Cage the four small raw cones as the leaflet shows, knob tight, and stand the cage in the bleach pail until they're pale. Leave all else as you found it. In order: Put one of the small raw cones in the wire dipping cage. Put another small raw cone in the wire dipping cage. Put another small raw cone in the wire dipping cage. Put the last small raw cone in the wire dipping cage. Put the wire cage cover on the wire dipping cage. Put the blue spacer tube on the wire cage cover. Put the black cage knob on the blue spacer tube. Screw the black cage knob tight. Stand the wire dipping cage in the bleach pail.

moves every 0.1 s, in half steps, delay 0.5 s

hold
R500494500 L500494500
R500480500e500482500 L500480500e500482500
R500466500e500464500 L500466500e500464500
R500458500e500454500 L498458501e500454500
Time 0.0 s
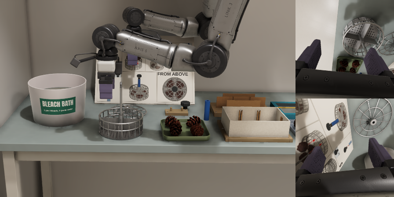C519 R487600655500600500501500400094e565565677 L470603560500600500499500600094e548567540

R500464500e502458499 L500464500e500458500
R500476500e502472499 L500474500e500470500
R500490500
hold
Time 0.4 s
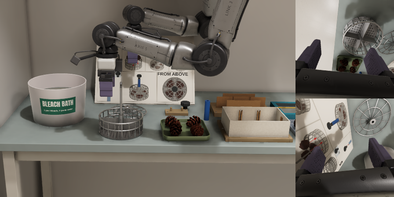C519 R487595655500600500501500400094e565561677 L470598560500600500499500600094e548563540

hold
hold
hold
B500500505
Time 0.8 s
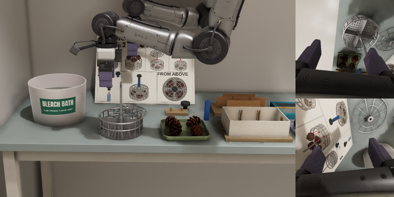C519 R487590655500600500501500400094e565555677 L470593560500600500499500600094e548557540

B500500515
B500500529
B500500541
B500500552
B500500561
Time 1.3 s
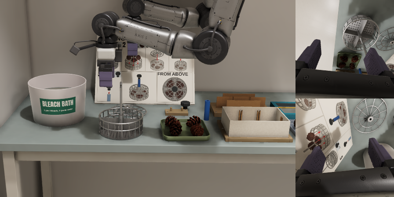C519 R487590655500600500501500400094e565555677 L470593560500600500499500600094e548557540

B500500569
B500500574
B500500577
B500500577
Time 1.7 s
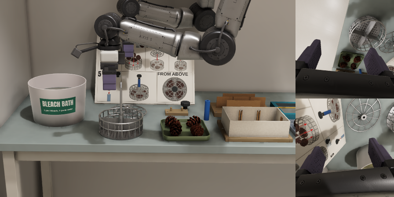C519 R480590644500600500512500401094e555555675 L474593548500600500488500599094e554557536

B500500575
B500500571
B500500565
B500500557
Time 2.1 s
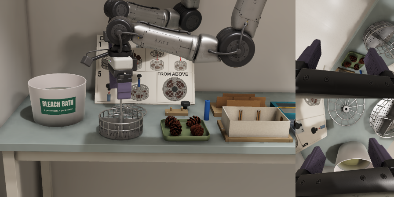C519 R471590621500600500533500406094e537555668 L485593526500600500467500594094e566557532

B500500547
B500500535
B500500523
hold
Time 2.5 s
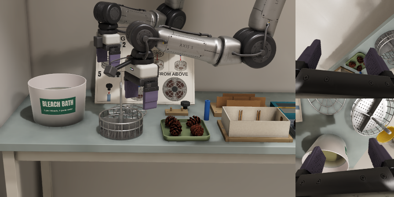C519 R466590598500600500553500415094e521555657 L501593508500600500447500585094e578557531

hold
hold
R525502497500488500466 B500500501
R553506493500474500500
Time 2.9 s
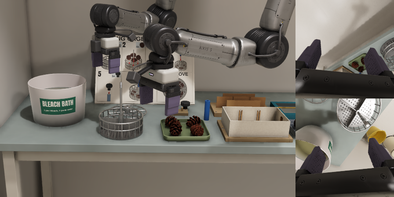C519 R466590585500600500562500422094e514555651 L510593500500600500438500579094e585557532

R582512491500470500500
R598516488500472500500
R607522484500474500500
R608530480499474498500
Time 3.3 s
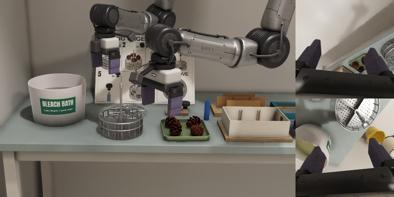C519 R468590585500600500565500424094e514555651 L510593500500600500438500578094e585557532

R604540477499476498500
R601550474500478500500
R594556472500478500500
R592562471500476500500
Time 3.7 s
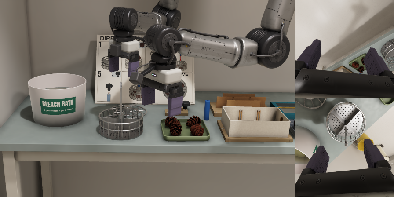C519 R488593582499600500579501439068e522555655 L511593499500600500438500578094e585557532

R583566472500476500500
R573568473499478498500
R550560480499480498500
R529548487500482500500
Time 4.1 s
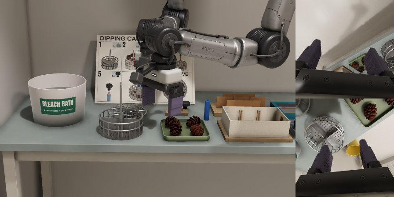C519 R509604576500600500589500454060e531556655 L511593499500600500438500578094e585557532

R513528495500488500500
hold
hold
hold
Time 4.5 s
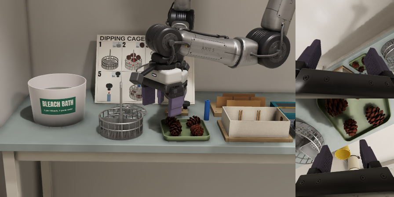C519 R525618571500600500595500470060e536557650 L511593499500600500438500578094e585557532

R500524500498498501500
R502550499498496501500
R502564499500494500500
R502560499
R500550500500498500500
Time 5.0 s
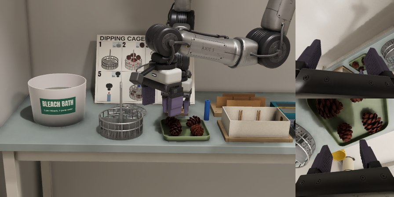C519 R526621570500600500597500475060e536558649 L511593499500600500438500578094e585557532

R501538502500498500500
R500520500
hold
hold
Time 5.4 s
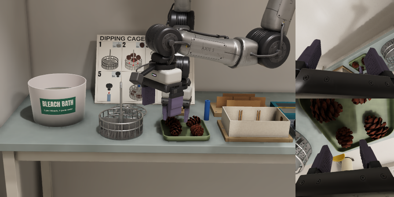C519 R527632570500600500598500478060e535558646 L511593499500600500438500578094e585557532

hold
R500500500500500500480
hold
hold
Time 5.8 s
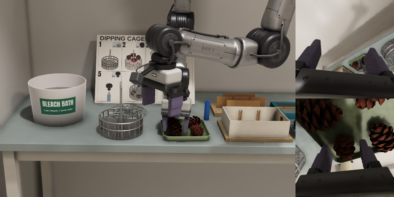C519 R527639570500600500598500479060e535559644 L511593499500600500438500578094e585557532

hold
hold
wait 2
R500500500500500500497
hold
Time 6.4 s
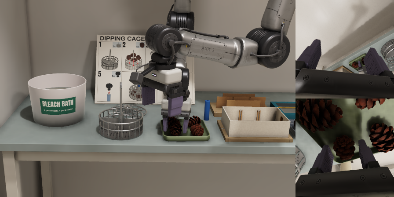C519 R527639570500600500598500479048e535559644 L511593499500600500438500578094e585557532

hold
R499476498498514501500
R497456497496530501500
R490454497494548502500
R481462494492564503500
R475466490493574505500
R471466489494576506500
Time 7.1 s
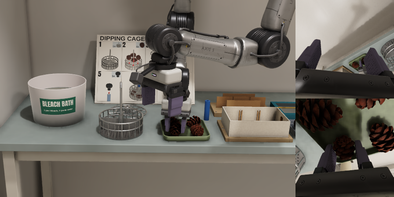C519 R527637570500600499597500475042e536559645 L511593499500600500438500578094e585557532

R464466488494576506500
R458468490495576508500
R454468489496576508500
R452468490497576510500
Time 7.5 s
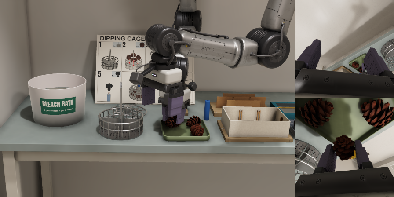C519 R523628569496600495577500436042e545558646 L511593500500600500438500578094e585557532

R446472492499574509500
R445478495501574508500e519498442
R440482498502574510500e497502446
R436488504503574509500e475506460
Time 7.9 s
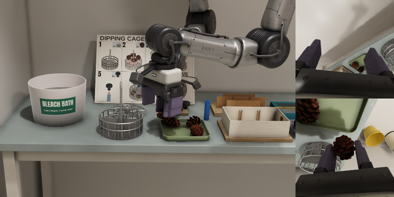C519 R515621566489599496530499405042e556557639 L511593499500600500438500578094e585557532

R436496512505574509500e456510471
R440504517505570507500e462508471
R453512523504556505500
R470514522503540503500
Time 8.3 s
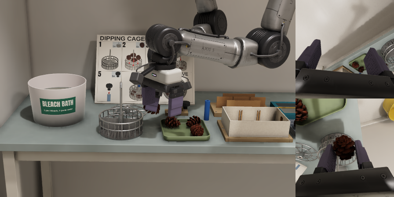C519 R503616565482598504475499403042e560556627 L511593499500600500438500578094e585557532

R484510514501522504500
hold
R500500500500500500500
hold
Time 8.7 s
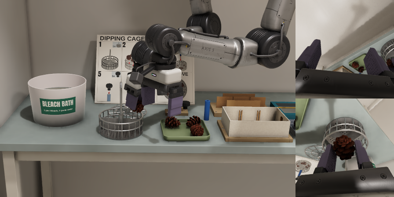C519 R490616569482597516432500427042e553558621 L511593499500600500438500578094e585557532

R498504501
R495520504
R492538507502498499500
R492550507
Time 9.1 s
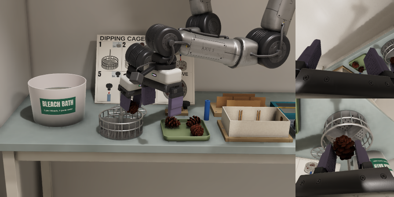C519 R488618571483597519425499434042e553558619 L511593499500600500438500578094e585557532

R495550504
R497540503
R499530503
R499516503
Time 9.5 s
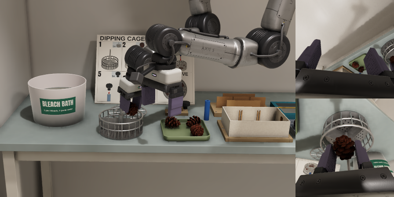C519 R487622572483597519425500434042e551558619 L511593499500600500438500578094e585557532

hold
R500500500
hold
R500500500500500500508
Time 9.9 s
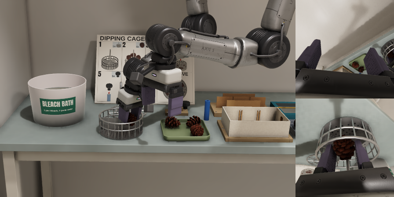C519 R486631572483597520426500433042e548558618 L511593499500600500438500578094e585557532

hold
hold
hold
hold
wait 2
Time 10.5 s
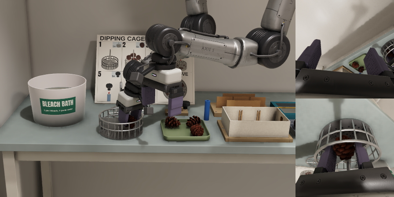C519 R486631572483597520426500433043e548558618 L511593499500600500438500578094e585557532

R502474499500498500500
R506448500497494499500e514498516
R529436502494484494500e530496536
R553436512491472488500
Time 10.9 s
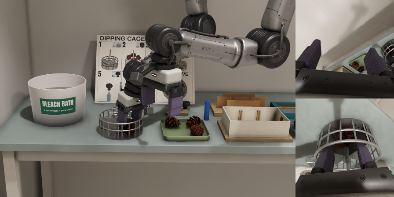C519 R486631572483597520426500433050e548558618 L511593499500600500438500578094e585557532

R575444526491464486500
R588456536489464487500
R597476544491466486500
R599492545493468488500e552474583
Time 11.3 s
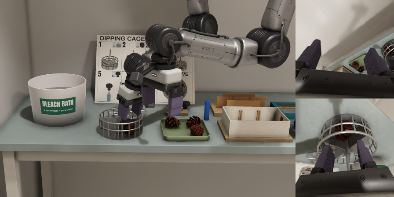C519 R489622572484597516429500429050e551558622 L511593499500600500438500578094e585557532

R596512542493470488500e537474578
R586528539495472487500
R561538527496476489500
R535538515497482491500
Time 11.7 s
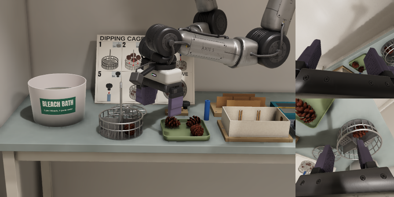C519 R506613579490599506449500414050e564554637 L511593500500600500438500578094e585557532

R515524505498490494500
hold
hold
hold
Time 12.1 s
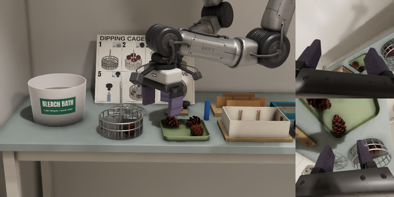C519 R524618587498600501468500405050e570550651 L511593499500600500438500578094e585557532

R500526500500504500510
R500552500500508500500
R500564500500510500500
R500562500501510502500
R500552500
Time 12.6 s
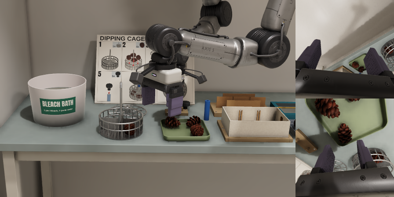C519 R526621588500600500473500404050e569550652 L511593499500600500438500578094e585557532

R500538500500502500500
R501520502
R500506500
hold
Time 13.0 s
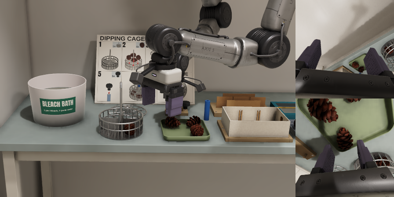C519 R526632588500600500467500406055e568551648 L511593499500600500438500578094e585557532

hold
R500500500500500500479
hold
hold
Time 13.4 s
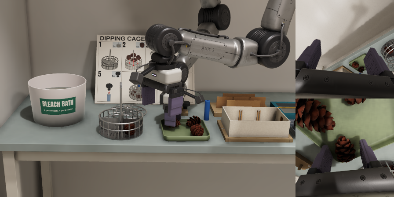C519 R526638588500600500465500406060e567552646 L511593499500600500438500578094e585557532

hold
hold
hold
hold
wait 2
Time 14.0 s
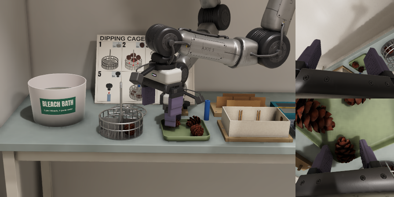C519 R526638588500600500465500406051e567552646 L511593499500600500438500578094e585557532

hold
R498476501501494502500e499498515
R492452501501486504500
R475438507501466508500
R456436508502448512500
R436436512501440515500
R421438512499436515500
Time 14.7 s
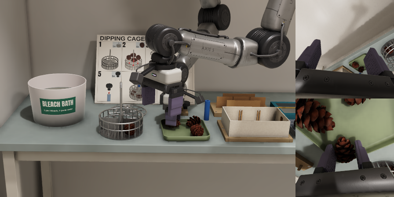C519 R526638588500600500466500406042e566552647 L511593499500600500438500578094e585557532

R412450511499434515500
R409466508497436516500e389494553
R415484501494440513500
R422498496493444511500
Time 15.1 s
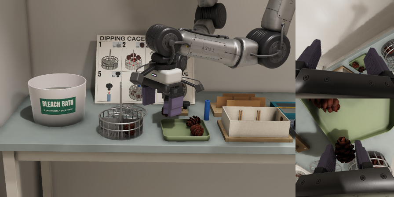C519 R519625589493600500494500400042e559552657 L511593500500600500438500578094e585557532

R442510487495456508500
R462516482496468506500
R481512488497484503500
hold
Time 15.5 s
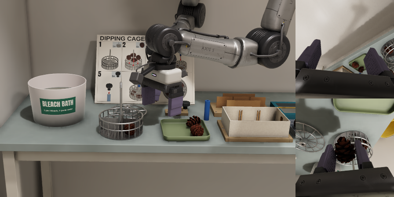C519 R501615591483598493541500409042e537551669 L511593499500600500438500578094e585557532

hold
hold
hold
R494522496
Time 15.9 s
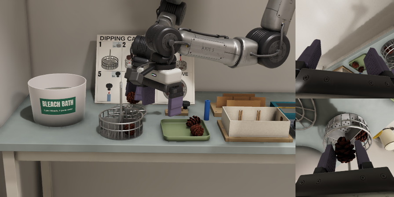C519 R489617588481597484566500425042e525550670 L511593499500600500438500578094e585557532

R491542493
R490550491
R494548494
R497542497
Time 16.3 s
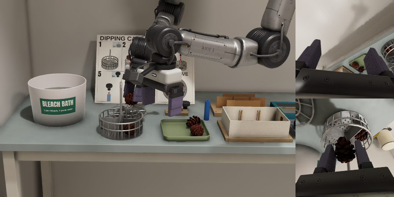C519 R489617588480597483566500425042e525550670 L511593499500600500438500578094e585557532

R499530498
R500516500
hold
hold
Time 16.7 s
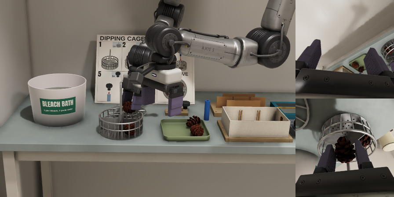C519 R487627587481597483566500425042e525552665 L511593499500600500438500578094e585557532

hold
R500500500500500500510
R500500500500500500507
hold
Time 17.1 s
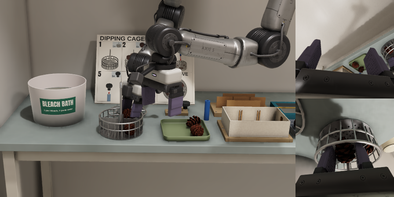C519 R487631587481597483566500425042e525553663 L511593499500600500438500578094e585557532

hold
hold
hold
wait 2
R504470501500496500500
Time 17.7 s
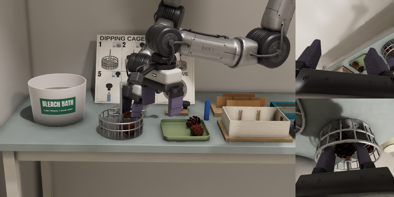C519 R487631587481597483566500425049e525553663 L511593499500600500438500578094e585557532

R511442502501488497500
R538430505505466496500
R568432499508442493500
R593444485510430492500
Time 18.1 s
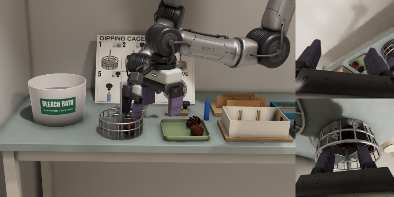C519 R487631587481597483566500425049e525553663 L511593499500600500438500578094e585557532

R605456472512428493500
R614470463513428495500
R617482459512430498500
R615496458513434500500
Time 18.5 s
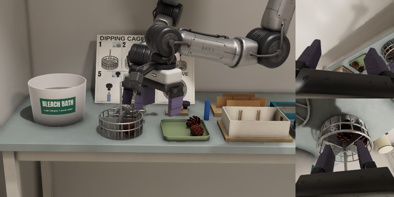C519 R493620587485597482578500437049e521549670 L511593499500600500438500578094e585557532

R612506457513436500500
R605522460511436500500
R592536466511436502500
R565544479510446503500
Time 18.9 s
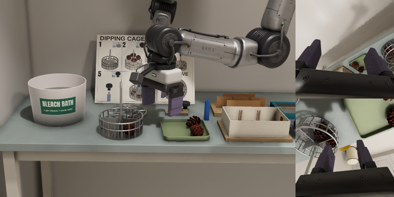C519 R515611581498599487599500486049e518551666 L511593499500600500438500578094e585557532

R534540488505460502500
R511526496503480501500
R504510499502494499500
hold
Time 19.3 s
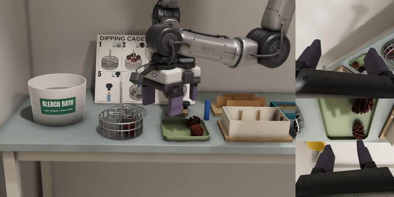C519 R538614572501600495594500533049e521556651 L511593499500600500438500578094e585557532

hold
R499506503500510500511
R499516503500522500500
R499530504500528500500
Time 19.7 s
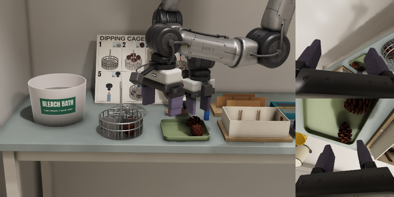C519 R545621570500600500583500555049e521557646 L511593499500600500438500578094e585557532

R497542503500528500500
R499552503498516501500
R500556500498506501500
R500550500
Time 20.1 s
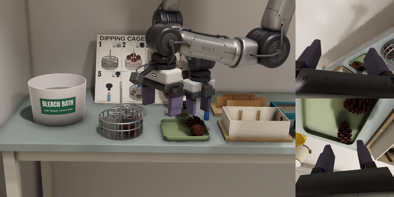C519 R545622570500600500586500551049e523557646 L511593499500600500438500578094e585557532

R498536501
R498518501
R500506500
hold
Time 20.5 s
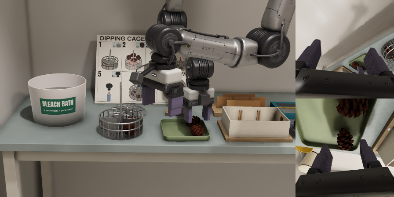C519 R545632571500600500593500538060e526558645 L511593499500600500438500578094e585557532

hold
R500498500500500500479
hold
R500500500
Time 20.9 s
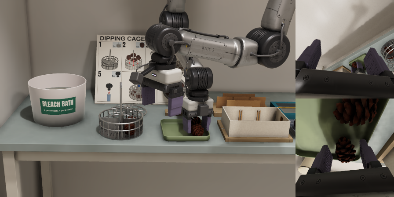C519 R545638571500600500593500537060e527558643 L511593499500600500438500578094e585557532

hold
hold
hold
hold
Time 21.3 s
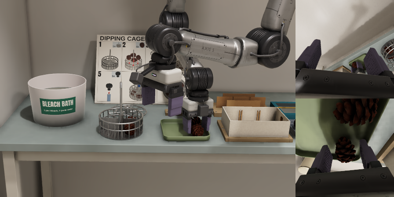C519 R545638571500600499593500537060e527558643 L511593499500600500438500578094e585557532

hold
R497472499500490500497
R490444495497476499500
R470430488495456498500e433490509
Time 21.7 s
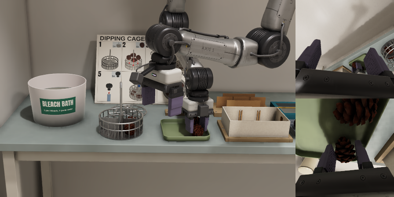C519 R545638571500600500593500537042e527558643 L511593499500600500438500578094e585557532

R448430479494438496500
R421434471494428494500
R407444468493428492500
R397450469495430491500
R394456471497434491500
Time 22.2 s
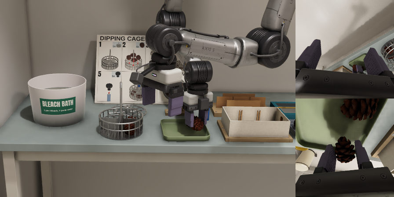C519 R542629569501600498585500553042e520557645 L511593500500600500438500578094e585557532

R390462478497436492500
R385468489497438492500
R385474499499440492500
R384480508501442491500
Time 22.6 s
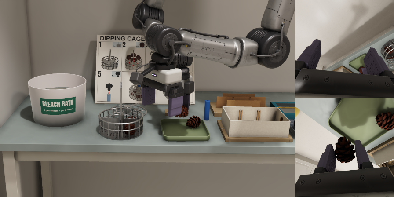C519 R524616563508600495547500588042e496551641 L511593499500600500438500578094e585557532

R385490518501442491500
R386500527501438491500
R400516534504436492500
R416532537504436492500
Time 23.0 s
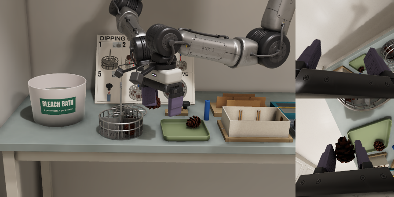C519 R500609560515599499503500600042e477540637 L511593499500600500438500578094e585557532

R453544534504446494500
R484546527503460497500
R504530516502478499500
R502510506500492500500
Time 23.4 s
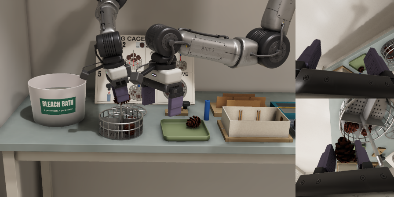C519 R476609566520598509459500591042e466530636 L511593499500600500438500578094e585557532

hold
hold
R508520504
R513542506
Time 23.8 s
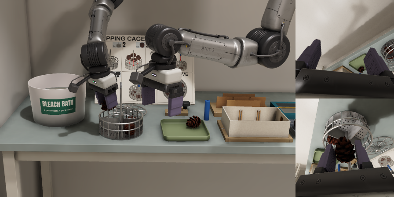C519 R470617572519597517434500575042e465530633 L511593499500600500438500578094e585557532

R514552508
R508550504
R503542503
R503530501
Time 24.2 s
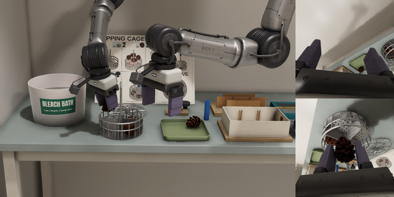C519 R470619572519597517433500575042e466531633 L511593499500600500438500578094e585557532

R501516502
hold
R500500500
hold
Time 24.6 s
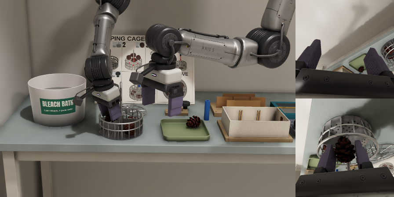C519 R472629573519597517433500575042e470535630 L511593499500600500438500578094e585557532

R500500500500500500508
hold
hold
hold
hold
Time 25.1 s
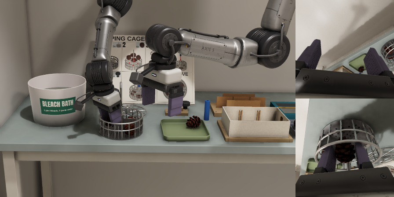C519 R472631573519597517433500575042e471536629 L511593499500600500438500578094e585557532

hold
hold
R499470496500502500500
R500442489499504503500
R514428469495510508500
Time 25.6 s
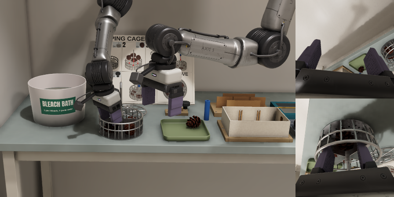C519 R472631573519597517433500575050e471536629 L511593499500600500438500578094e585557532

R542430451491516510500
R576444447489518510500
R598460458491518512500
R614472473493516511500
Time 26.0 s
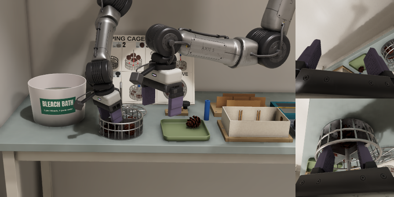C519 R472627572519597517434500575050e469534631 L511593499500600500438500578094e585557532

R615478484495514508500
R617484500495512508500
R615492518496510508500
R612500540498508505500
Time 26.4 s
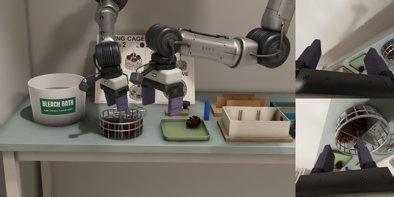C519 R483614563513599508443500582050e470534633 L511593499500600500438500578094e585557532

R605506553498508505500
R597514567498506505500
R591520575497504503500
R581526577499504503500
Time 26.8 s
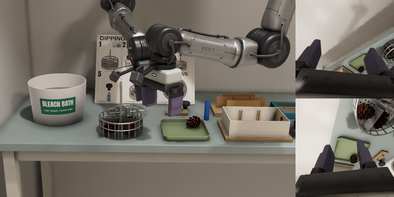C519 R508609561506600503451500587050e478541633 L511593499500600500438500578094e585557532

R573532571499504503500e550516550
R554540555499504503500
R533542537
R512526515
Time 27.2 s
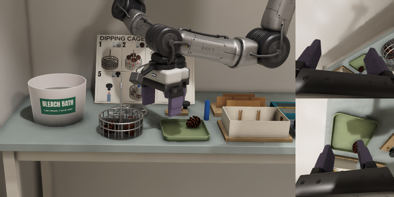C519 R530611573502600501456500590050e487547641 L511593499500600500438500578094e585557532

R503508503
hold
R500500500
R498504501500500500510
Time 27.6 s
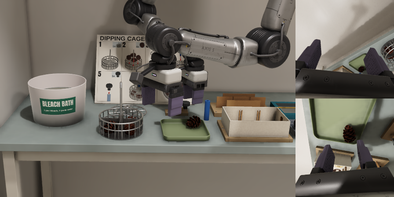C519 R544619587500600500459500591050e496549649 L511593500500600500438500578094e585557532

R496526501
R497550503
R498562505
R499562504498498501500
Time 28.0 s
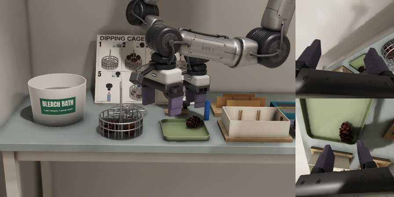C519 R545621588500600500459500591050e497550649 L511593499500600500438500578094e585557532

R499552503
R498538501
R498520501
R500506500
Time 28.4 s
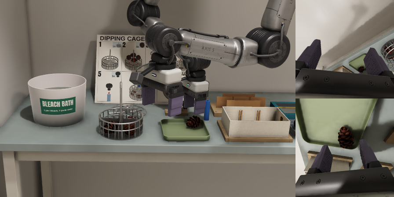C519 R544630588500600500459500591060e499551648 L511593499500600500438500578094e585557532

hold
hold
R500500500500500500479
hold
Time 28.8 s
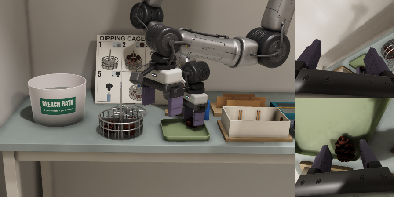C519 R544639589500600499458500591060e501552646 L511593499500600500438500578094e585557532

hold
hold
hold
hold
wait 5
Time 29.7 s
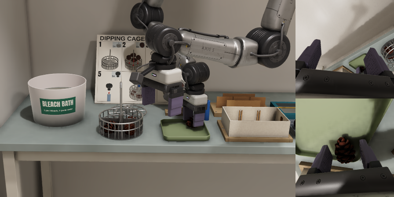C519 R544639589500600499458500591056e501552646 L511593499500600500438500578094e585557532

hold
R494470502502510499500
R485442505503522497500
R455432516502540493500
R425436527502554489500
R403446531502558487500
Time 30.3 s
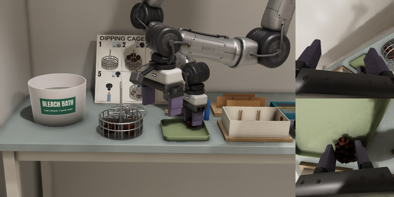C519 R544639589500600499458500591042e501552646 L511593499500600500438500578094e585557532

R392456531500554489500
R388462526500550489500
R384466521498548490500
R383468511497544492500
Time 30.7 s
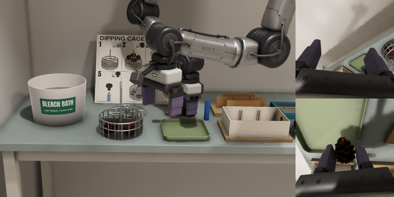C519 R535626592505600501484500599042e495547656 L511593499500600500438500578094e585557532

R382470503497542492500
R382476492497540492500
R381480484495540493500
R385492476495544493500
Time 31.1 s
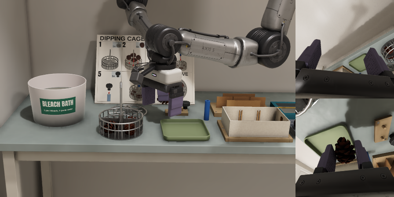C519 R512617598513599497522500598042e484534669 L511593499500600500438500578094e585557532

R398506471495546493500
R433528469494540494500
R471540472494530496500
R496530484497516499500
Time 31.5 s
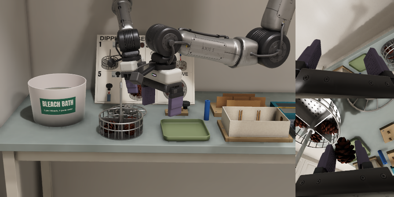C519 R486611597516598490550500586042e476525672 L511593499500600500438500578094e585557532

hold
R498502501500500500500
hold
hold
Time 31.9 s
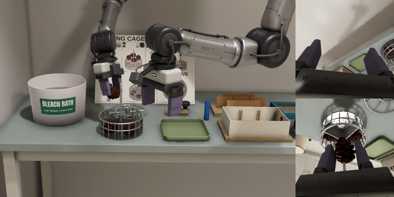C519 R471616591517597481573500568042e475528667 L511593499500600500438500578094e585557532

R506520494
R510540488
R512550487
R508548493
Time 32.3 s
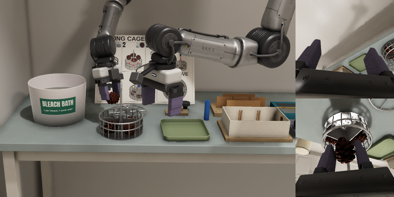C519 R471618590517597480575500566042e476529667 L511593499500600500438500578094e585557532

R503542497
R503532497
R500516500
hold
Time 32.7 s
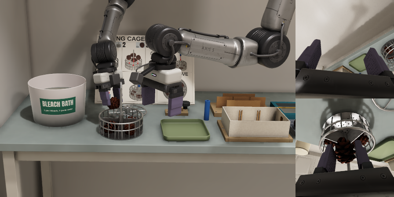C519 R472624588517597480575500566042e478533663 L511593499500600500438500578094e585557532

hold
R500500500
R500500500502500499510
R500500500502500499507
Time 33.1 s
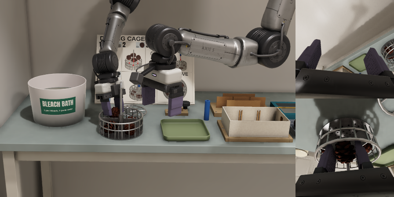C519 R473631587517597480575500567042e480536659 L511593499500600500438500578094e585557532

R499500498500500500500
R500500500
hold
hold
hold
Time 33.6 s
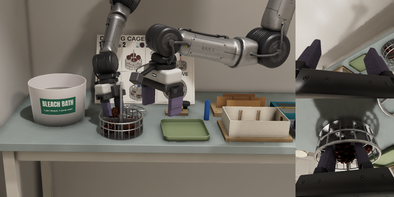C519 R473631587517597481575500567042e480536659 L511593499500600500438500578094e585557532

hold
hold
R499476503
R496450508506502504500
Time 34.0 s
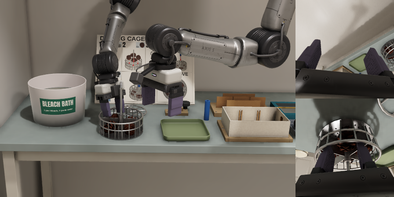C519 R473631587517597481575500567049e480536659 L511593499500600500438500578094e585557532

R490436531519504517500
R495436555531508527500
R509450582542510534500
R523468598550512537500
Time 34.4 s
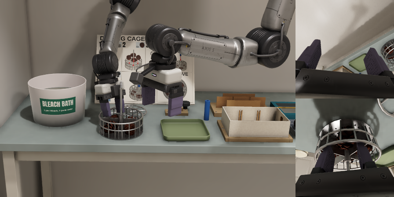C519 R473631587517597481575500567049e479535660 L511593499500600500438500578094e585557532

R535488602552514538500
R539506603552512538500
R537526597551512535500
R533538584548512532500
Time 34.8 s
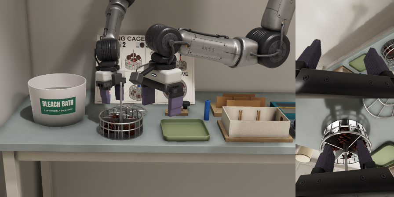C519 R472618596503600497577500563049e477529668 L511593499500600500438500578094e585557532

R523542558539508524500
R514538531530506517500
R505524513516504509500
hold
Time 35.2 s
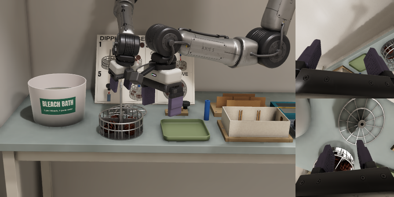C519 R479616617477591534583500556049e483532671 L511593499500600500438500578094e585557532

hold
hold
R500524500
R498546501502500499500
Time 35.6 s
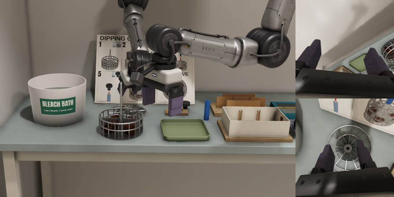C519 R483624628467575557586500551049e488539665 L511593499500600500438500578094e585557532

R499556498
R499554498
R500544500
R500532500
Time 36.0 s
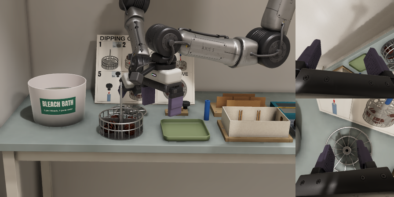C519 R483625628466575557586500550049e489540664 L511593499500600500438500578094e585557532

R500518500
hold
R500500500
hold
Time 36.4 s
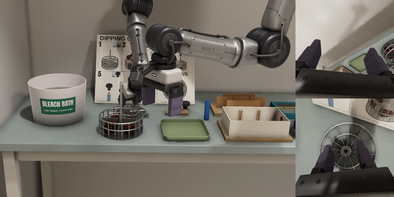C519 R483637628467574558586499550049e493545658 L511593499500600500438500578094e585557532

R500500500500500500460
R500500500500500500460
R500500500500500500460
hold
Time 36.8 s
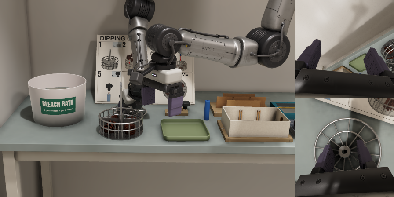C519 R483640628466574558586499550049e494546657 L511593499500600500438500578094e585557532

R500500500500500500460
R500500500500500500463
hold
hold
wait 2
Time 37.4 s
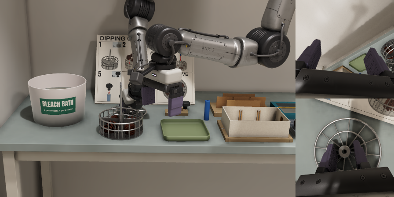C519 R483640628466574558586499551028e494546657 L511593499500600500438500578094e585557532

R499474498500496500500
R499444496500488500500
R495418493500478500500
R495402485500466500500
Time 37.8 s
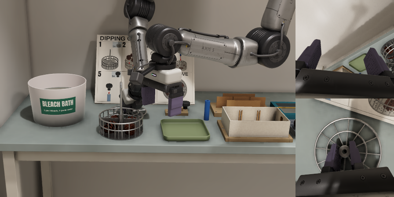C519 R483640628466574558586500550022e494546657 L511593499500600500438500578094e585557532

R494394472500456500500
R495394462503450501500
R494398449503446501500e455464506
R495402438500444500500e454466496
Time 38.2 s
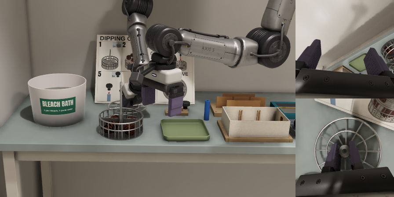C519 R482629627462574555582500558022e490541663 L511593500500600500438500578094e585557532

R493410428500442500500
R493418417500440500500
R493432405500440500500
R492448396500442500500
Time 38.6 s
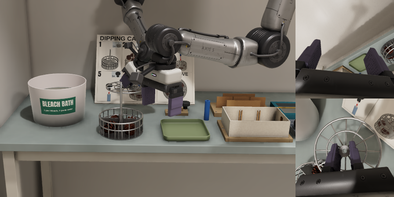C519 R482607619445574538556499583022e481533668 L511593499500600500438500578094e585557532

R495474391500446500500
R495498398498452501500
R496520425498460501500
R497532456500470500500
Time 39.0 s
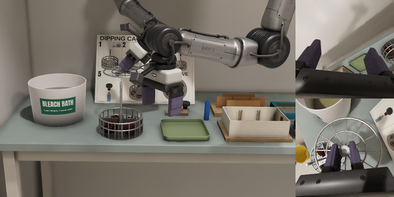C519 R480590602434575511516499599022e472528664 L511593500500600500438500578094e585557532

R499526481500484500500
hold
hold
hold
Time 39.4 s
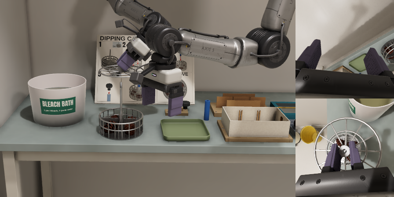C519 R479588582434574487480499598022e468528654 L511593499500600500438500578094e585557532

hold
hold
R501504502
R501510502
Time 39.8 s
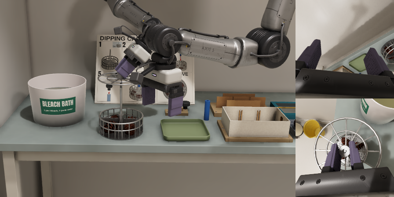C519 R479591579435574482473499596022e468529652 L511593499500600500438500578094e585557532

R501512502
R501512502
R500510500
R502510499
R500510500
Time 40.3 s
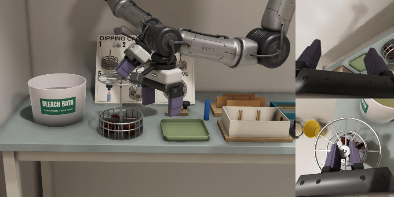C519 R479592579435574483474499596022e468529652 L511593499500600500438500578094e585557532

R500508500
hold
hold
hold
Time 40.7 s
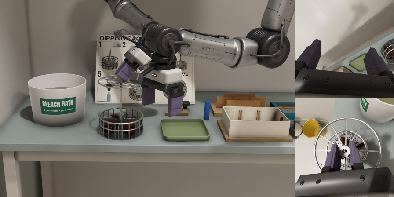C519 R479595579435574483474500596022e469530652 L511593499500600500438500578094e585557532

R500516500
R500534500
R502550499
R500560500e513518483
R500568500
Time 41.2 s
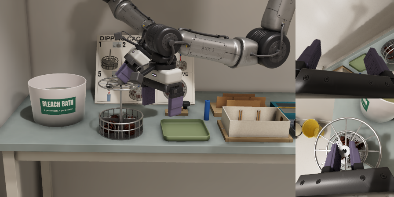C519 R479596580435574483474499596022e469530652 L511593499500600500438500578094e585557532

R500568500
R503564501
R503554501
R500542500
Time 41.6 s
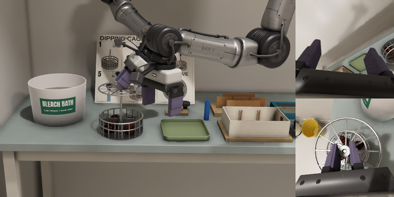C519 R479604579435574483474499596022e472533650 L511593499500600500438500578094e585557532

R500530500
R500516500
hold
hold
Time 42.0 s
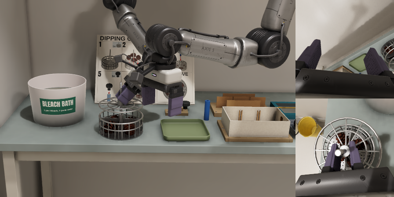C519 R479618580435574483474499596022e476538646 L511593499500600500438500578094e585557532

R500500500
hold
hold
hold
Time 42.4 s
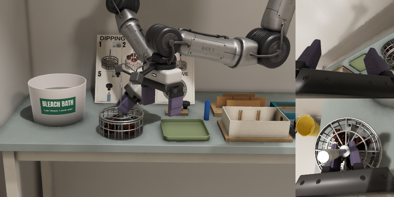C519 R479624579435574483474499596022e478540645 L511593499500600500438500578094e585557532

R500500500500500500523
hold
hold
hold
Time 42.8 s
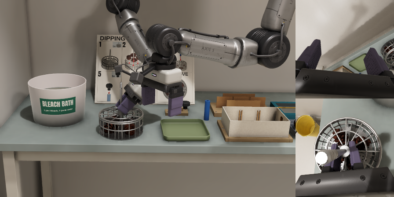C519 R479624579435574483474499596022e478540644 L511593499500600500438500578094e585557532

hold
hold
hold
hold
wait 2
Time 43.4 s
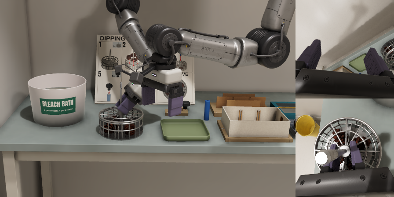C519 R479624579435574483474500596034e478540644 L511593499500600500438500578094e585557532

R522482507501500497500
R548466515502502493500
R578464527503506484500
R597466533504508477500e511502524
R606468540508510474500e516506522
R609472543508510474500e523510523
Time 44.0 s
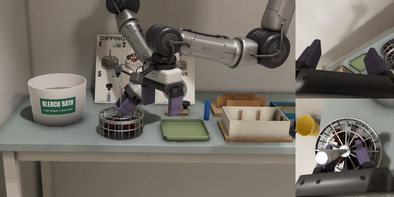C519 R479624579435574483474499596045e478540645 L511593499500600500438500578094e585557532

R612476544506510475500e530514525
R614478544503510473500
R614484546503510473500
R614490546505510473500
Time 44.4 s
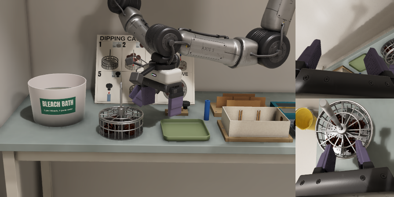C519 R497616585445583487478500597045e480540651 L511593499500600500438500578094e585557532

R614498546505510473500
R614504544503510473500
R611512543502510471500
R605522538502510470500
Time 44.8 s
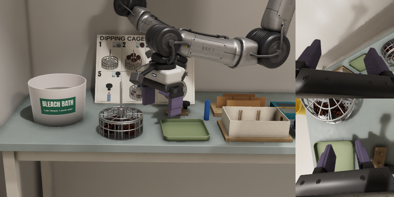C519 R521610595462592494485500599045e488543656 L511593499500600500438500578094e585557532

R577532530501510472500e526506512
R547538519500508477500
R520526508501506485500
hold
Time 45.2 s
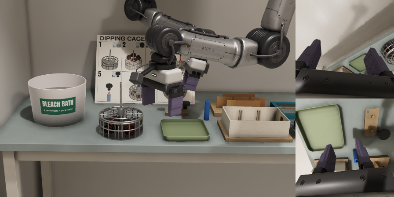C519 R546610604481598499492500600045e499547661 L511593499500600500438500578094e585557532

R500500500500500500500
hold
hold
R497524499
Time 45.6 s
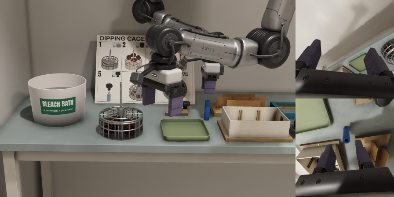C519 R560617610499600500499500600045e503548663 L511593499500600500438500578094e585557532

R496546499
R496556499
R496554501
R496546501
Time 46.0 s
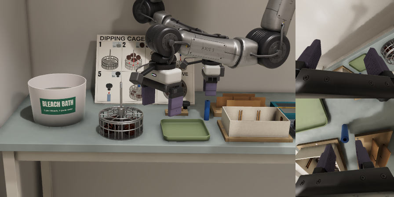C519 R561617610500600500500500600045e503548663 L511593499500600500438500578094e585557532

R500532500
R500516500
hold
hold
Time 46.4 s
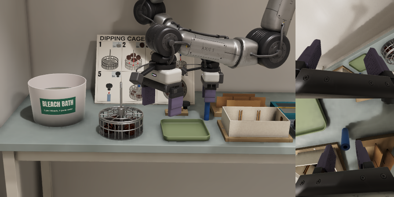C519 R560627610500600500500500600045e505549661 L511593499500600500438500578094e585557532

hold
R500500500500498500460
R500500500500498500460
R500500500500500500460
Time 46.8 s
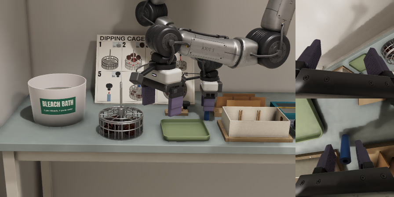C519 R560633610500600500500500600045e506550660 L511593499500600500438500578094e585557532

hold
hold
R500500500500500500463
hold
hold
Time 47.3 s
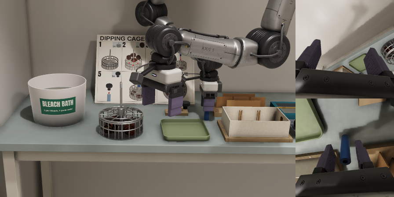C519 R560633610500600500499500600045e506550660 L511593499500600500438500578094e585557532

hold
hold
hold
hold
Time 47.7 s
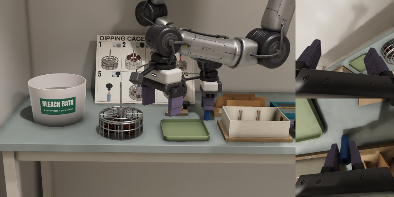C519 R560633610500600500499500600020e506550660 L511593499500600500438500578094e585557532

R497474499500498500500
R488446496500496500500
R466430489500492500500
R445422477500490500500
R428420471500490500500
R421424469500490500500
R416428469500490500500
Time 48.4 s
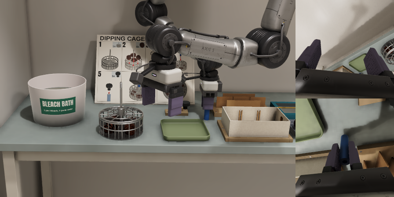C519 R559629610500600500498500600019e503549661 L511593499500600500438500578094e585557532

R416430467500490500500e431458491
R413432466500490500500e432456489
R413436466500490500500e436454489
R410440464500488500500
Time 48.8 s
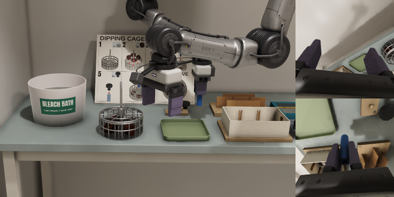C519 R547613605500600500491500600019e491543662 L511593499500600500438500578094e585557532

R408444463500486500500
R405450462500486500500
R405456462498484501500
R403462461498482501500
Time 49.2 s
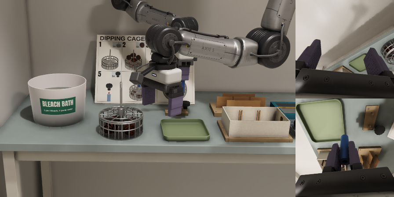C519 R529598598500600500484500599019e477533660 L511593499500600500438500578094e585557532

R398468460501482502500
R401480462501480502500
R406492464500476500500
R428512473500476500500
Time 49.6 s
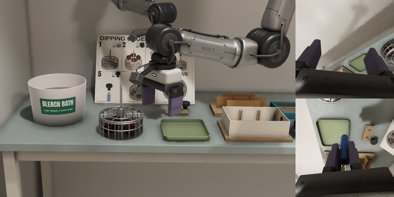C519 R509586591501600500474500597019e465522658 L511593499500600500438500578094e585557532

R457526482500480500500
R485522493
hold
hold
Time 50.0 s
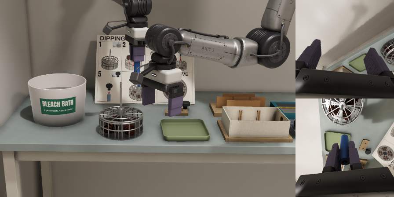C519 R488581583500600500460500592019e457513656 L511593499500600500438500578094e585557532

R500500500
R500502500
R500506500
R501510502500498500500
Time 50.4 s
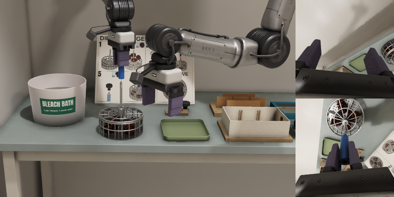C519 R480584579500600500450500586019e456513654 L511593499500600500438500578094e585557532

R501512502
R500514500
R500516500
R500518500
R500528500
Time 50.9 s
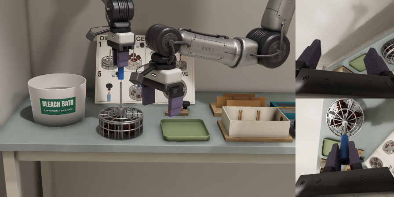C519 R480585579500600500450500586019e457513654 L511593499500600500438500578094e585557532

R500540500
R500552500
R500562500
R500562500
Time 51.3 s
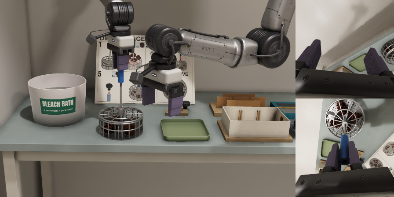C519 R479588580500600500449500586019e457514653 L511593499500600500438500578094e585557532

R500558500
R500546500
R500534500
R500518500
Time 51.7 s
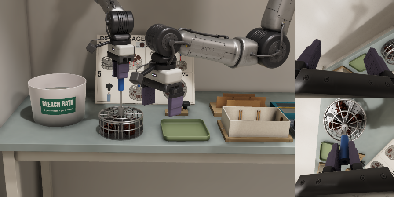C519 R479598580500600500449500586019e460519651 L511593499500600500438500578094e585557532

hold
hold
hold
hold
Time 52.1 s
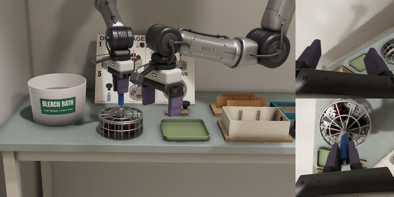C519 R480609580500600500449500586019e462523649 L511593499500600500438500578094e585557532

R500500500500500500526
hold
hold
hold
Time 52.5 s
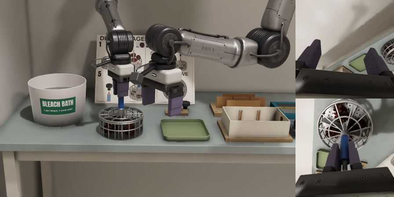C519 R480611580500600500449500586019e462524648 L511593499500600500438500578094e585557532

hold
hold
hold
hold
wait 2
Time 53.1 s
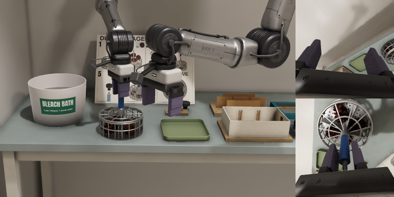C519 R480611580500600500449500586039e462524648 L511593499500600500438500578094e585557532

R503472501500498500513
R508446505500496500500
R536442523500488500500
R566456542500482500500
R588478555500482500500
R595498561500484500500
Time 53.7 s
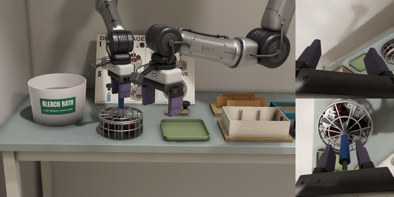C519 R480610580500600500449500586045e462523649 L511593499500600500438500578094e585557532

R597512567500484500500
R596518570500484500500
R590522572500484500500
R584526574502484499500
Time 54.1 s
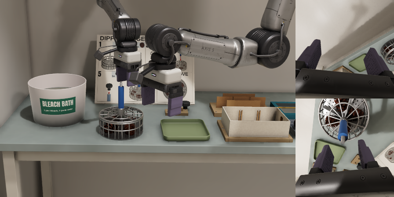C519 R489599585500600500441500581058e462520656 L511593499500600500438500578094e585557532

R580530579502484499500
R578532580500484500500
R573534584500484500500
R571536583499484498500
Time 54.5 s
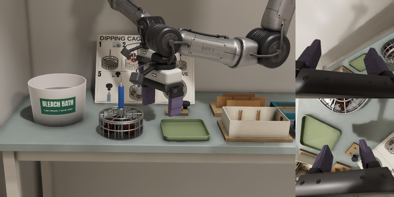C519 R510601600499600499432500573058e468524663 L511593499500600500438500578094e585557532

R563542579500482500500
R556548573500480500500
R540550551500482500500
R522546530500486500500
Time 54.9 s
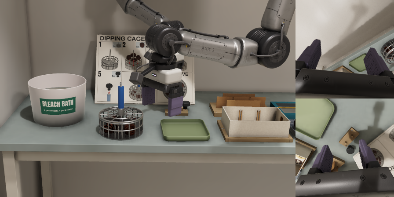C519 R527608616499600500424500564058e476527670 L511593499500600500438500578094e585557532

R509528512500492500500
hold
hold
R500500500
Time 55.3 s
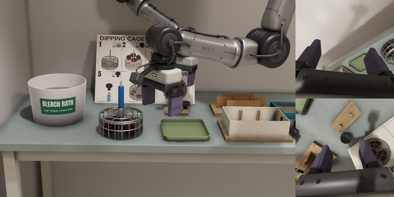C519 R540618633500600500415500553058e484531675 L511593499500600500438500578094e585557532

R500504500
R499526498
R499548498
R501562497
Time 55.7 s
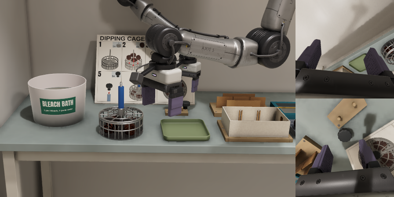C519 R542622635500600500413500549058e485532674 L511593499500600500438500578094e585557532

R500562500502502499500
R500550500
R499536498
R500520500
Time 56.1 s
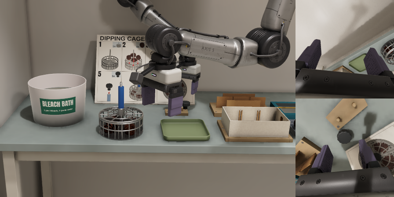C519 R541628635500600500413500549058e486534672 L511593499500600500438500578094e585557532

hold
hold
hold
R498500501500500500460
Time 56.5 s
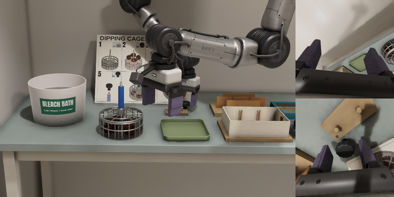C519 R542639635500600500413500550058e490539668 L511593499500600500438500578094e585557532

R498500501499500498460
R500500500500500500460
hold
R502500499500500500460
R500500500500500500460
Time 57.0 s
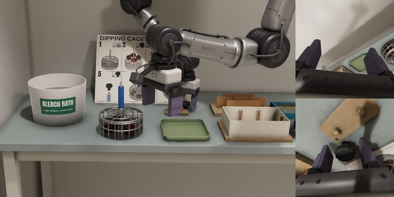C519 R542640635500600500413500550058e490539668 L511593499500600500438500578094e585557532

R498500501500500500490
R500500500500500500490
R500500500500500500490
hold
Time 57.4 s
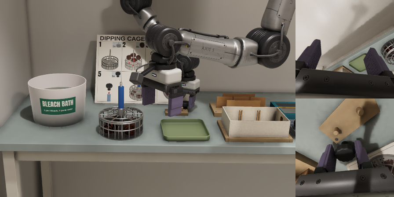C519 R542640635500600500413500550037e490539668 L511593499500600500438500578094e585557532

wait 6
R500472500500498500500 L496504512496512506500
R497440497500496500500 L491510527491522512500
R487414494500492500500 L486518550491528516500
R475402484500488500500e450454514 L481524564491530516500
R459400475500486500500 L476528581492530518500
R444406463500484500500 L473530591490530521500
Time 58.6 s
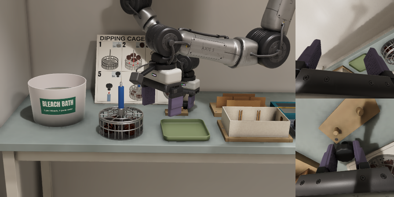C519 R542639635500600500413500550036e489538669 L511593500500600500438500579094e586557532

R434416454500482500500 L474532599493532522500
R427426446500482500500 L475532601493534522500
R421436441500482500500 L474532603496536523500
R418442438500482500500 L475530607497540527500
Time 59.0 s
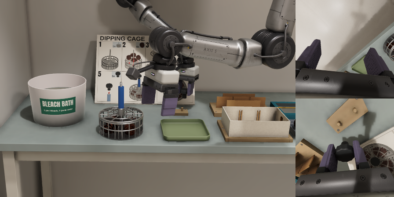C519 R538621633500600500410500544036e480529672 L507597511488599494456500590094e592559537

R418448432500480500500 L475528607499542528500
R419454429500478500500 L476528604500544530500
R417460424500478500500 L474530603503546531500
R421466422500476500500 L474534599507548531500
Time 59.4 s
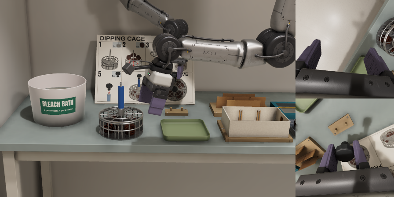C519 R524603622500600500405500532036e468518670 L502604532471595493479500598094e597559544

R421472416500474500500 L472538587509548531500
R422476415500472500500 L473540567510542526500
R425488417498468501500 L479542542509532520500
R431500423498464501500 L484542521507522514500
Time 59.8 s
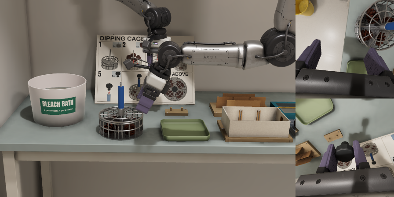C519 R506592608500600500401500517036e459509664 L496610555451587505511500599094e600559545

R449518442500466500500 L491536505505512507500
R470530464500472500500 L496526499501506502500
R488524485500484500500 L500514500
R497510497
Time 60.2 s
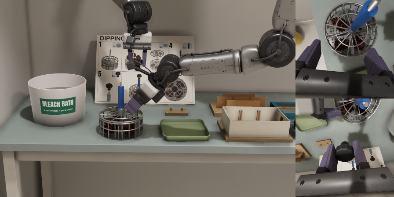C519 R489587591500600500400500497036e451504652 L491618573439574528542500591094e593559538

hold
hold
hold
hold
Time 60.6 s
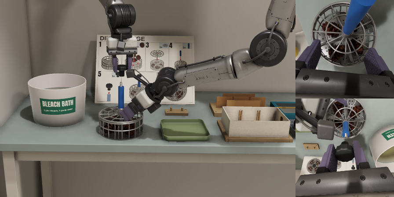C519 R480591580501600500403501474036e449504643 L489624575438570535550500587094e588558535

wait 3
R503504501
R503508501
R500510500
R500512500
R502514499
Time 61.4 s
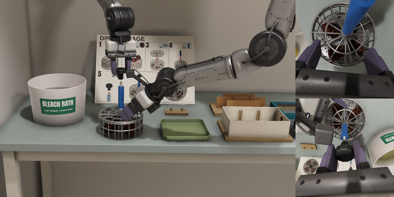C519 R480592580500600500403500474036e449504643 L489624575438570535550500587094e588558535

R502518499
R500516500
R500514500
R500508500
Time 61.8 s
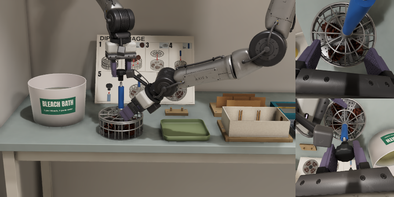C519 R479594580500600500403500474036e450505643 L489624575438570535550500587094e588558535

hold
hold
R501502502500550500500
R501502502500600500500
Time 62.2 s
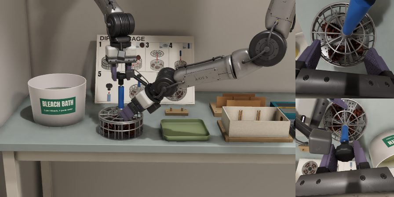C519 R480597580501600500403501474036e450507642 L489624575438570535550500587094e588558535

R501502502500620500500
R501502502500620500500
R501502502500622500500
R501502502500622500500
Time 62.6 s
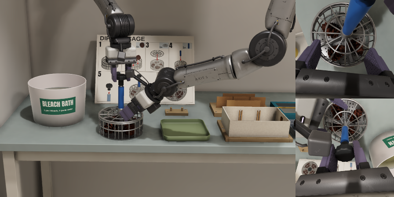C519 R480597580501600500401501487036e451508643 L489624575438570535550500587094e588558535

R501502502500622500500
R501502502500622500500
R501502502500622500500
R501502502500620500500
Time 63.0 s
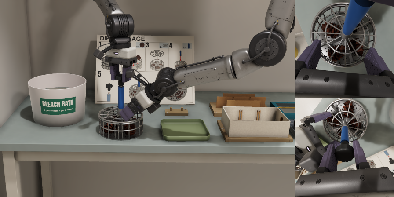C519 R480597580501600499427501569036e456514649 L489624575438570535550500587094e588558535

R501502502500620500500e524524515
R501502502500622500500
R503502501500622500500
R503502501499622498500
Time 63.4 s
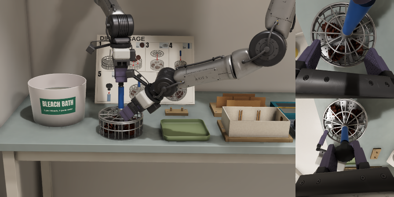C519 R480597580500600499509501600036e461520654 L489624575438570535550500587094e588558535

R503502501499620498500
R503502501500620500500
R503502501499620498500
R502502499499622498500
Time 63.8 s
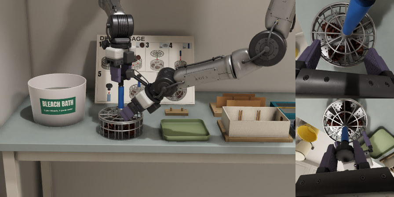C519 R480597580499600499583501555036e467526657 L489624575438570535550500587094e588558535

R502502499499622498500
R502502499499620498500e544532505
R502502499499620498500
R502502499497622499500
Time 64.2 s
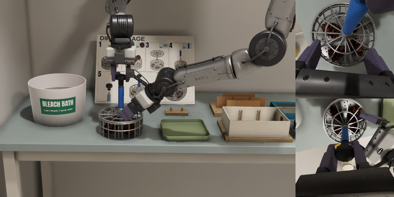C519 R480597580499600500596501470036e475532660 L489624575438570535550500587094e588558535

R502502499497622499500
R500502500497620499500
R500502500497620499500e569538490
R500502500498620501500
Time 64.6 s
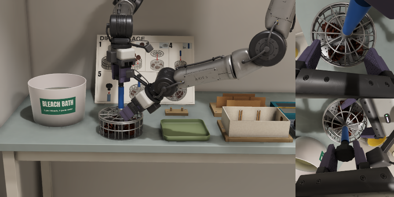C519 R480597580499600500536501407036e485540660 L489624575438570535550500587094e588558535

R500502500498622501500
R500502500498622501500e583532470
R500502500499620503500
R500502500501612502500
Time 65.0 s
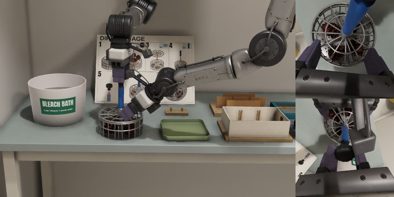C519 R480597580500600501450501413036e500548659 L489624575438570535550500587094e588558535

R500502500501570502500
R501502502499526503500
hold
hold
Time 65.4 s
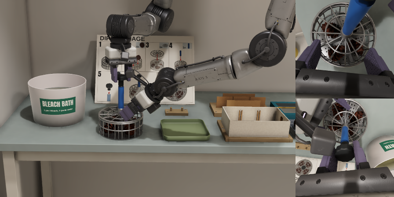C519 R480597580501600500401500485036e517555652 L489624575438570535550500587094e588558535

hold
R501500502500500500500
hold
hold
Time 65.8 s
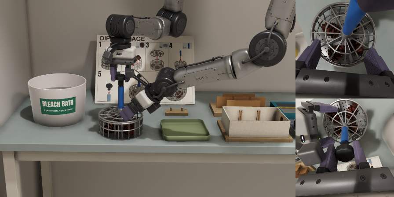C519 R480597580500600499402500518036e525557648 L489624575438570536550500587094e588558535

hold
R503500501500498500512
hold
hold
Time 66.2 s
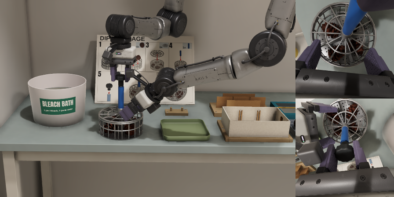C519 R480597580500600499402501519036e525557648 L489624575438570536550500587094e588558535

L503510497499498498500
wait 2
R499500498501480502500
R499502498501434502500
R497502499501394502500e420476542
R498500501500380500500
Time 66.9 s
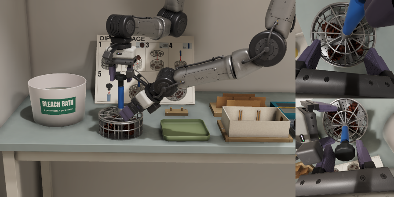C519 R480598580501600499402501518048e525557648 L489624575438570536550500587094e588558535

R500500500500378500500
R502500499500378500500e414462527
R502500499500380500500
R500500500499380498500
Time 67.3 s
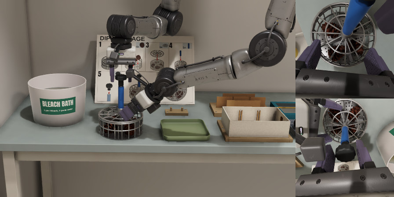C519 R480598580499600500403499475048e516555653 L489624575438570536550500587094e588558535

R500500500501380497500
R500500500500380500500
R502500499500380500500
R502500499500378500500
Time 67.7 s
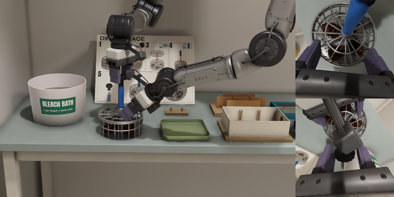C519 R480598580499600500459499409048e498547659 L489624575438570536550500587094e588558535

R500498500500378500500e442460493
R500500500500380500500
R500500500500380500500
R502500499500380500500
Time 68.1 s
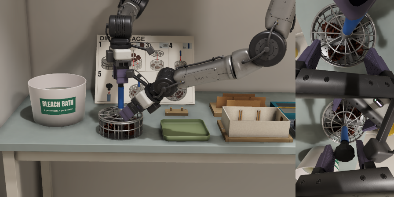C519 R480598580500600500545500411048e485539661 L489624575438570536550500587094e588558535

R500498500500378500500
R500500500500380500500
R500500500500380500500
R502500499500380500500
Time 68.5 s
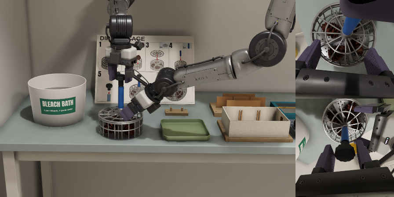C519 R480598580500600499598500480048e474532659 L489624575438570536550500587094e588558535

R500500500501378502500
R501500502501378502500
R501500502502378499500
R502500499502378499500
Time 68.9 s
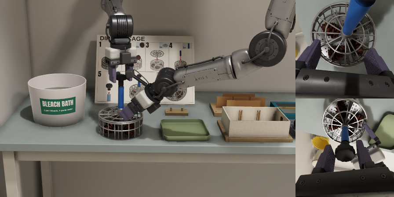C519 R480598580500600499577501564048e467525656 L489624575438570536550500587094e588558535

R501498497500378500500
R502498499500380500500
R500500500500380500500e474468475
R500500500500378500500
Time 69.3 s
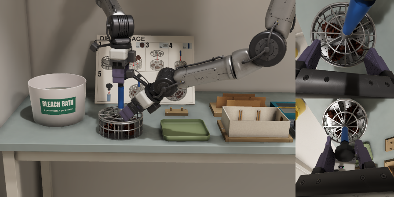C519 R480598580500600500498500600048e461519653 L489624575438570536550500587094e588558535

R500500500500378500500
R503500501500380500500
R500500500500398500500
R500500500500444500500
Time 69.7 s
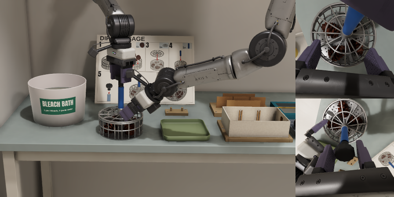C519 R480597580500600500421500561048e455513648 L489624575438570536550500587094e588558535

hold
hold
hold
hold
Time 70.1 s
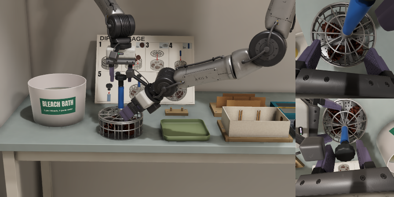C519 R480597580500600499402499481048e451507643 L489624575438570536550500587094e588558535

hold
R499500498
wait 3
R502500499500500500460
R502500499500500500460
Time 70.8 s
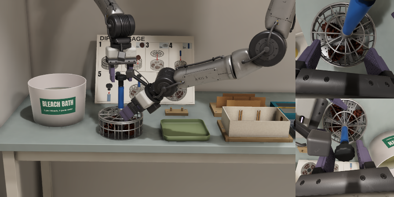C519 R480597580500600499403500474048e450507642 L489624575438570536550500587094e588558535

R500500500500500500460
hold
R500500500500500500460
hold
R500500500500518500500
R500500500500564500500
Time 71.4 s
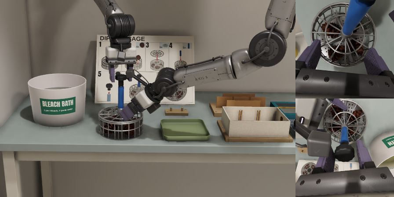C519 R479597579500600499403500474040e450507642 L489624575438570536550500587094e588558535

R500502500500602500500
R500502500500618500500
R500502500500620500500
R500502500499622498500
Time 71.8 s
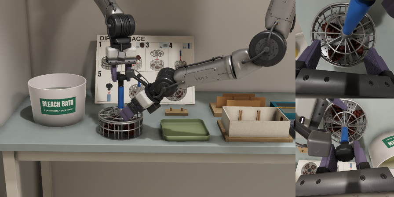C519 R480597580500600499402500479036e451507642 L489624575438570536550500587094e588558535

R502502499499622498500
R502502499499622498500
R502502499499622498500
R502502499497622499500
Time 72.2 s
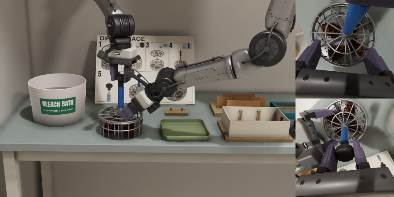C519 R479597580499600500417500556036e455513648 L489624575438570536550500587094e588558535

R502502499498620501500
R501502497497620499500
R501502497497620499500e526524514
R501502497498620501500
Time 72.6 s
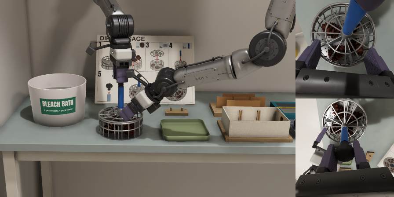C519 R479597580500600500493500600036e460519652 L489624575438570536550500587094e588558535

R501502497498620501500
R501502497498622501500
R501502496498622501500
R501502496498620501500
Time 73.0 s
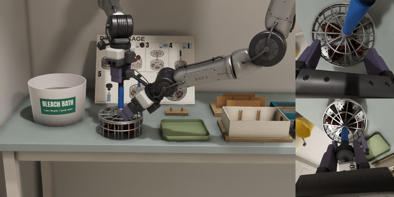C519 R479597580500600500573500568036e466525656 L489624575438570536550500587094e588558535

R501502496498620501500
R499502496498622501500
R499502496500622500500e546534504
R499502496500620500500
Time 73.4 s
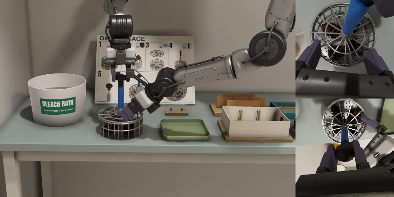C519 R480598580500600500599500485036e474531659 L489624575438570535550500587094e588558535

R499502498500620500500
R499502498500620500500
R499502498500622500500
R499502498500622500500e571538485
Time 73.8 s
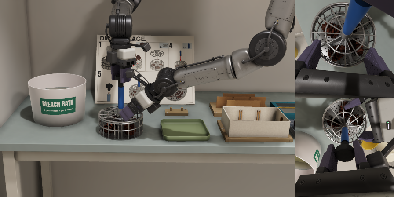C519 R480598580500600500550500414036e484538660 L489624575438570535550500587094e588558535

R499502498500620500500
R499502498500620500500
R500502500500622500500e585534465
R500502500500622500500
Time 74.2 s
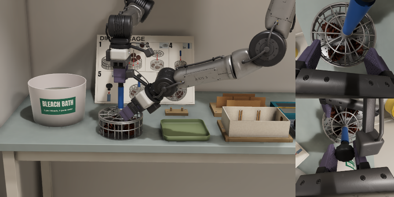C519 R480598580500600500464500407036e497547660 L489624575438570535550500587094e588558535

R500502500500602500500
R500502500500556500500
hold
hold
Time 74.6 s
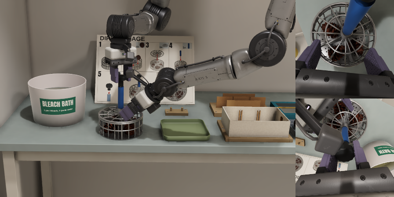C519 R480598580500600500405500470036e514554654 L488624575438570535550500587094e588558535

R500500500500500500500
hold
hold
hold
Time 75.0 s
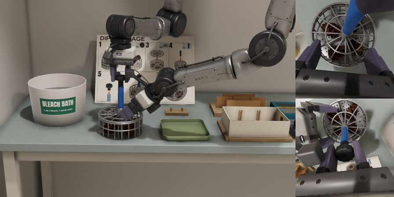C519 R479598580500600500402500518036e525558648 L488624575438570535550500587094e588558535

R500500500500498500512
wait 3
R502500499
hold
hold
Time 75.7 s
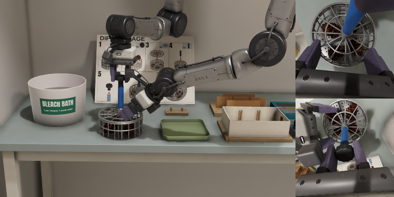C519 R479598580500600500402500519036e525558647 L488624575438570535550500587094e588558535

R501500497500466500500
R501500497500418500500
R500500500500388500500e416474545
R501502502500380500500
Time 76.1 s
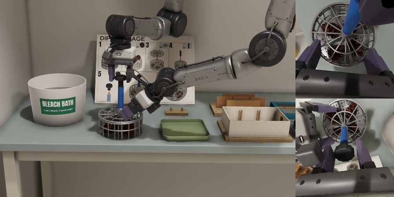C519 R479598580500600500402500518048e525558648 L488624575438570535550500587094e588558535

R500500500500380500500
R502500499500380500500e416462526
R500500500500380500500
R501500502499380498500
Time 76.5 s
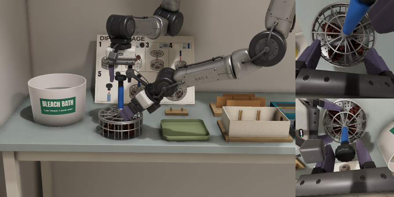C519 R480598579499600500402499479048e515555653 L488624575438570535550500587094e588558535

R502500499501380497500
R500500500500378500500
R500500500500378500500
R502500499500380500500
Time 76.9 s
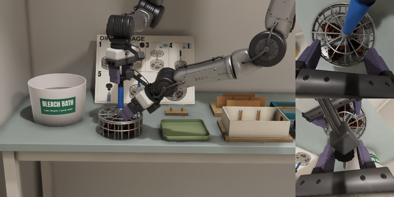C519 R479598580499600500455499411048e497547659 L488624575438570536550500587094e588558535

R502500499500380500500
R502500499500380500500e450462491
R500500500500380500500
R500500500500380500500
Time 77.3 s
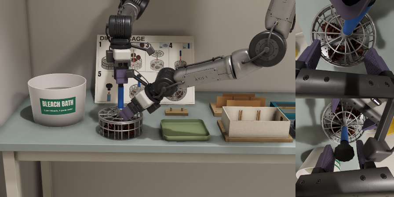C519 R479598580499600500542500409048e484539660 L488624575438570536550500587094e588558535

R503500501502378499500
R500500500500378500500
R499500498500380500500
R500500500500378500500
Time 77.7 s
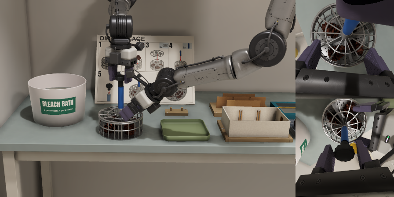C519 R480598579499600499597500475048e473531659 L488624575438570536550500587094e588558535

R502500499500380500500
R502500499500380500500
R500500500500378500500
R500500500500380500500
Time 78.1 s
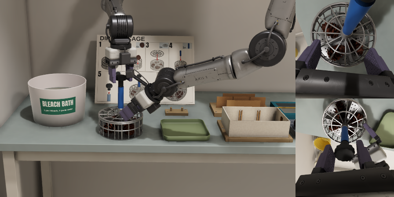C519 R479598580500600499580500561048e466525656 L488624575438570536550500587094e588558535

R500500500500380500500
R502500499501378502500
R502500499501378502500e473468474
R502500499500380500500
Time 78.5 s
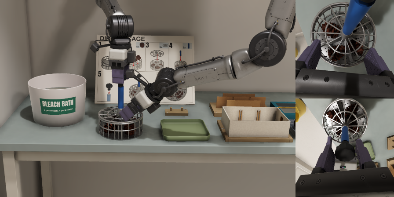C519 R480598579500600499503501600048e460519652 L488624575438570536550500587094e588558535

R500500500500380500500
R501500502502380499500
R502500499502410499500
R500500500500458500500
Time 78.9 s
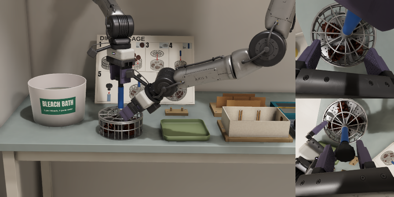C519 R479598580499600500423500564048e455513647 L488624575438570536550500587094e588558535

hold
hold
hold
R502500499500500500460
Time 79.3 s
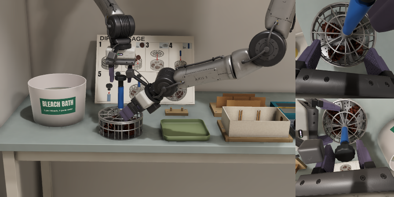C519 R479598580499600500401499483048e451507642 L488624575438570536550500587094e588558535

R502500499500500500460
R502500499500500500460
hold
R500500500500500500460
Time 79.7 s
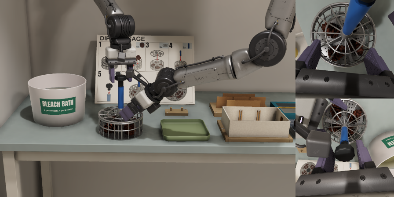C519 R479598580499600500404499473048e450507642 L488624575438570536550500587094e588558535

R500502500500500500490
R500502500500510500490
R500502500500550500490
R500502500500594500490
R500502500499618498500
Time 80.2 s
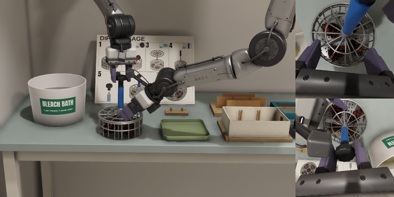C519 R480598580499600500404499473036e450507641 L488624575438570536550500587094e588558535

R502502499499622498500
R502502499499620498500
R502502499499622498500
R502502499497622499500
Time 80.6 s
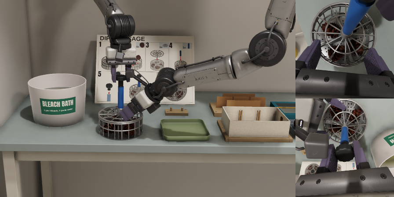C519 R479598580499600500400499498036e452509644 L488624575438570536550500587094e588558535

R502502499497620499500
R502502499497620499500
R502502499497622499500
R504502499497622499500
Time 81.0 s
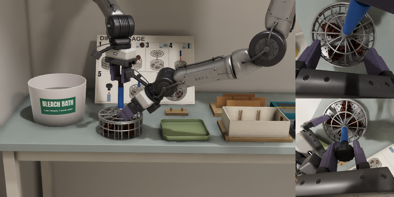C519 R479598580499600500435499576036e457516649 L488624575438570535550500587094e588558535

R503502497498620501500
R501502497498620501500
R501502497498622501500e529526515
R501502497498622501500
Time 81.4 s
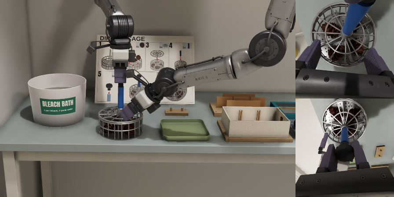C519 R479598580500600500519500598036e463522654 L488624575438570535550500587094e588558535

R501502497498620501500
R501502497498620501500
R501502497498620501500
R501502497498622501500
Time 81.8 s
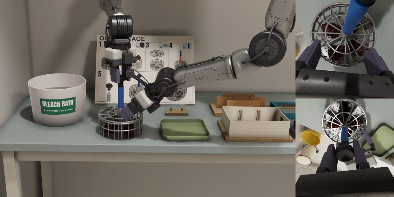C519 R479598580500600501589500546036e469528657 L488624575438570535550500587094e588558535

R501502497499622503500
R499502498500622500500
R499502498500622500500e554536497
R499502498500622500500
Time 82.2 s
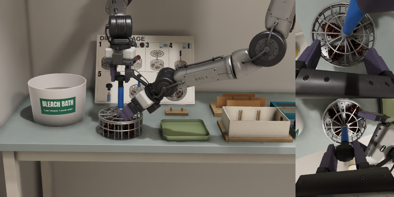C519 R480598580500600500592500460036e478534660 L488624575438570535550500587094e588558535

R499502498500620500500
R499502498500620500500
R499502498500620500500
R499502498500620500500e578534474
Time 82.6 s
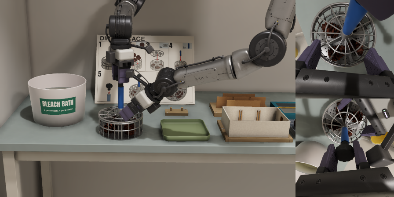C519 R480598580500600500525500403036e489542661 L488624575438570535549500587094e588558535

R500502500500620500500
R500502500500620500500
R500502500500614500500e580526456
R502502499500572500500
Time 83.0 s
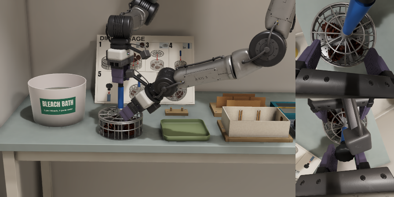C519 R480598580500600500440500420036e505550658 L488624575438570535549500587094e588558535

R502502499500526500500
hold
hold
R502502499500498500512
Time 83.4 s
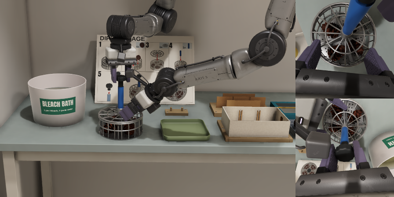C519 R479598580500600500400500496036e522557650 L488624575438570535549500587094e588558535

hold
hold
hold
hold
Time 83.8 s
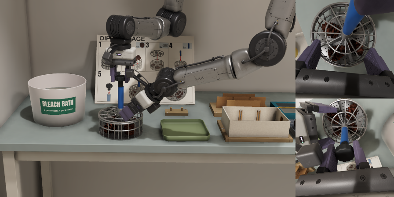C519 R479598580499600500402500517035e524557648 L488624575438570535550500587094e588558535

hold
R500498500500494500500
R500498500500458500500
R499500498500414500500
R500500500500388500500e416472543
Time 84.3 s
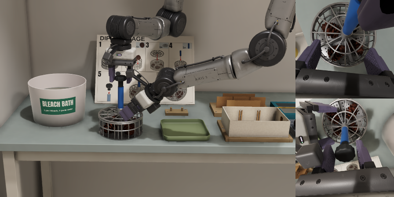C519 R480598580500600500401500517047e524557648 L488624575438570535550500587094e588558535

R502500499500384500500
R503500501499386498500
R502502499499386498500
R500500500500386500500e421462518
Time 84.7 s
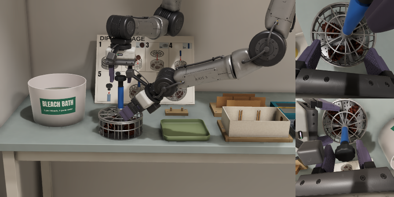C519 R479598580499600500401499486048e518556652 L488624575438570535550500587094e588558535

R500500500500384500500
R500500500500384500500
R503500501500386500500
R502500499502386499500
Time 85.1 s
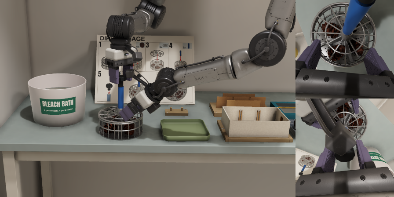C519 R479598579500600500446499416048e501549658 L488624575438570535550500587094e588558535

R500500500502384499500
R500500500500384500500
R503500501499384498500
R502500499500386500500
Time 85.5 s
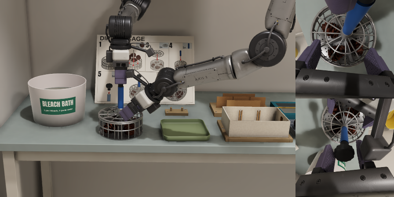C519 R479598580499600499528500404048e487541661 L488624575438570536550500587094e588558535

R499500498500386500500
R500500500500386500500
R502500499500384500500
R502500499500384500500e464468483
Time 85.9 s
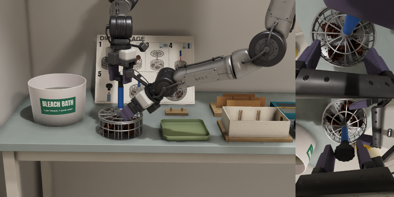C519 R480598580500600500591500459048e477534659 L488624575438570535550500587094e588558535

R502500499500386500500
R500500500500386500500
R501500502502384499500
R500500500501384502500
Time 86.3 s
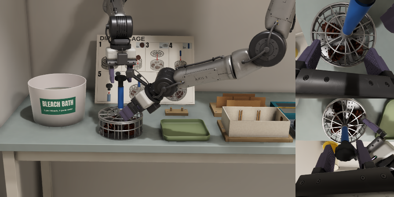C519 R479598580500600499591501541048e469528657 L488624575438570535550500587094e588558535

R500500500500386500500
R502500499500386500500
R500500500500384500500
R502500499500384500500
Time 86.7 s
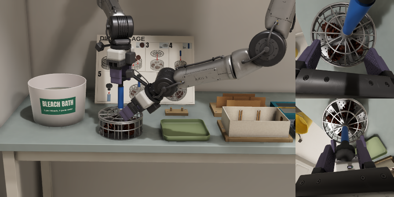C519 R479598580500600500529500596048e462521653 L488624575438570535550500587094e588558535

R502500499500386500500
R502500499500386500500
R500500500500390500500
R500500500500426500500
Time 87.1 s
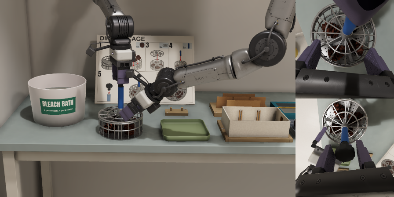C519 R479598580500600500447500585048e457516650 L488624575438570536550500587094e588558535

R502500499500472500500
hold
hold
hold
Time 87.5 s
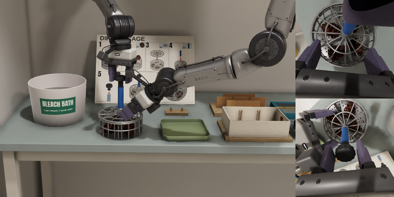C519 R479598580500600499401500517048e453510645 L488624575438570535550500587094e588558535

R500500500500500500460
R500500500500500500460
R500500500500500500460
R500502500500500500460
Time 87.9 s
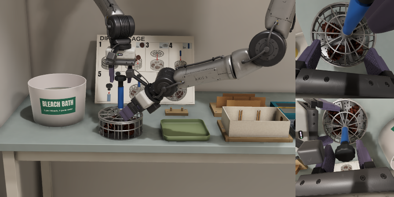C519 R480598580500600499400500505047e452509644 L488624575438570535550500587094e588558535

R502502499500500500490
R502502499500500500490
R502502499500518500490
R502502499500562500490
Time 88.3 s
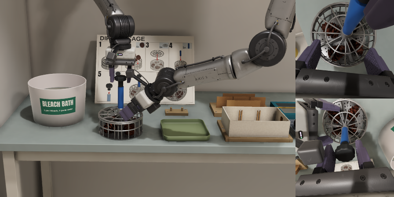C519 R479598580500600499400500505037e452509644 L488624575438570535550500587094e588558535

R502502499500598500500
R502502499500614500500e518524519
R502502499499616498500
R502502499499616498500
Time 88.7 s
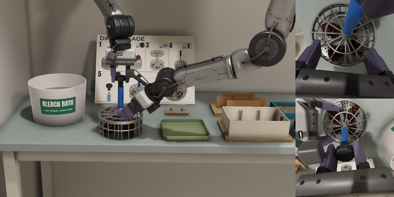C519 R479598580500600499400500509036e452510644 L488624575438570535550500587094e588558535

R502502499499616498500
R502502499499616498500
R504502499499616498500
R504502499498614501500
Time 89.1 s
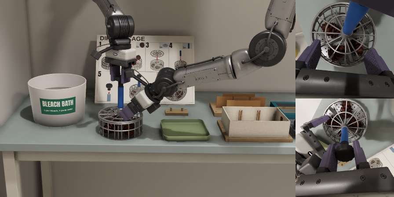C519 R479598580499600500436500577036e456515649 L488624575438570535550500587094e588558535

R504502499498614501500
R503502497497614499500
R503502497497616499500
R503502497498616501500
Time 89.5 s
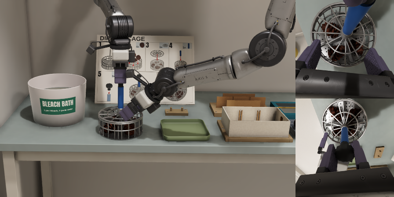C519 R479598580500600500516500599035e461520653 L488624575438570535550500587094e588558535

R503502497498616501500
R501502497498616501500e531526510
R501502497498614501500
R501502497498614501500
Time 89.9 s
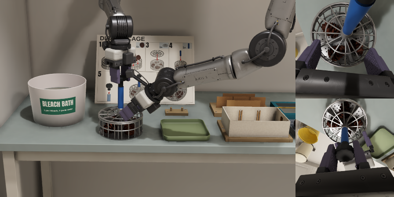C519 R479598580500600500585500553035e468526656 L488624575438570535550500587094e588558535

R501502497498616501500
R501502497500616500500
R501502497500616500500
R501502497500616500500
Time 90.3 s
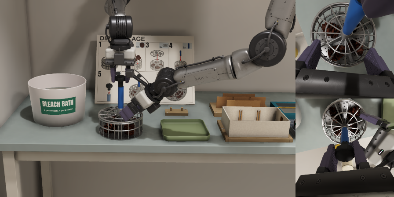C519 R479598580500600500596500472035e475532659 L488624575438570535549500587094e588558535

R499502498500616500500
R499502498500616500500e557534494
R499502498500610500500
R499502498500594500500
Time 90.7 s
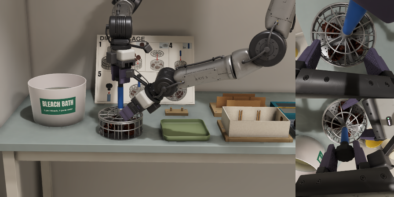C519 R480598580500600500542500409035e485539660 L488624575438570535550500587094e588558535

R500502500500580500500
R500502500500576500500
R500502500500578500500
R499502498498578501500e551522482
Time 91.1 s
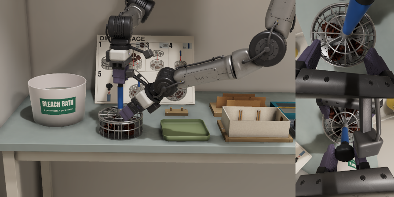C519 R480598580500600500461500408035e497547659 L488624575438570536549500587094e588558535

R501502497499578503500
R499502498499578503500
R501502496500566500500
R499502498500540500500
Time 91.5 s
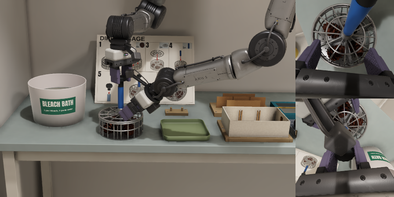C519 R479598580500600500418501442037e508552656 L488624575438570535550500587094e588558535

hold
hold
L512490498
L521468492
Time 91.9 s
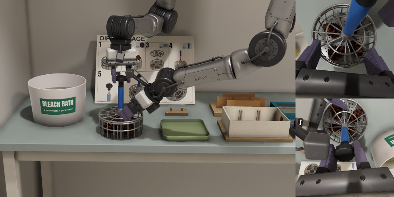C519 R480598580500600500401500489037e518556652 L488624575438570536550500587094e588558534

L536448483
L551446471
L565460463
R501498497 L567478461
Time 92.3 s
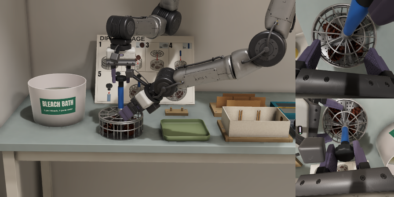C519 R480598580500600500400500496036e520556651 L489623575438570535550500587094e589558534

R501482497e492496503 L558496466
R499462498e489496504 L542506474
R494438500500498500500e484496502 L519508487
R492422501498496501500 L504504494
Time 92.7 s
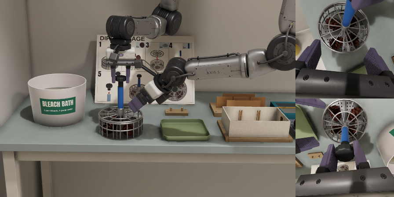C519 R479598580500600500400500497036e520556651 L499613569439571535549500587094e603560529

R487406505499494503500
R478400510501492502500
R463402516501490502500e422476514 L498500501
R450410520499490503500e382450543
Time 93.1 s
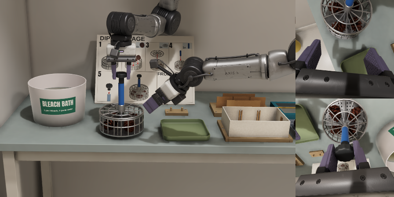C519 R480592580500600500400500496036e518556651 L509613564439571535549500587094e612559524

R436420530499490503500e377436553
R429428534501488502500e397436546
R424436536501488502500e412432545
R418444538499490503500e413416553
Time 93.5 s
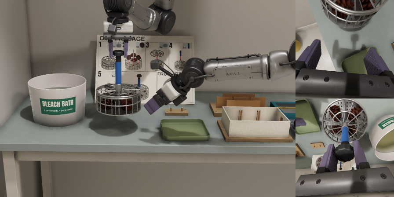C519 R476572582501600500400501490036e508553651 L509613563439571535549500587094e612559524

R413454540499490503500e416400561
R411462543501490502500e433406554
R410472545501490502500e459432540
R410482545501492502500e476454528
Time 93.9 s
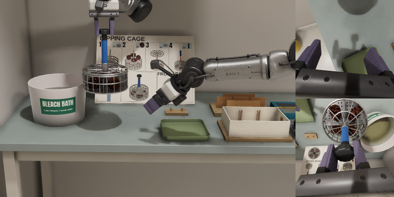C519 R462557588501600500402501482036e486540661 L509613564439571535549500587094e612559524

R408492546501492502500e484464521
R410500545501492502500e486470514
R423514541500492500500e490480508
R438522533500492500500e492490503
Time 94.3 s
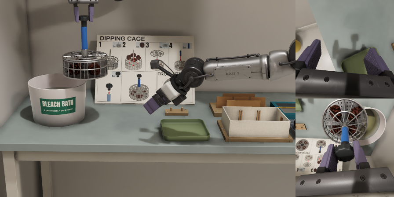C519 R443549598500600500403500474036e472522672 L509613564439571535549500587094e612559524

R461528521500494500500e497498499
R479528512502496499500
R493518505502498499500
hold
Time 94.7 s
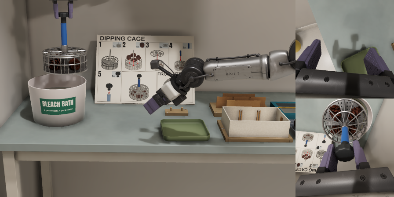C519 R425550607500600499405500468036e469516675 L509613564439571535549500587094e612559524

hold
hold
hold
hold
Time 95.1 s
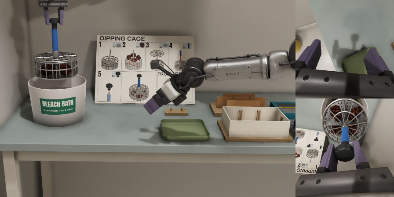C519 R419556610500600500406500465036e469516675 L509613564439571535549500587094e612559524

hold
hold
hold
hold
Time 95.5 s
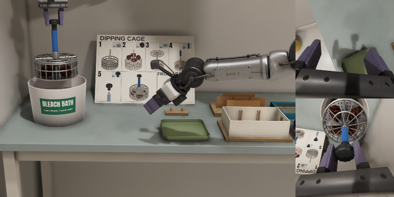C519 R419556610500600500406500465036e469516675 L509613564439571535549500587094e612559524

R500514500
R500534500
R500550500
R499554498
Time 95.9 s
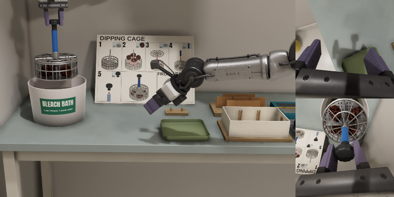C519 R419556610500600500406500465036e469516675 L509613564439571535549500587094e612559524

R498558501
R500558500
R500558500
R499556498
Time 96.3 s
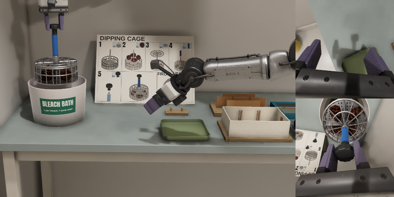C519 R419563610500600500406500465036e471518674 L509613564439571535549500587094e612559524

R500558500
R500558500
R501556502
R500550500
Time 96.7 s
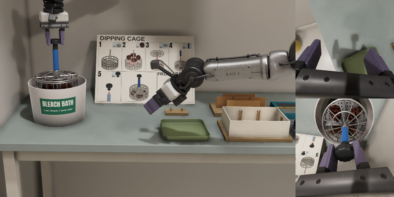C519 R419577610500600500406499465036e473524671 L509613564439571535549500587094e612559524

R498542501
R500530500
R498514501
hold
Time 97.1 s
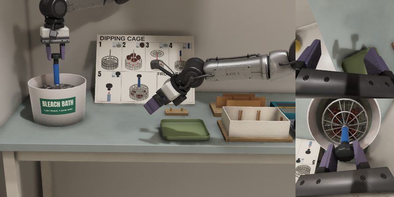C519 R419590610500600500406500465036e475528667 L509613564439571535549500587094e612559524

R500498500
hold
R500502500500500500529
hold
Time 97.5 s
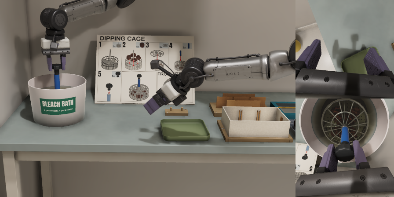C519 R419597610500600500406500465036e476531665 L509613564439571535549500587094e612559524

hold
hold
hold
hold
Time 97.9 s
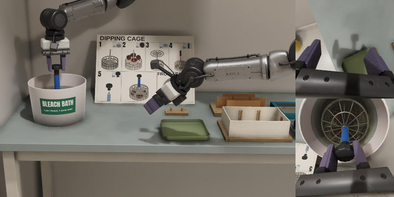C519 R419597610500600500406500465036e476531664 L509613564439571535549500587094e612559524

hold
hold
hold
hold
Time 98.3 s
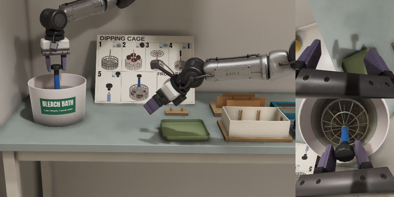C519 R419598610500600500406500465051e476531664 L509613564439571535549500587094e612559524

R501474497
R504448492e490480519
R508428476
R515424454
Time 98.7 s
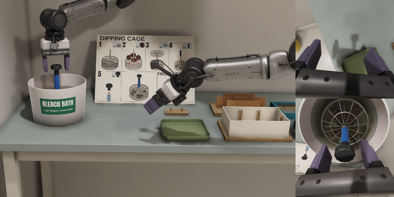C519 R419598610500600500406500465065e476531664 L509613564439571535549500587094e612559524

R523426434
R525436434
R523452441
R518468455
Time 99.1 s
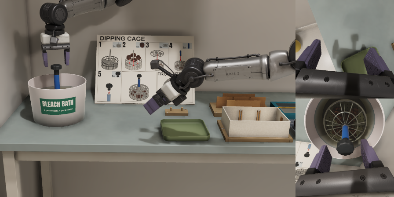C519 R420588608500600500406500465065e475528667 L508613564439571535549500587094e612559524

R511484477
R504494492
hold
hold
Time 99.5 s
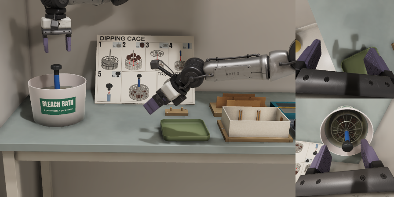C519 R425575595500600500406500465065e472528661 L508613564439571535549500587094e612559524

hold
hold
hold
hold
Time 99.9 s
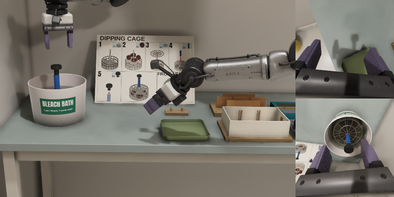C519 R426572591500600500406500465065e471529659 L509613564439571535549500587094e612559524

hold
hold
hold
hold
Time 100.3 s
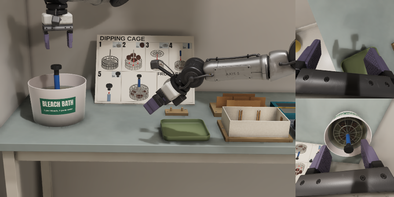C519 R426572591500600500406500465065e471529659 L509613564439571535549500587094e612559524

hold
hold
hold
hold
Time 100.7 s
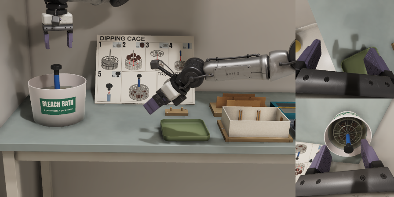C519 R426573592500600500406500465065e471529659 L509613564439571535549500587094e612559524

hold
hold
hold
hold
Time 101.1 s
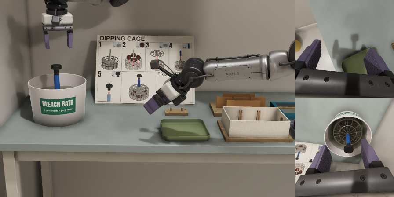C519 R426573592500600500406500465065e471529659 L509613564439571535549500587094e612559524

hold
hold
hold
hold
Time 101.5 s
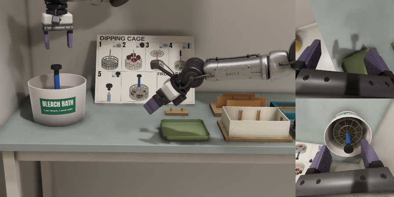C519 R426573592500600500406500465065e471529659 L509613564439571535549500587094e612559524

hold
hold
hold
hold
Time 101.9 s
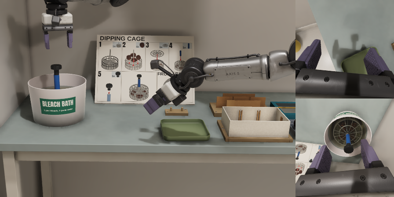C519 R426573592500600500406500465065e471529659 L509613564439571535549500587094e612559524

hold
hold
hold
hold
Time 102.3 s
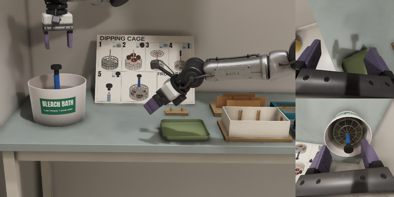C519 R426573592500600500406500465065e471529659 L509613564439571535549500587094e612559524

hold
hold
hold
hold
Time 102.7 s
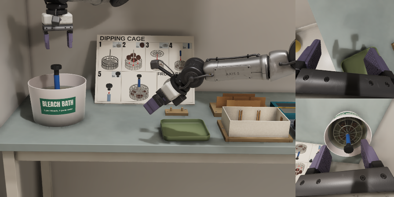C519 R426573592500600500406500465065e471529659 L509613564439571535549500587094e612559524

hold
hold
hold
hold
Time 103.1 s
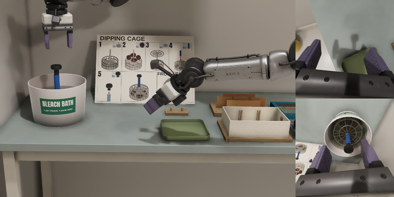C519 R426573592500600500406500465065e471529659 L509613564439571535549500587094e612559524

hold
hold
hold
hold
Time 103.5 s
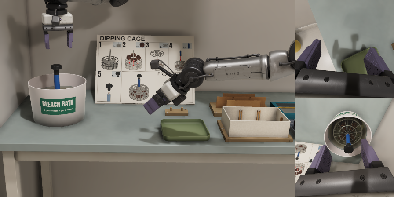C519 R426573592500600500406500465065e471529659 L509613564439571535549500587094e612559524

hold
hold
hold
hold
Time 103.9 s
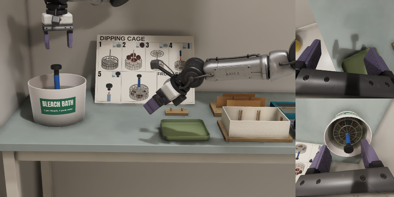C519 R426573592500600500406500465065e471529659 L509613564439571535549500587094e612559524

hold
hold
hold
hold
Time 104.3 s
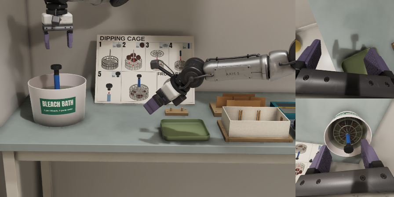C519 R426573592500600500406500465065e471529659 L509613564439571535549500587094e612559524

hold
hold
hold
hold
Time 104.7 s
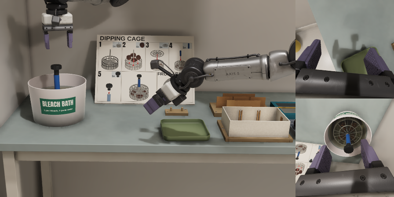C519 R426573592500600500406500465065e471529659 L509613564439571535549500587094e612559524

hold
hold
hold
hold
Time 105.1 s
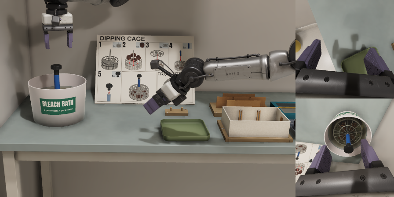C519 R426573592500600500406500465065e471529659 L509613564439571535549500587094e612559524

hold
hold
hold
hold
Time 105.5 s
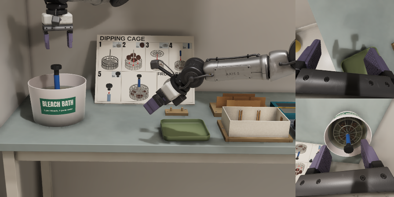C519 R426573592500600500406500465065e471529659 L509613564439571535549500587094e612559524

hold
hold
hold
hold
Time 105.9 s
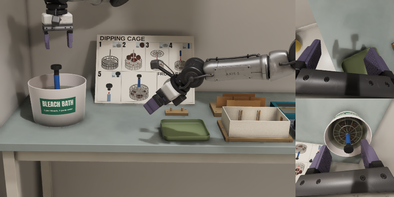C519 R426573592500600500406500465065e471529659 L509613564439571535549500587094e612559524

hold
hold
hold
hold
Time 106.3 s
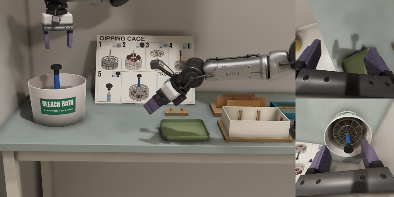C519 R426573592500600500406500465065e471529659 L509613564439571535549500587094e612559524

hold
hold
hold
hold
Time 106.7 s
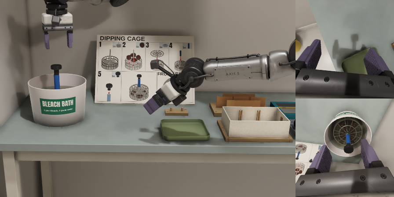C519 R426573592500600500406500465065e471529659 L509613564439571535549500587094e612559524

hold
hold
hold
hold
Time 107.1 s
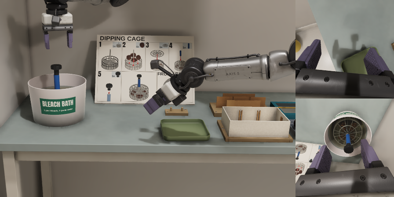C519 R426573592500600500406500465065e471529659 L509613564439571535549500587094e612559524

hold
hold
hold
hold
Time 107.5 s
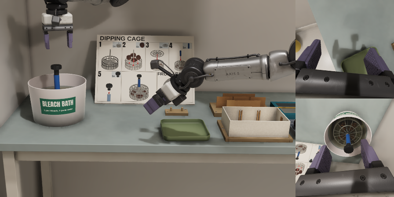C519 R426573592500600500406500465065e471529659 L509613564439571535549500587094e612559524

hold
hold
hold
hold
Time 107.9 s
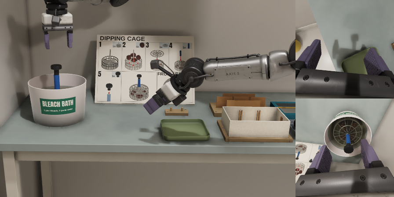C519 R426573592500600500406500465065e471529659 L509613564439571535549500587094e612559524

hold
hold
hold
hold
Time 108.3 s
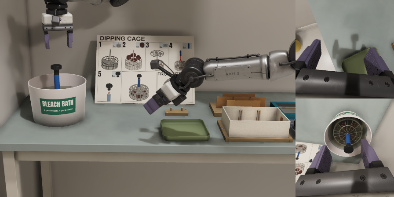C519 R426573592500600500406500465065e471529659 L509613564439571535549500587094e612559524

hold
hold
hold
hold
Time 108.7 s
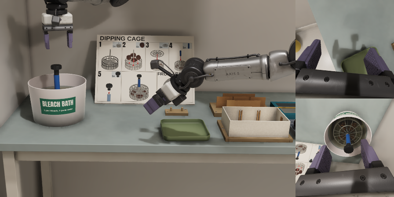C519 R426573592500600500406500465065e471529659 L509613564439571535549500587094e612559524

hold
hold
hold
hold
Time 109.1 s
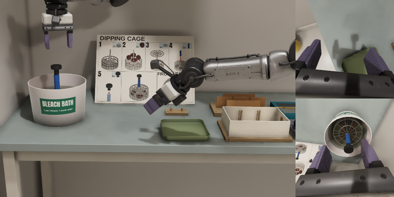C519 R426573592500600500406500465065e471529659 L509613564439571535549500587094e612559524

hold
hold
hold
hold
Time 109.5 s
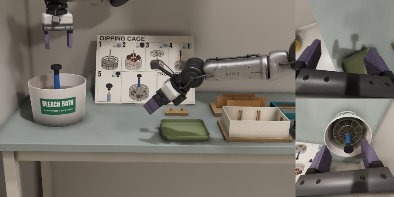C519 R426573592500600500406500465065e471529659 L509613564439571535549500587094e612559524

hold
hold
hold
hold
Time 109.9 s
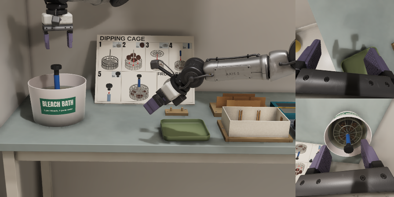C519 R426573592500600500406500465065e471529659 L509613564439571535549500587094e612559524

hold
hold
hold
hold
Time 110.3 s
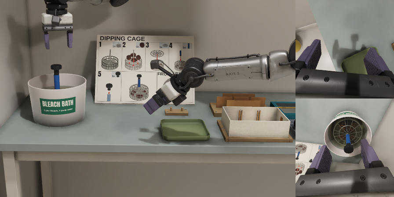C519 R426573592500600500406500465065e471529659 L509613564439571535549500587094e612559524

hold
hold
hold
hold
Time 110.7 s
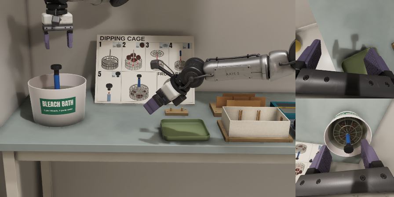C519 R426573592500600500406500465065e471529659 L509613564439571535549500587094e612559524

hold
hold
hold
hold
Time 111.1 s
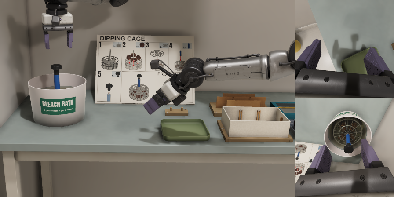C519 R426573592500600500406500465065e471529659 L509613564439571535549500587094e612559524

hold
hold
hold
hold
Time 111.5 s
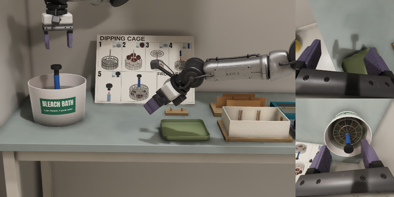C519 R426573592500600500406500465065e471529659 L509613564439571535549500587094e612559524

hold
hold
hold
hold
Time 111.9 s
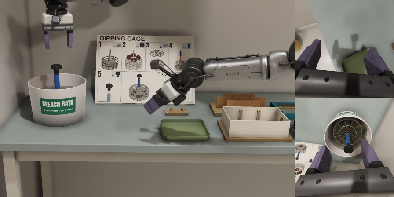C519 R426573592500600500406500465065e471529659 L509613564439571535549500587094e612559524

hold
hold
hold
hold
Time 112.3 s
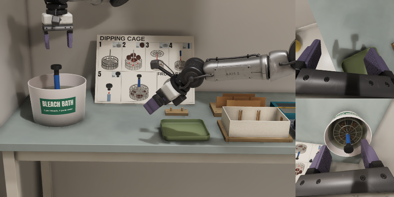C519 R426573592500600500406500465065e471529659 L509613564439571535549500587094e612559524

hold
hold
hold
hold
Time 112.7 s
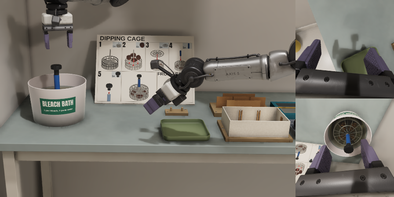C519 R426573592500600500406500465065e471529659 L509613564439571535549500587094e612559524

hold
hold
hold
hold
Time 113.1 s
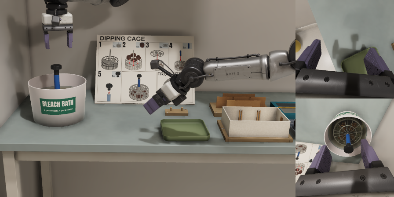C519 R426573592500600500406500465065e471529659 L509613564439571535549500587094e612559524

hold
hold
hold
hold
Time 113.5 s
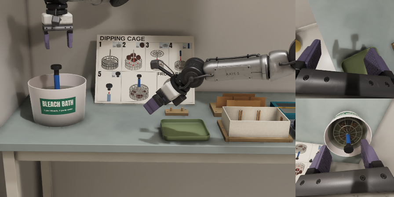C519 R426573592500600500406500465065e471529659 L509613564439571535549500587094e612559524

hold
hold
hold
hold
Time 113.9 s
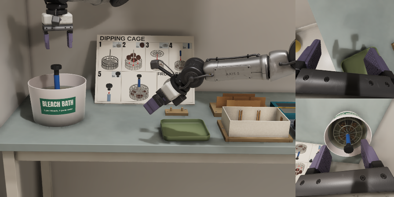C519 R426573592500600500406500465065e471529659 L509613564439571535549500587094e612559524

hold
hold
hold
hold
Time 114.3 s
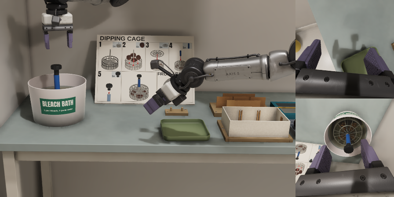C519 R426573592500600500406500465065e471529659 L509613564439571535549500587094e612559524

hold
hold
hold
hold
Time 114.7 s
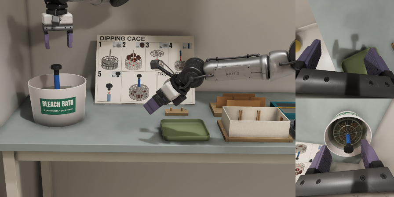C519 R426573592500600500406500465065e471529659 L509613564439571535549500587094e612559524

hold
hold
hold
hold
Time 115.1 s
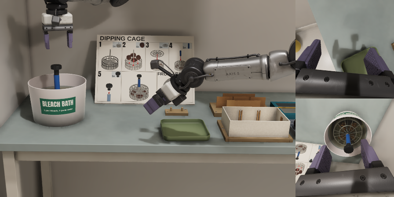C519 R426573592500600500406500465065e471529659 L509613564439571535549500587094e612559524

hold
hold
hold
hold
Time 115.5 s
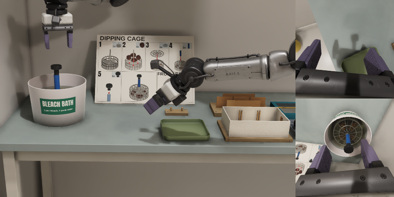C519 R426573592500600500406500465065e471529659 L509613564439571535549500587094e612559524

hold
hold
hold
hold
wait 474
done
